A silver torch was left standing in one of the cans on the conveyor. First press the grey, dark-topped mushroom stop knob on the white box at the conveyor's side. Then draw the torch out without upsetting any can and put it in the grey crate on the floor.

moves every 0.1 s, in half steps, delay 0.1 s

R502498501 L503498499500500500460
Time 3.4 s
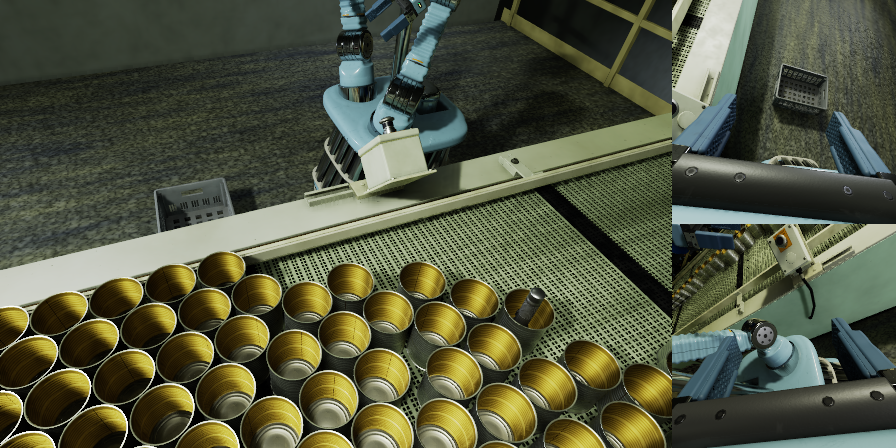C544 R480614628550548427414541468094e515604716 L533615559425563480465488593094e597616637

L506508489498502495460
L514522474498506487460
L521536457495510477460
L524546447491514470460
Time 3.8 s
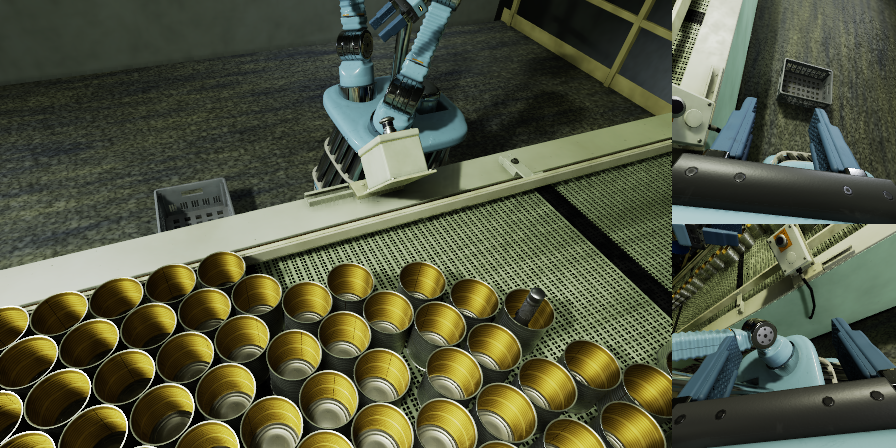C544 R480614628550548427414541468094e515604716 L535618555428567482467491594048e598615635

L522548443486514467460
L518548446479514468500
L514544449474512468500
L511542451473510470500
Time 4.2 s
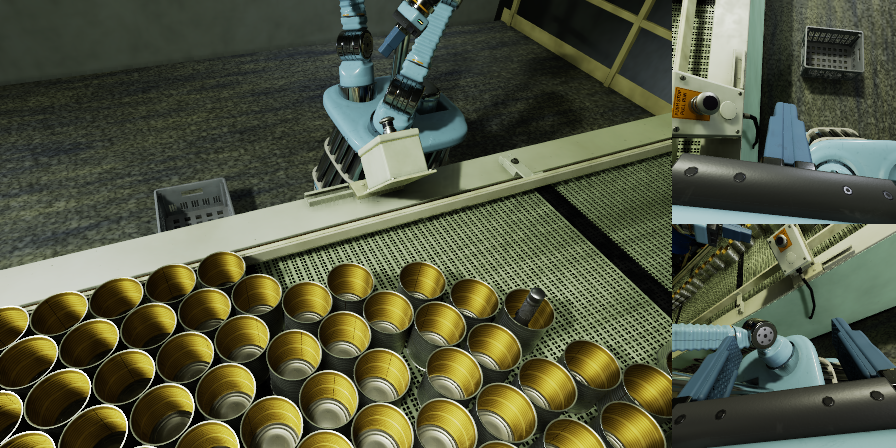C544 R481614628550548427414541468094e515604716 L539628544443580480477508597000e597610627

L506540455472508471500
L503538456469506474500
L501536457466506475500
L498536458466504475500
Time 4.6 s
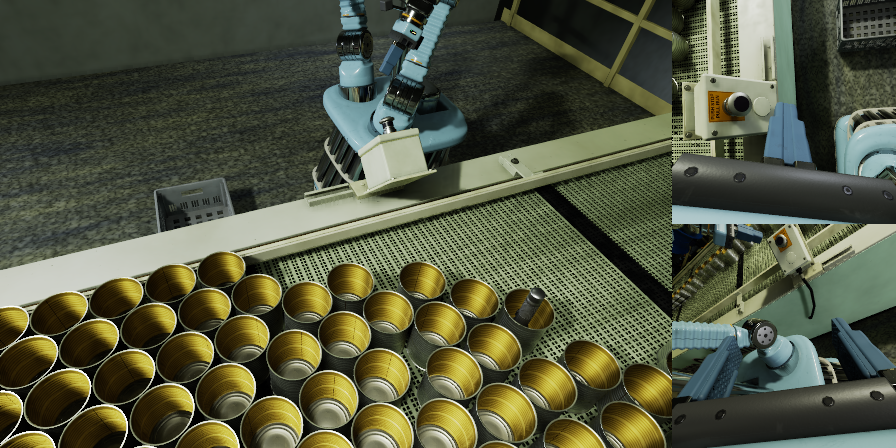C544 R480614628550548427414541468094e515604716 L540637535458584466486531594000e594608626

L497534460467502477500
L494532460467500477500
L495532463473500483500
L496532466482500490500
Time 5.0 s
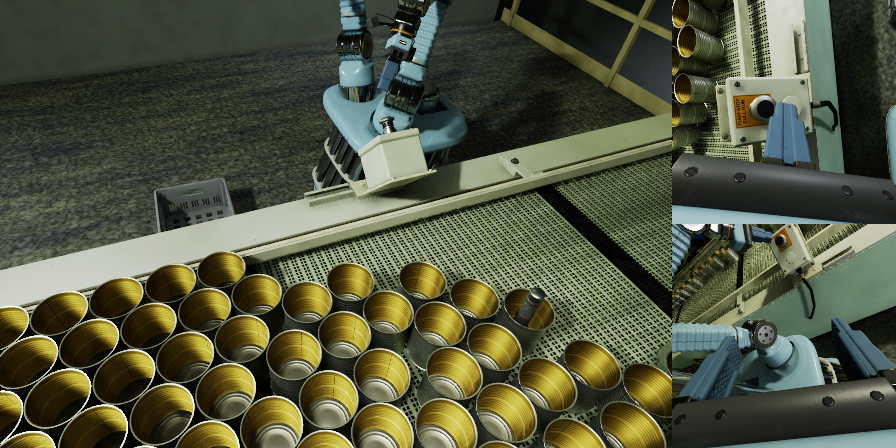C544 R481614628550548427414541468094e515604716 L538644527471580448495553585000e590608629

L500524475493500496500
L502512488
hold
hold
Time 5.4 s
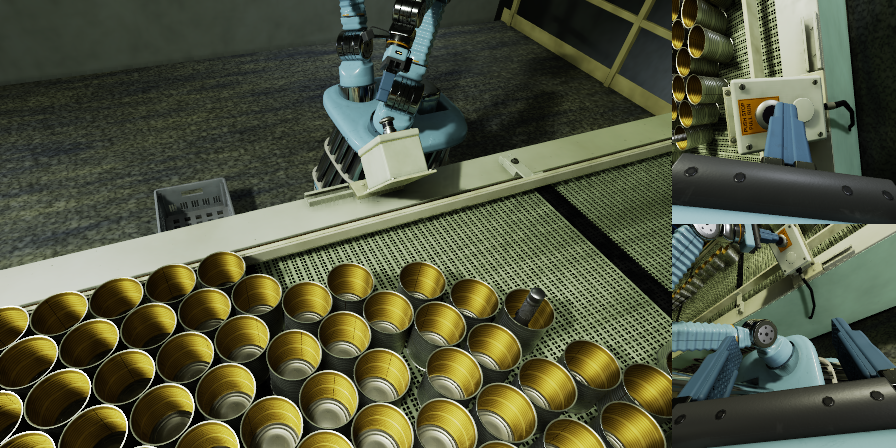C544 R480614628550548427414541468094e515604716 L538649522473578444497558582000e587607628

hold
hold
hold
L502494501
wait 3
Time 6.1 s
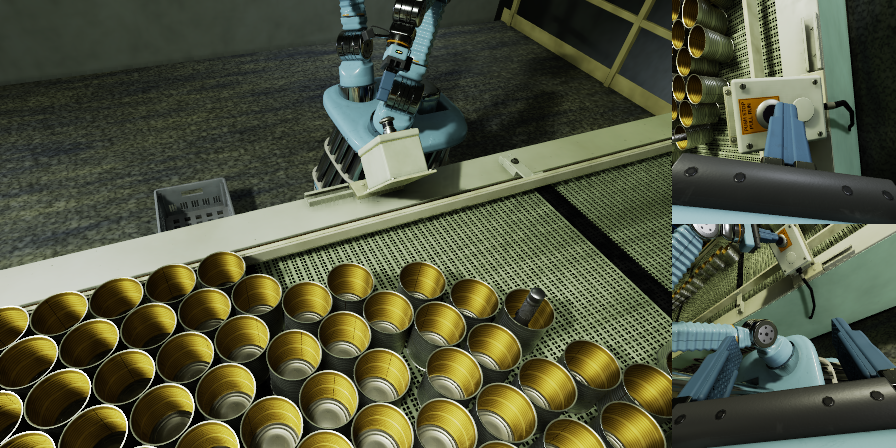C544 R480614628550548427414541468094e515604716 L538648523473578444497557582000e587607628

L508510486
L515522472
R501496498 L517530464
L516530466
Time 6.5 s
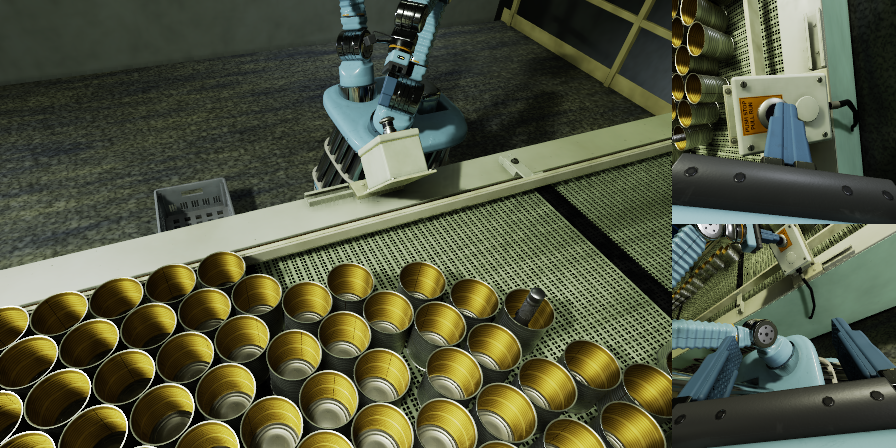C544 R480614628550548427414541468094e515604716 L540651519473578444497557582000e587606626

L514526471
L511520476
L511516479
L511516481
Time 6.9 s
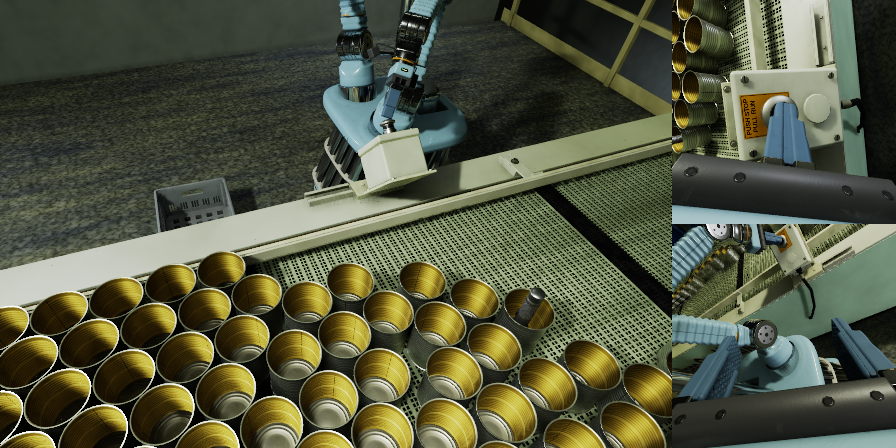C544 R480614628550548427414541468094e515603716 L542656514473578444497557582000e587605621

L509518480
hold
hold
R503498495
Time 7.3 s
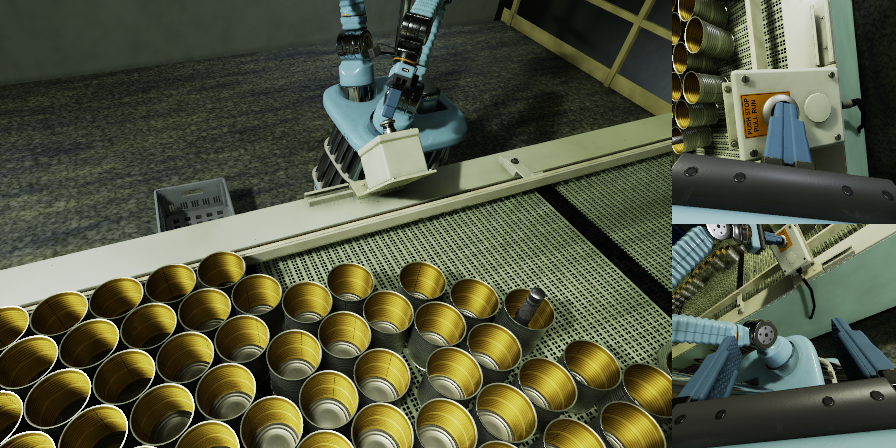C544 R480614629550547427414541468094e515603716 L542656514472578444497558582000e588604620

hold
L503510490
L497494505
L497470505500496500500
L505442491498492504500
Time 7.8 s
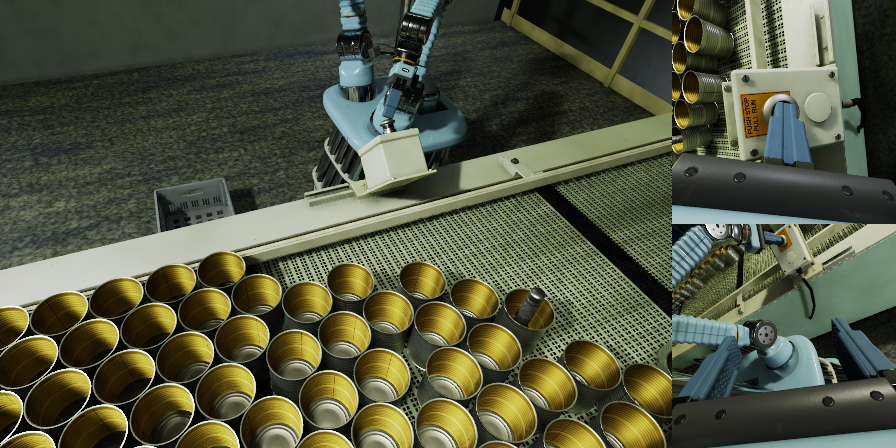C544 R481614628550548428414541468094e515604716 L542656514473578444496557582000e588605621

L521428461500484509500e495490477
L539438428503474515500
L548454408503468520540
R501498498 L552466401500464521540
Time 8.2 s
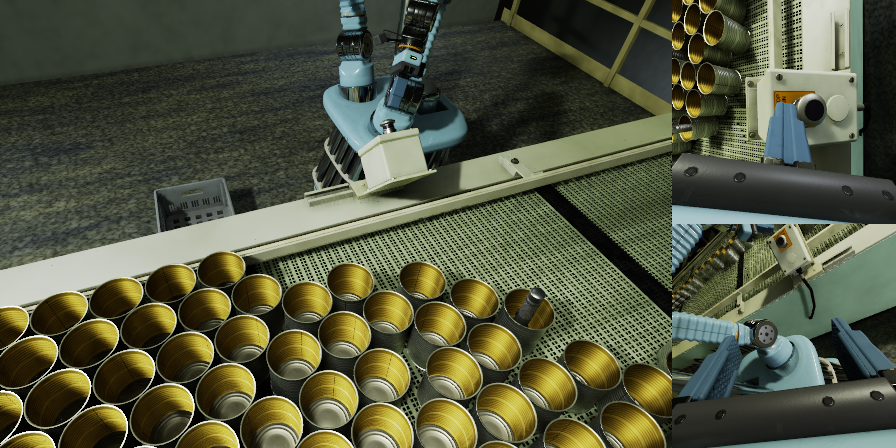C544 R480614628550548427414541468094e515604716 L546644507474577442485556581000e586603617

L554474402500464521540
L553480403498464520540
L553486406496464520529
L552490408496464520500
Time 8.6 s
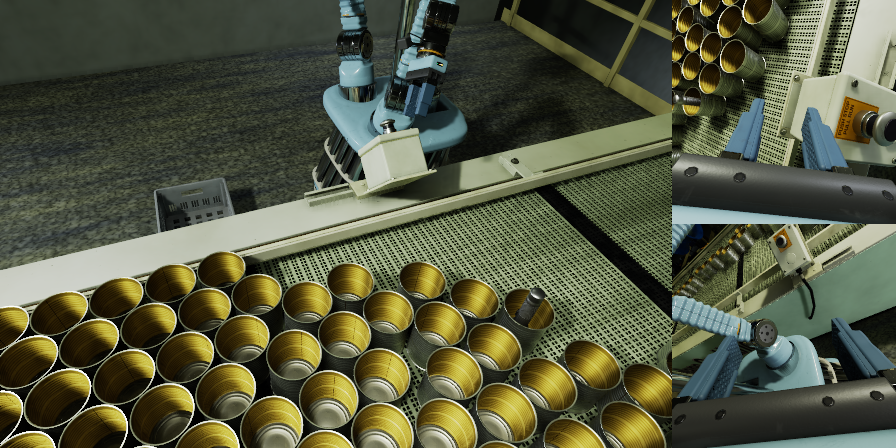C544 R480614628550548427414541468094e515603716 L556639487479575437458551575048e581600603

L553494411496464520500
L553498411493464521500
L552504412491464520500
L554508413489464519500
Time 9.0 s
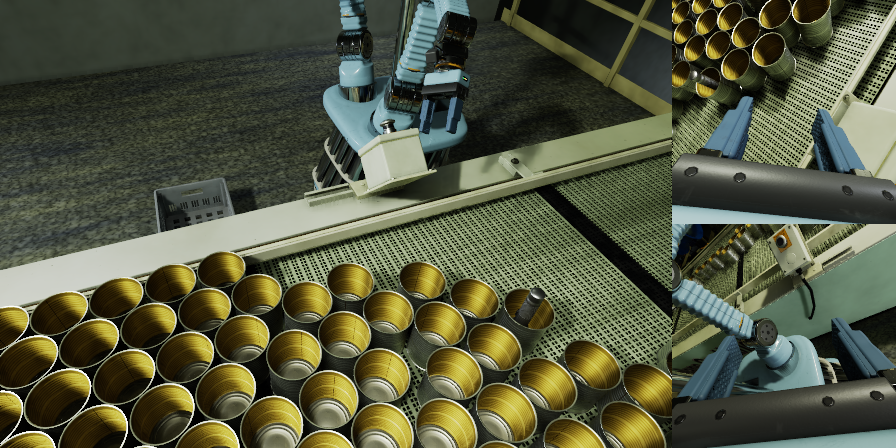C544 R480614628550548427414541468094e515603716 L566638469485570431434545560062e578599589

L554510413489466521500
L556514414488466523500
L555518416488466523500
L555522416486466522500
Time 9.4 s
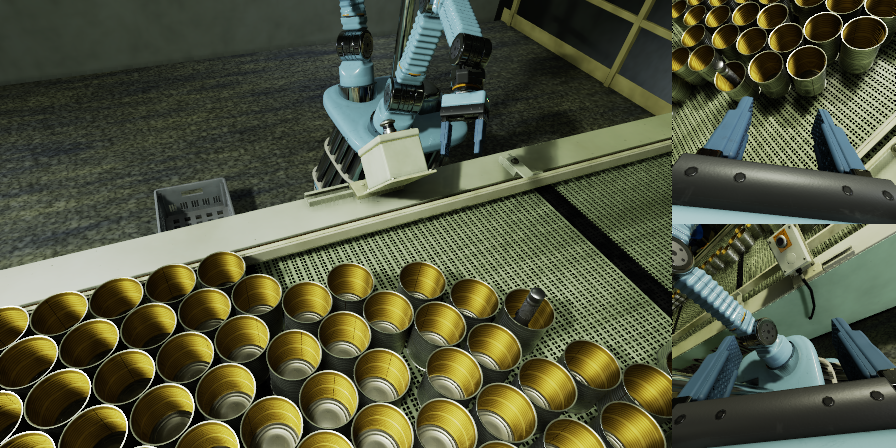C544 R480614628550548427414541468094e515603716 L577641451492564424416537539062e577601576

L557526417486468522500
L558532415485468524500
L559538416482470524500
L559544416482470524500
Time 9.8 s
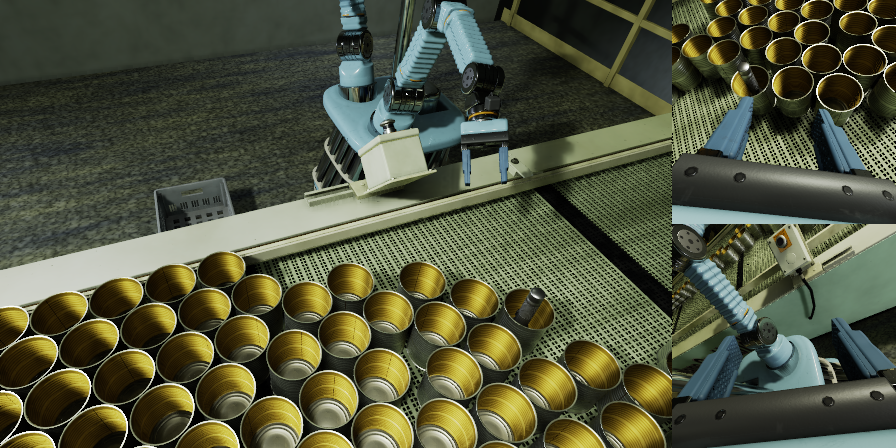C544 R480614628550548427414541468094e515603716 L590648432502556417404523514062e579607557

L559550416482472524500
L559556416482474524500
L556560421483478523500
L551562427486484517500
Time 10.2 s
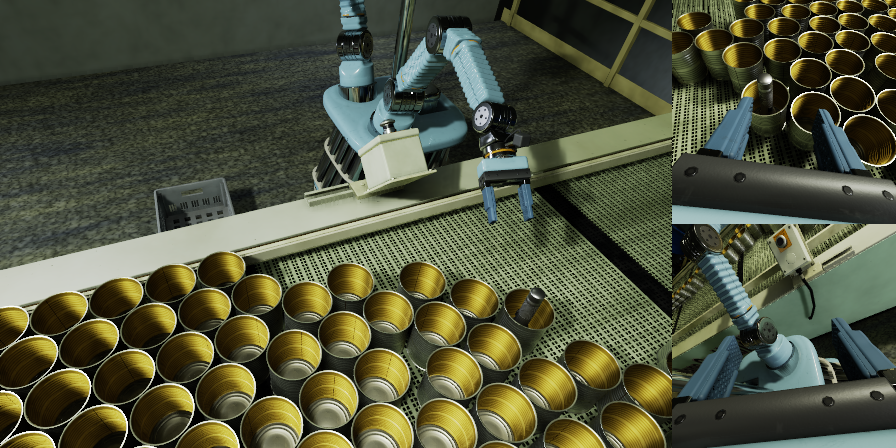C544 R480614628550548427414541468094e515603716 L600658416508548413400509496062e581615545

L543558437490490510500
L530548448
L516530466
hold
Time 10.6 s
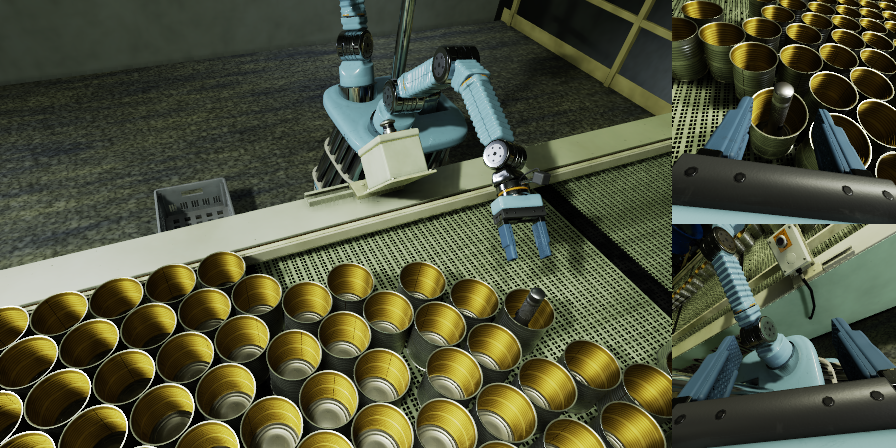C544 R480614628550548427414541468094e515603716 L609670403511543411401500487062e586628532

hold
L499494502
hold
L501500498
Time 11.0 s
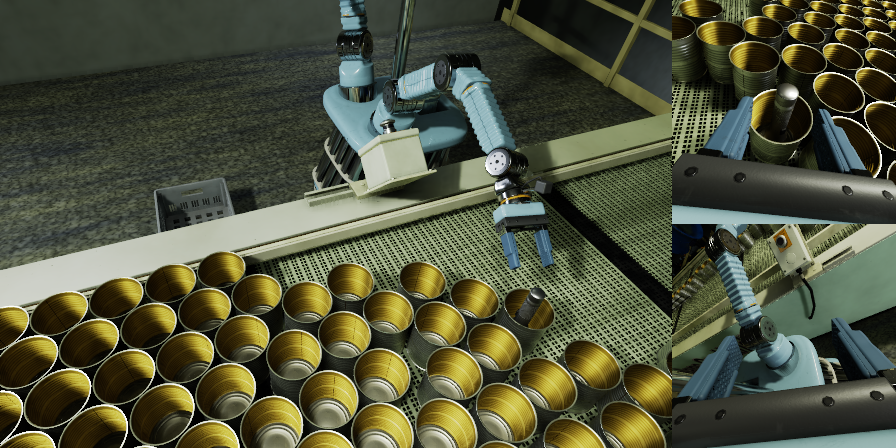C544 R480614628550548428414541468094e515603716 L610672401511543410401500487062e586630530

L502512480
L503530461
L504542447
L506538447
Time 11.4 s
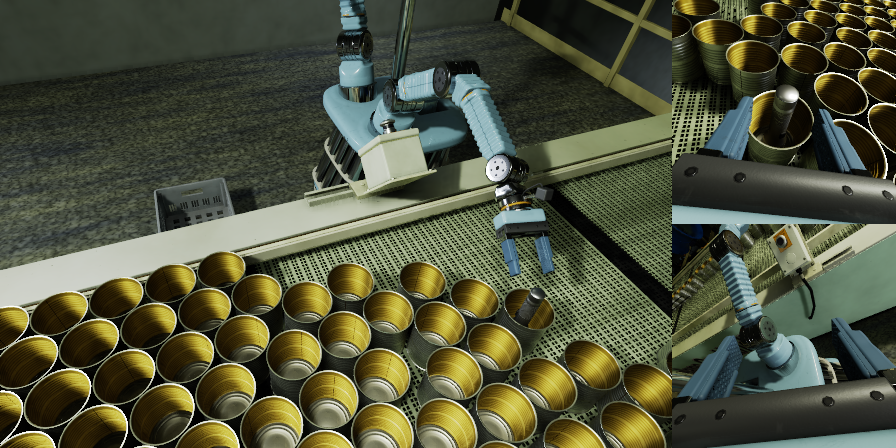C544 R480614628550548427414541468094e515603716 L610675397511543410401500487062e586635526

L506528455
L506520464500500500460
L503508479500500500460
L500502491500500500460
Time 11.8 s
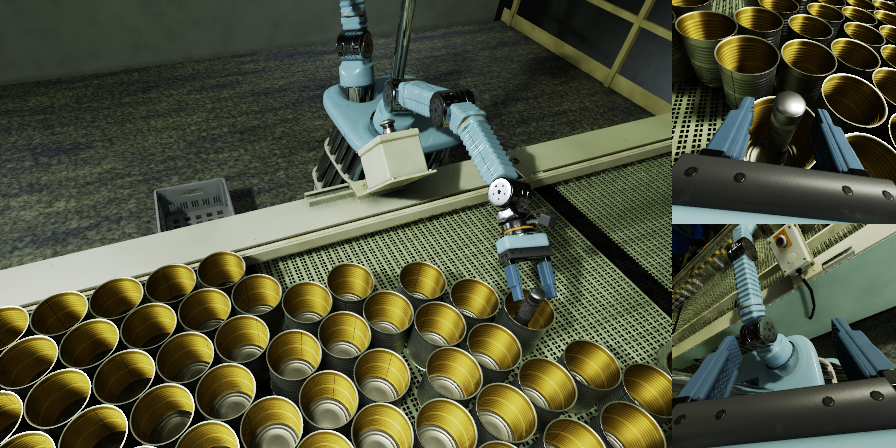C544 R480614628550548427414541468094e515603716 L611682387511543411401500487053e585651517

L500496500498500499462
hold
hold
hold
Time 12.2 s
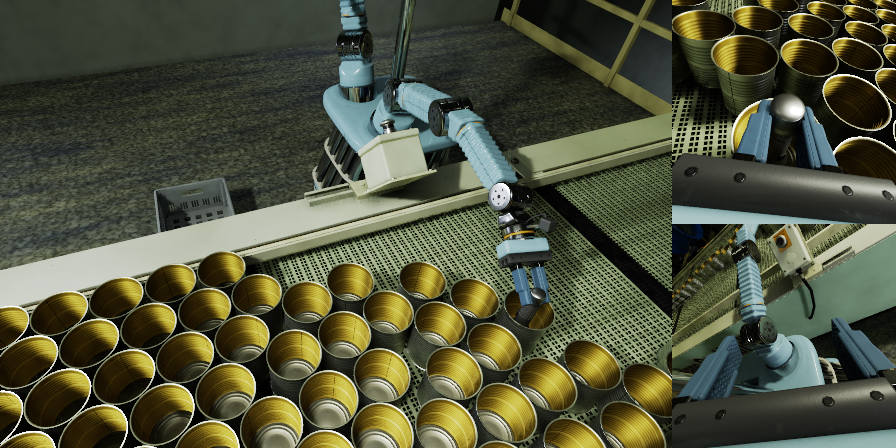C544 R480614628550548427414541468094e515603716 L611683386511543411401500488028e585654516

hold
hold
L503492504
hold
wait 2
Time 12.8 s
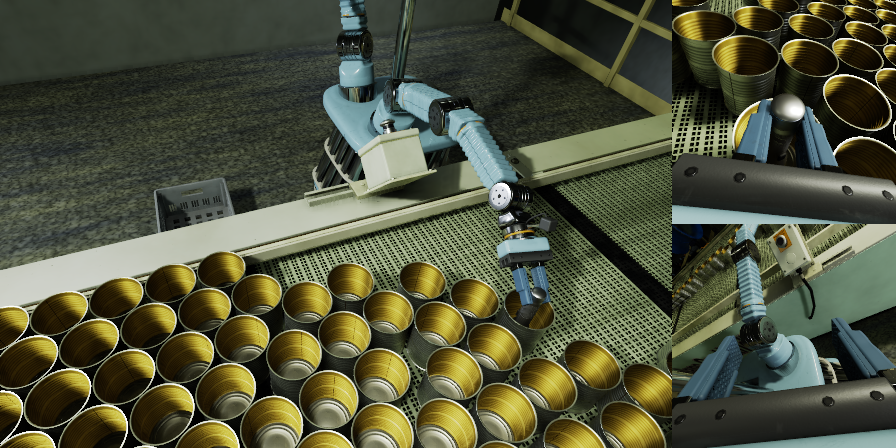C544 R480614628550548428414541468094e515604716 L611683386511543411401500488028e585653516

L500468504497500501500
L500440509493500501500
L500412513489500499500
L500402516489500499500
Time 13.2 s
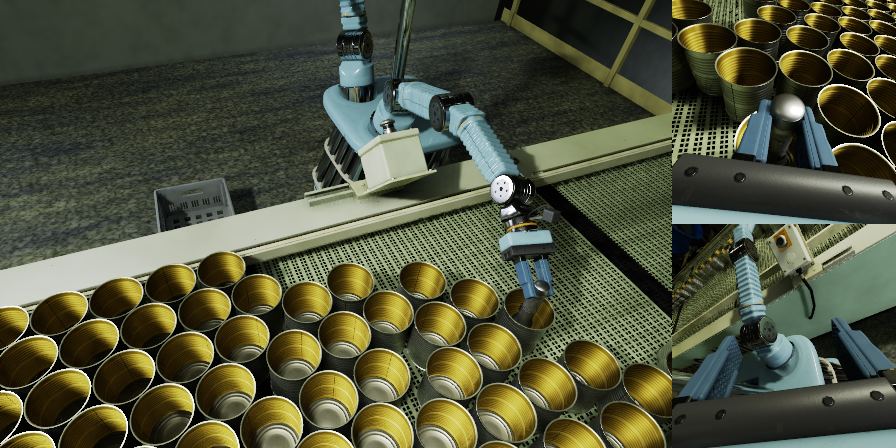C544 R480614628550548428414541468094e515603716 L611676387511541409401500487028e585651517

L499394515489500499500
L499394515488500498500
L499400515488500498500
L500414513489500499500
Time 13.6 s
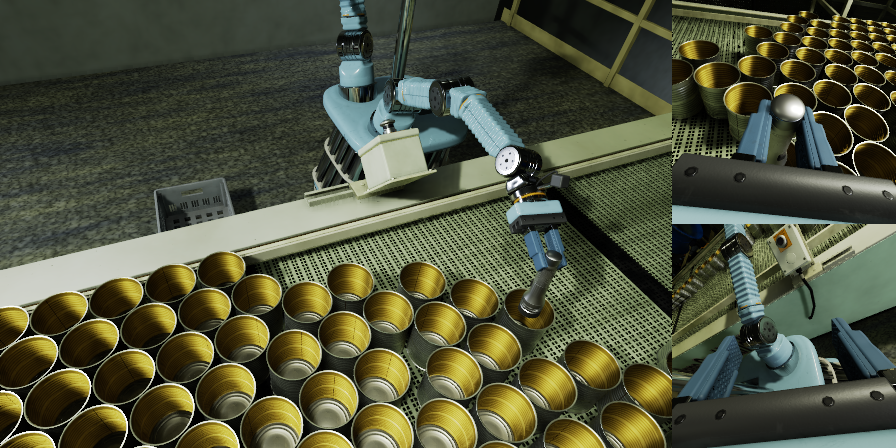C544 R480614628550548428414541468094e515603716 L611656389512534407401500488028e584642521

L500444509
hold
hold
hold
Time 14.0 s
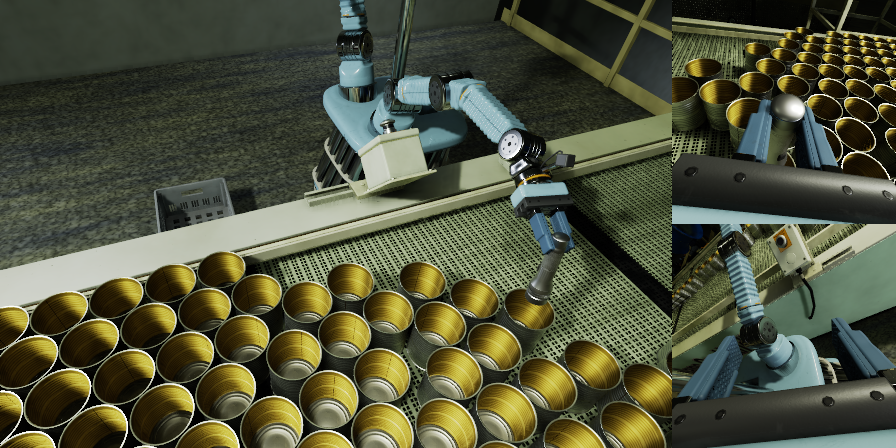C544 R480614628550548428414541468094e515603716 L610647391512531406401500488028e583639523

hold
L477480517505506503500
L451468532512512507500e497464523
L423460549519518508500
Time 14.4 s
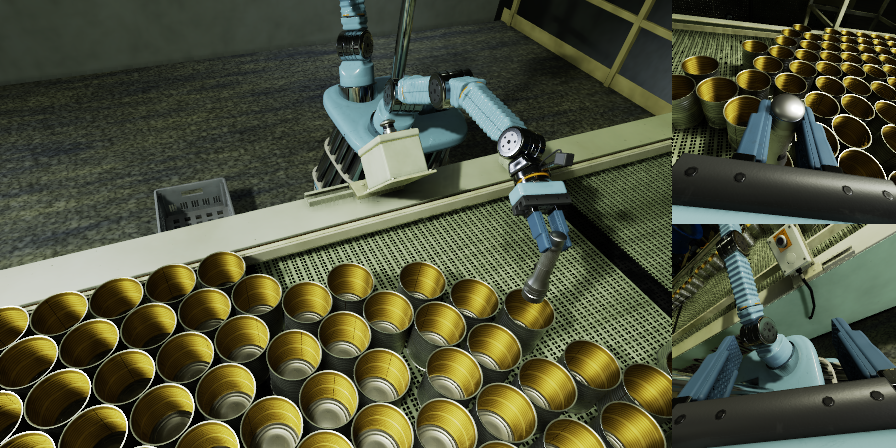C544 R481614627550548428414541468094e515604716 L608646392509533406400499490028e583638524

L409470558522522510500
L398474563524526511500
L393478567526526512500
L392484569524526511500
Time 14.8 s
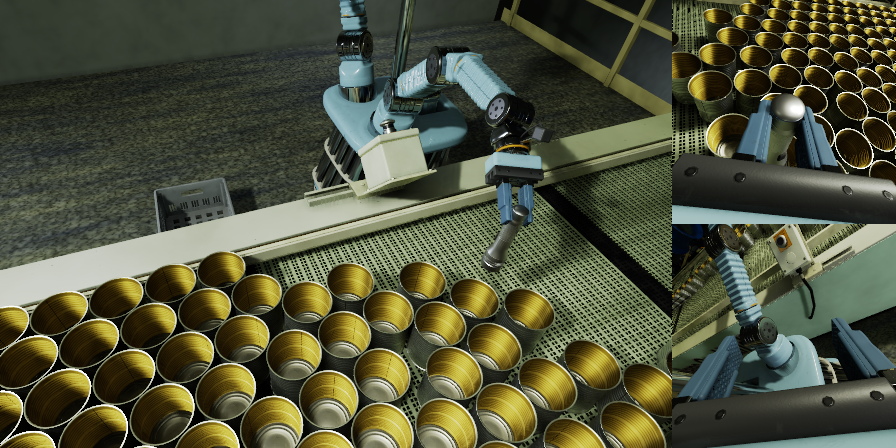C544 R480614628550548428414541468094e515604716 L589641403493547412400493505028e581627532

L391488571522526510500
L394492570522528510500
L394494570522528510500
L393498571522528510500
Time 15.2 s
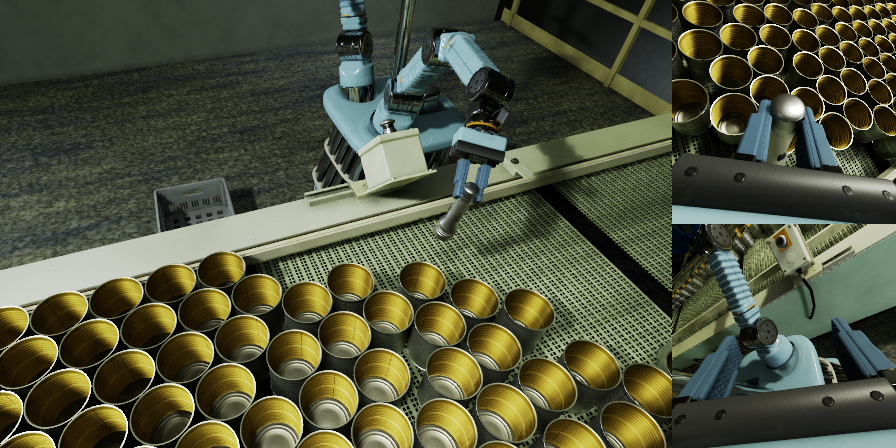C544 R480614628550548428414541468094e515604716 L568639417474559423403484520028e577619540

L392500573520528509500
L395502572519526508500
L394506574519526508500
L396508573516526509500
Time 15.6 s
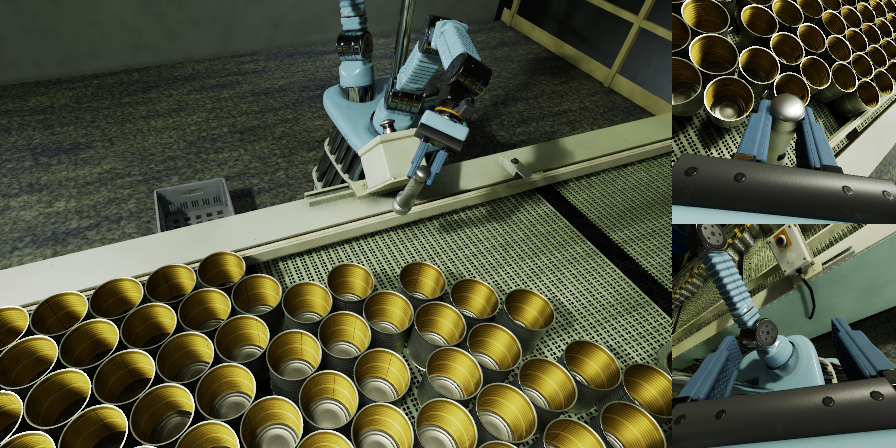C544 R480614628550548428414541468094e515604716 L546640431458566438409475535028e575614546

L396510573514528508500
L395512575514528508500
L398514574515526506500
L400516571512524507500
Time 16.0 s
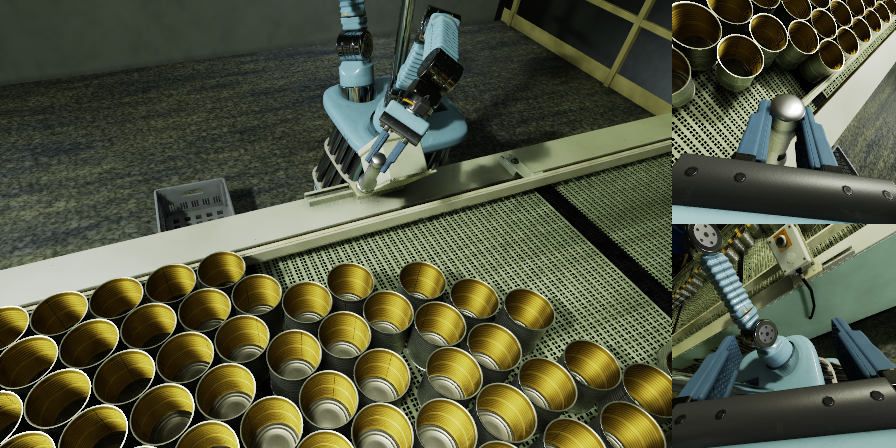C544 R480614628550548428414541468094e515604716 L525643445445569454419467548028e573611550

L399518573511524506500
L401520574509524505500
L404520573509524505500
L404524573506524506500
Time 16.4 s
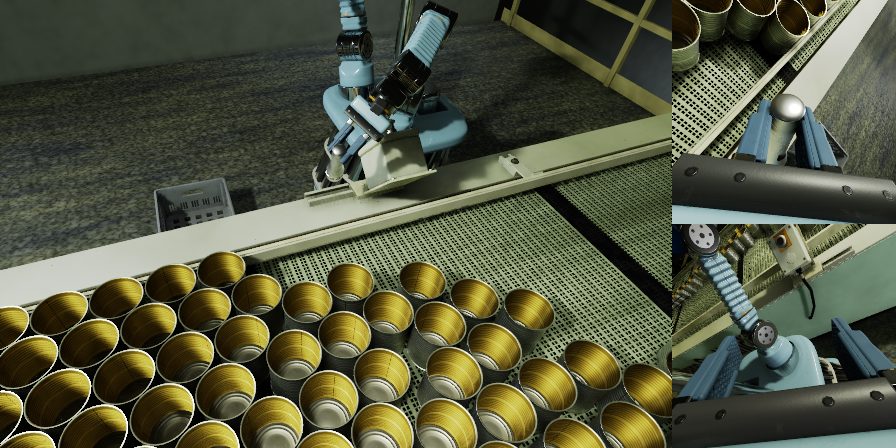C544 R480614628550548428414541468094e515604716 L505648459436570468428461558028e572609552

L404526571506524506500
L404528571504522505500
L407528570504522505500
L409530571503520504500
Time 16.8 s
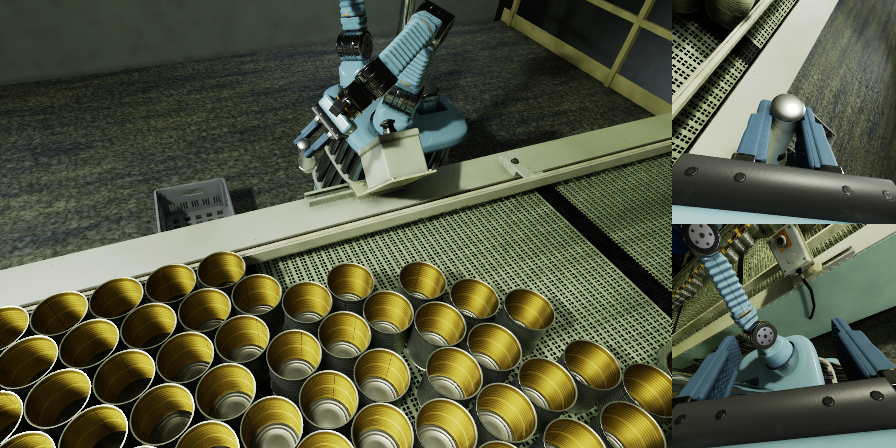C544 R480614628550548428414541468094e515604716 L485654473430569481440457567028e569609552

L410534569501520503500e483510482
L408536568499520502500
L412538566499518502500
L411538568498518504500
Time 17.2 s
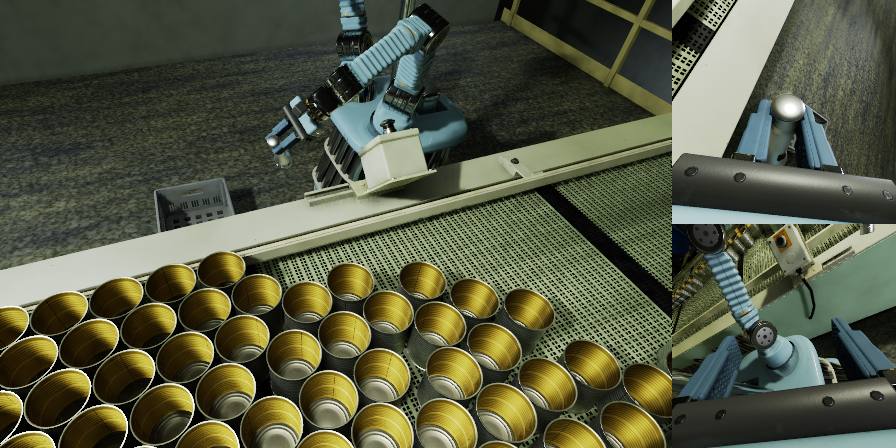C544 R480614628550548427414541468094e515604716 L467662486427568491450456575028e565611549

L412542566498516504500
L415544565496516503500
L415544565495514504500
L415546563494514503500
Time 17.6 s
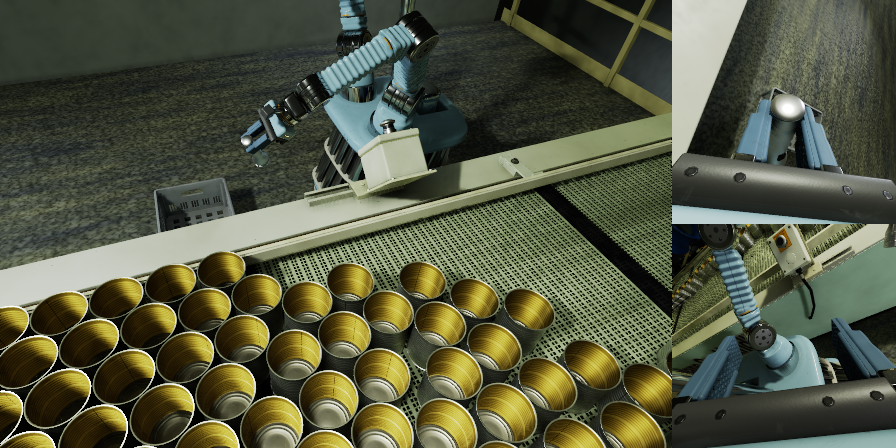C544 R480614628550548427414541468094e515604716 L448671499425566498460457581028e558614545

L416550562494514503500
L416552562494512503500
L419554561494512503500
L419556561491510504500e428528499
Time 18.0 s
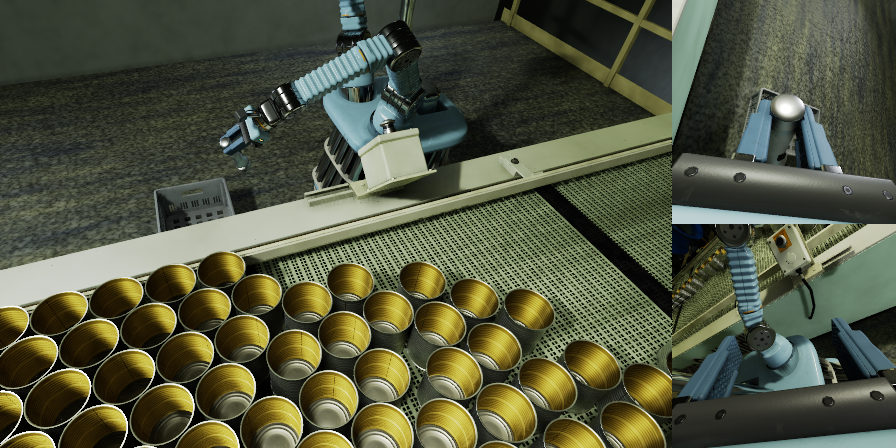C544 R480614628550548427414541468094e515604716 L431682512424564502468460586028e548619541

L421558557489510503500
L423560558488508505500
L425562555488508505500
L425564555488506505500
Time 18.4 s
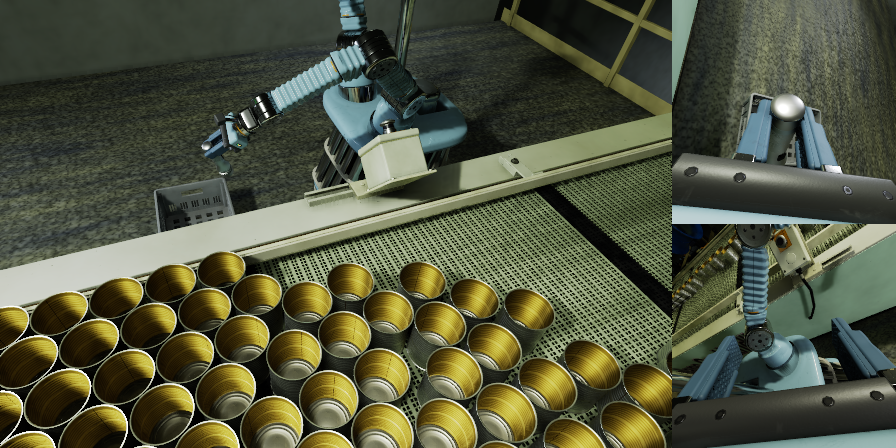C544 R480614628550548427414541468094e515604716 L415695524422562503476466591028e533625541

L426566553488506505500
L427568551487504507500
L429570548485504506500
L430574549485504508500
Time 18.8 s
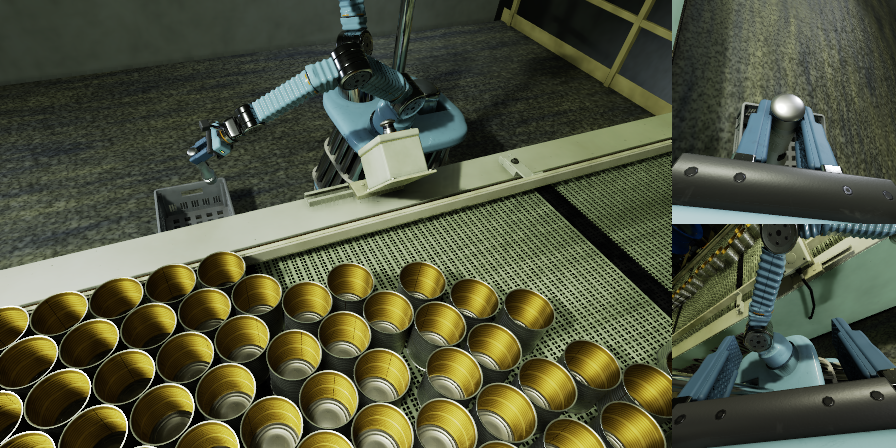C544 R480614628550548427414541468094e515604716 L399710535420560501481473594028e518635543

L433576548485502508500
L435580544485502508500
L436580543485502508500
L440584540484500509500
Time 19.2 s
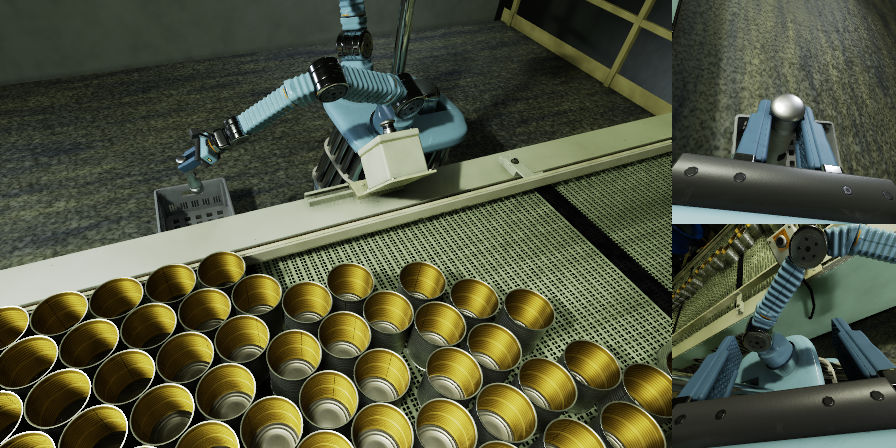C544 R480614628550548427414541468094e515604716 L385726544417556496484482597028e503648549

L443588537484498509500
L450590534483498511500
L453596532483498511500
L462598525484498512500
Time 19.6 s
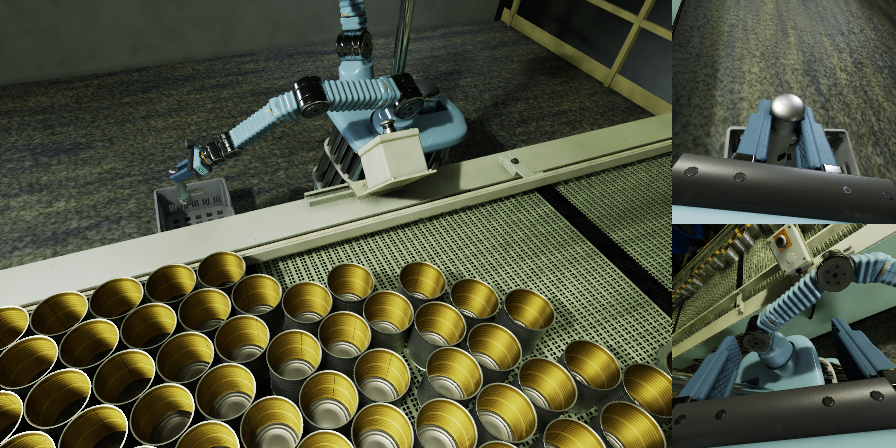C544 R480614628550548427414541468094e515604716 L373744552414549490484493598028e491667557

L469596520485498510500
L481586510
L491570504
L499538497
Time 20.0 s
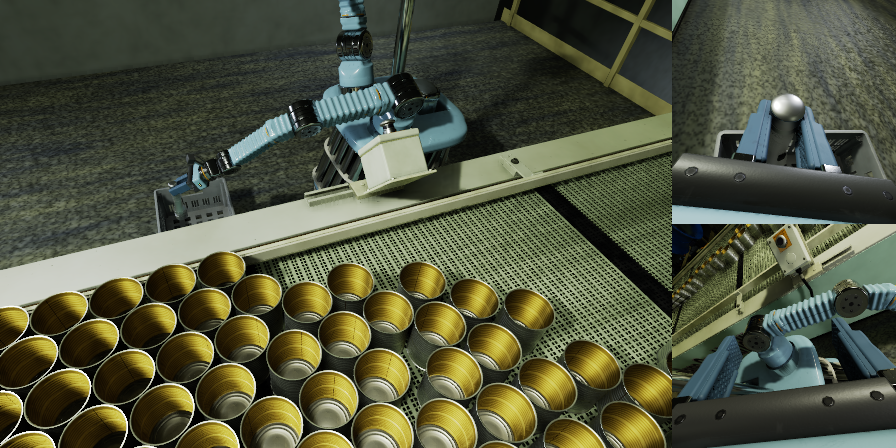C544 R480614628550548427414541468094e515604716 L367763557411544486484500599028e486690565

L502512496499500502500
hold
hold
hold
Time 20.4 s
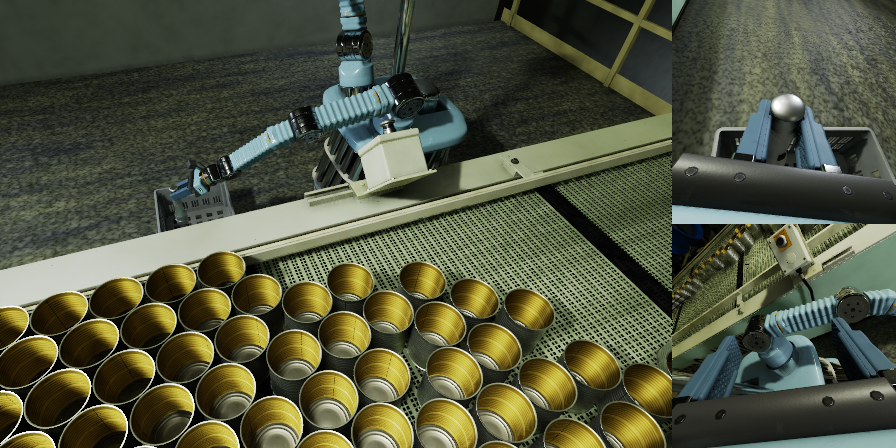C544 R480614628550548427414541468094e515604716 L367767556411543485484500599028e486697566

hold
hold
L499496497
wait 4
R502502501 L502500501
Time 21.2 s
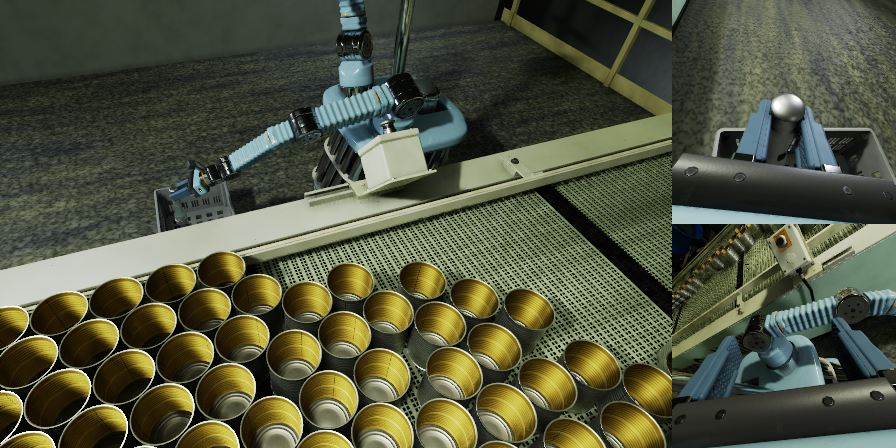C544 R480614628550548427414541468094e515604716 L367767556411543485484500599028e486698566

R502512501e498514499 L502510501e499514506
R502524501e499528497 L502522501e497526505
R503536499e497540496 L501532498e498538504
R503544499e499542497 L501540498e501550503
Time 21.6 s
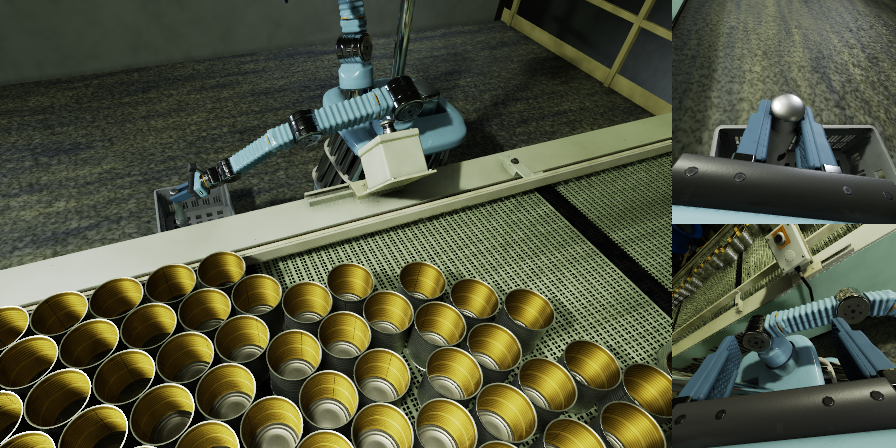C544 R480618628550548427414541468094e515606716 L367771556411543486484500599028e486700567

R503552499e500544500 L503550499e503562504
R502548501e500544500 L503548499e501558503
R503544499e498544499 L502544501e501552503
R503538499e499544497 L502536501e499546502
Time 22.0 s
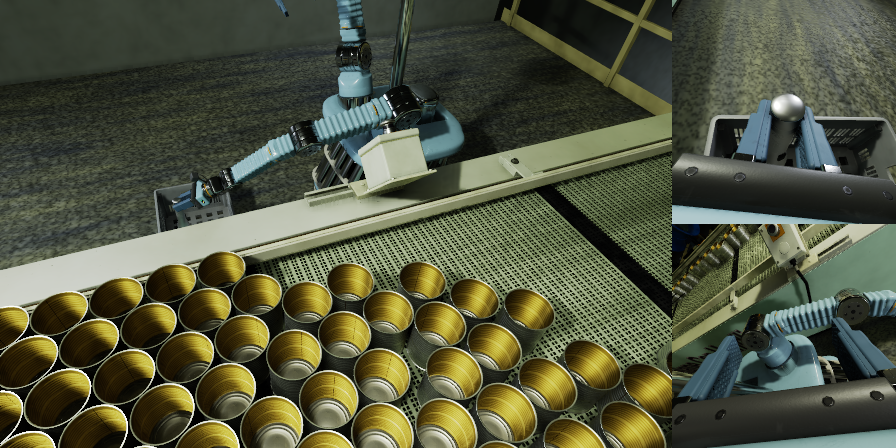C544 R480630628550548427414541468094e515617717 L367783556411543485484500599028e486713568

R503540499e499544497 L502538501e499546502
R502542501e499544497 L500538500e499548502
R502544501e499546497 L502542501e501552503
R502540501e497544496 L502538501e500546500
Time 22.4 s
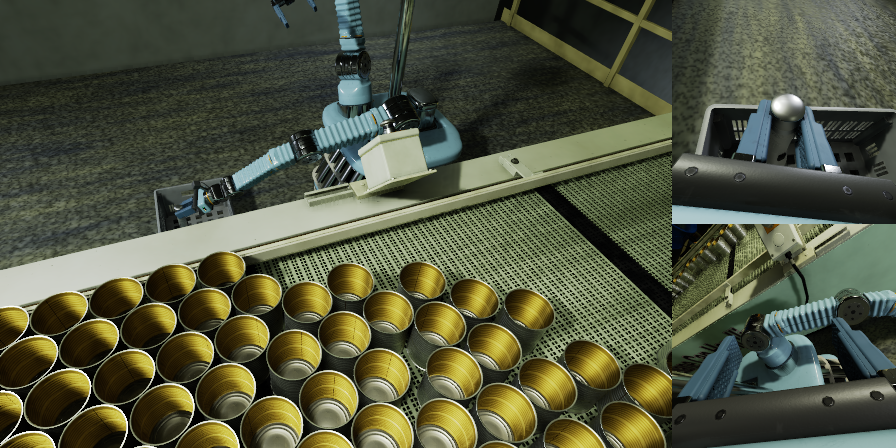C544 R480639628550548427414541468094e515626717 L367792556411543485484500599028e486722568

R503540499e496544498 L501538498e500546500
R503544499e498544499 L500542500e501550503
R503542499e499544497 L502540501e500548500
R502540501e499544497 L502538501e500544500
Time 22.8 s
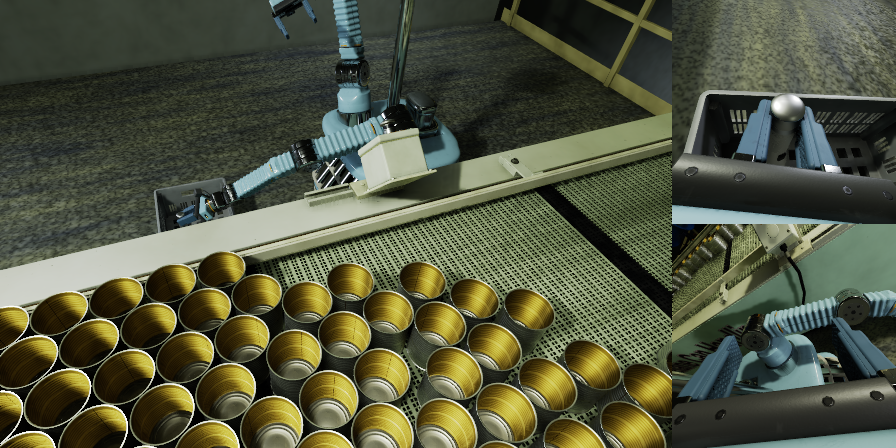C544 R480647628550548427414541468094e515633717 L367800556411543486484500599028e486729568

R502538501e497544496 L501536498e500544500
R503542499e497544496 L502542501e501550503
R503540499e497544496 L500538500e500546500
R503542499e499544497 L500540500e500546500
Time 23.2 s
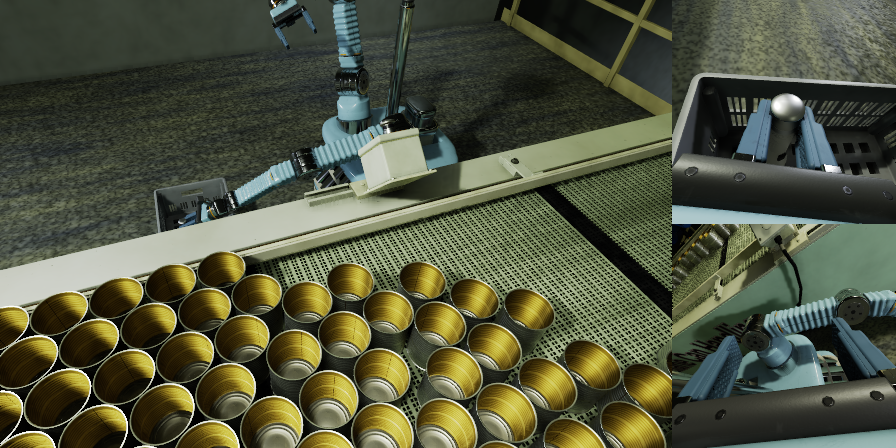C544 R480656628550548427414541468094e515642716 L367809556411543485484500599028e486738568

R502544501e498546499 L500540500e500548500
R502544501e496546498 L502540501e500548500
R502536501e497544496 L503534499e499540497
R501526498e497542494 L501526498e499530497
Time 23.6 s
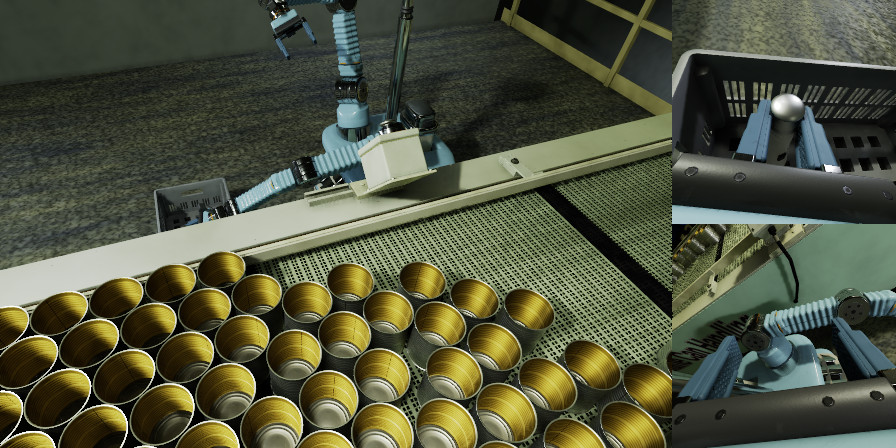C544 R480665628550548427414541468094e515651717 L367818556411543485484500599028e486747568

R501516498e496528495 L500512500e498520499
R503506499 L500502500
hold
hold
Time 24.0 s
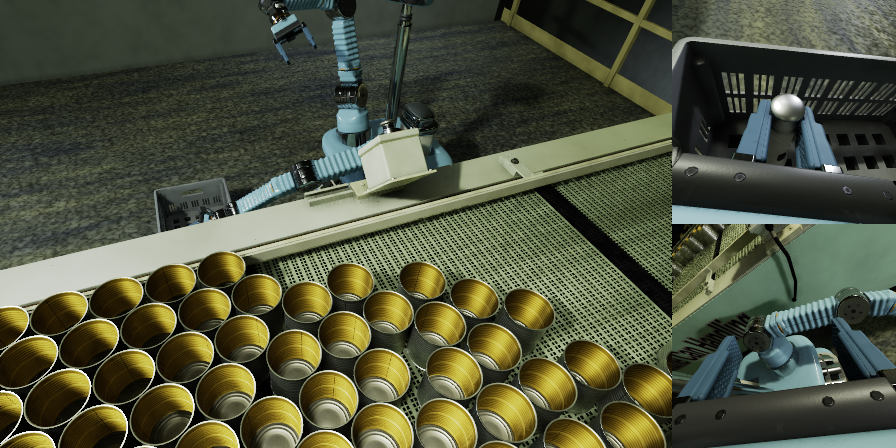C544 R480668628550548427414541468094e515657716 L367820556411543485484500599028e486751567

hold
hold
L500500500
L500504500
hold
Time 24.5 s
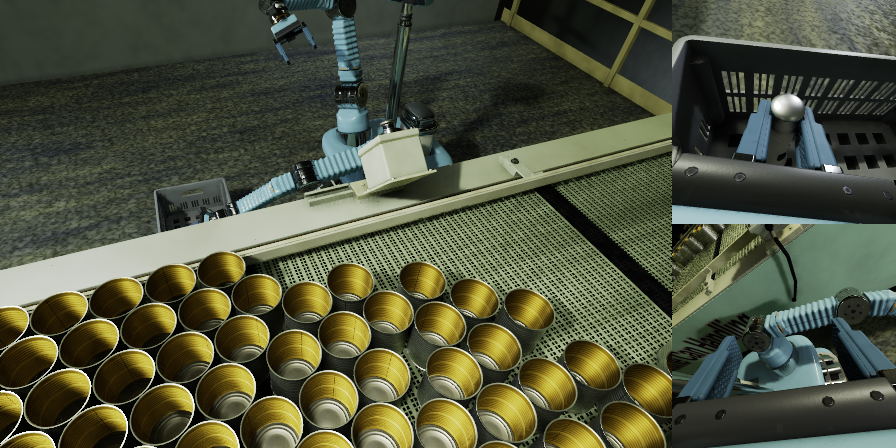C544 R480668628550548427414541468094e515657716 L367821556411543485484500599028e486751567

hold
L502502501500500500534
hold
hold
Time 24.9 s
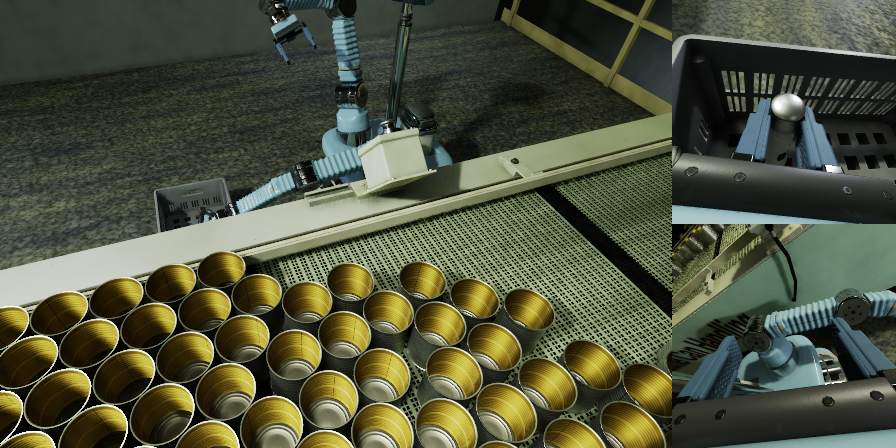C544 R480668628550548427414541468094e515657716 L367822556411544485484500599043e486752568

hold
L504494500
L519482503
L538464505
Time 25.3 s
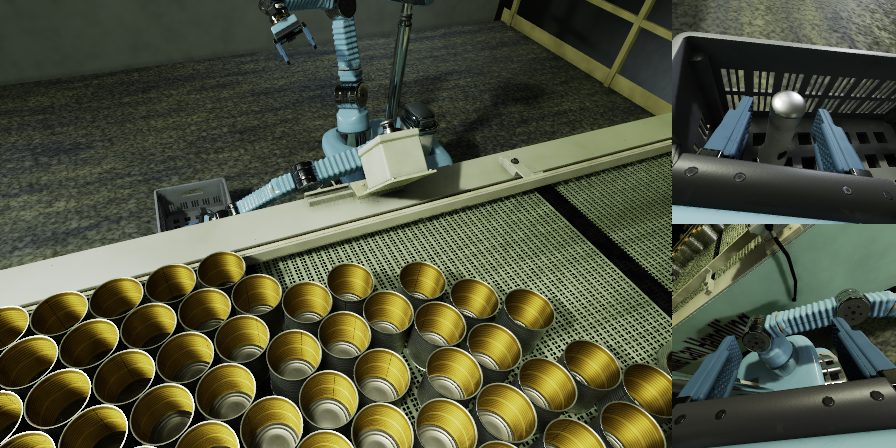C544 R480668628550548427414541468094e515657716 L368821556411543485484500599062e486749566

L554442509
L561426510500500500518
L561414510
L559414509
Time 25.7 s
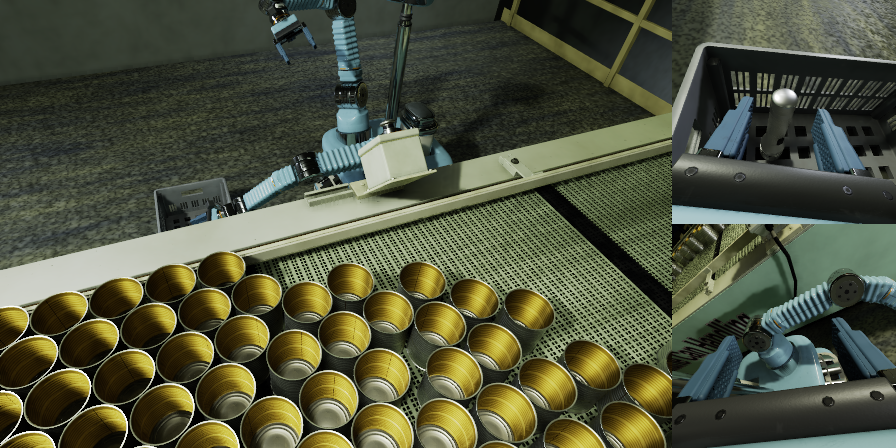C544 R480668628550548427414541468094e515657716 L377812558411543485484500599063e489733559

L553422508e526408485
L543436505
L525462504
L508484502
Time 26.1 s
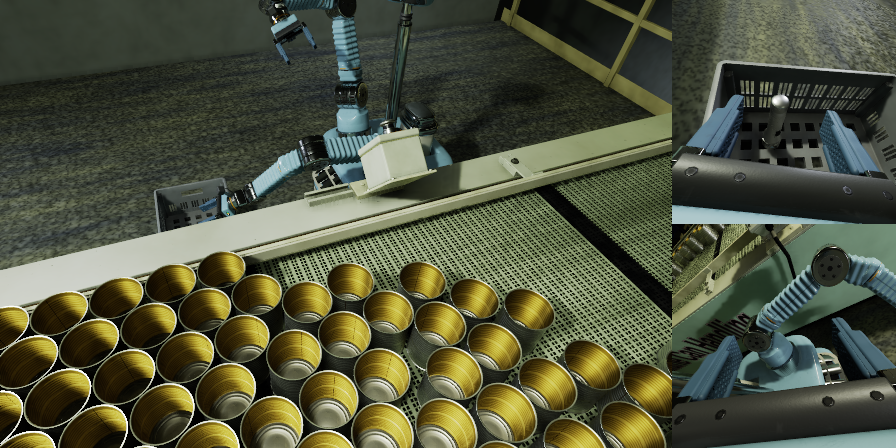C544 R480668628550548427414541468094e515657716 L387797559411543485484500599080e494714554

hold
L500496500
hold
hold
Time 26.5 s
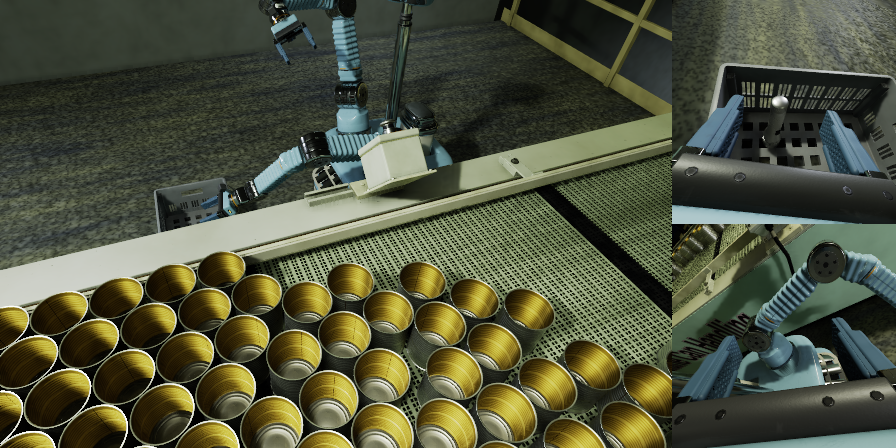C544 R480668628550548427414541468094e515657716 L388795560411543485484500599080e495712554

hold
hold
hold
hold
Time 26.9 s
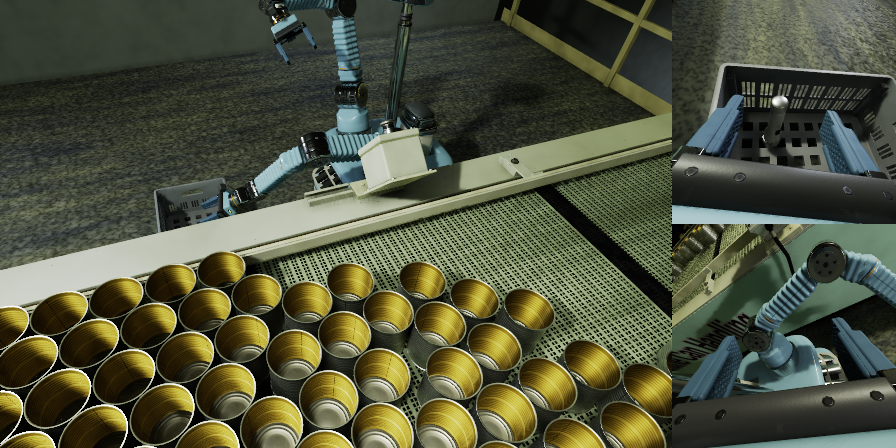C544 R480668628550548427414541468094e515657716 L388795560411543485484500599080e495712554

hold
hold
hold
hold
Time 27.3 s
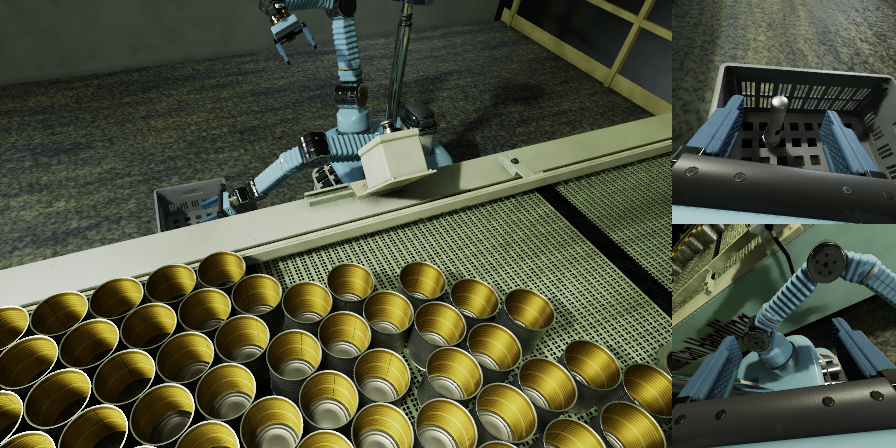C544 R480668628550548427414541468094e515657716 L388795560411543485484500599080e495712554

done
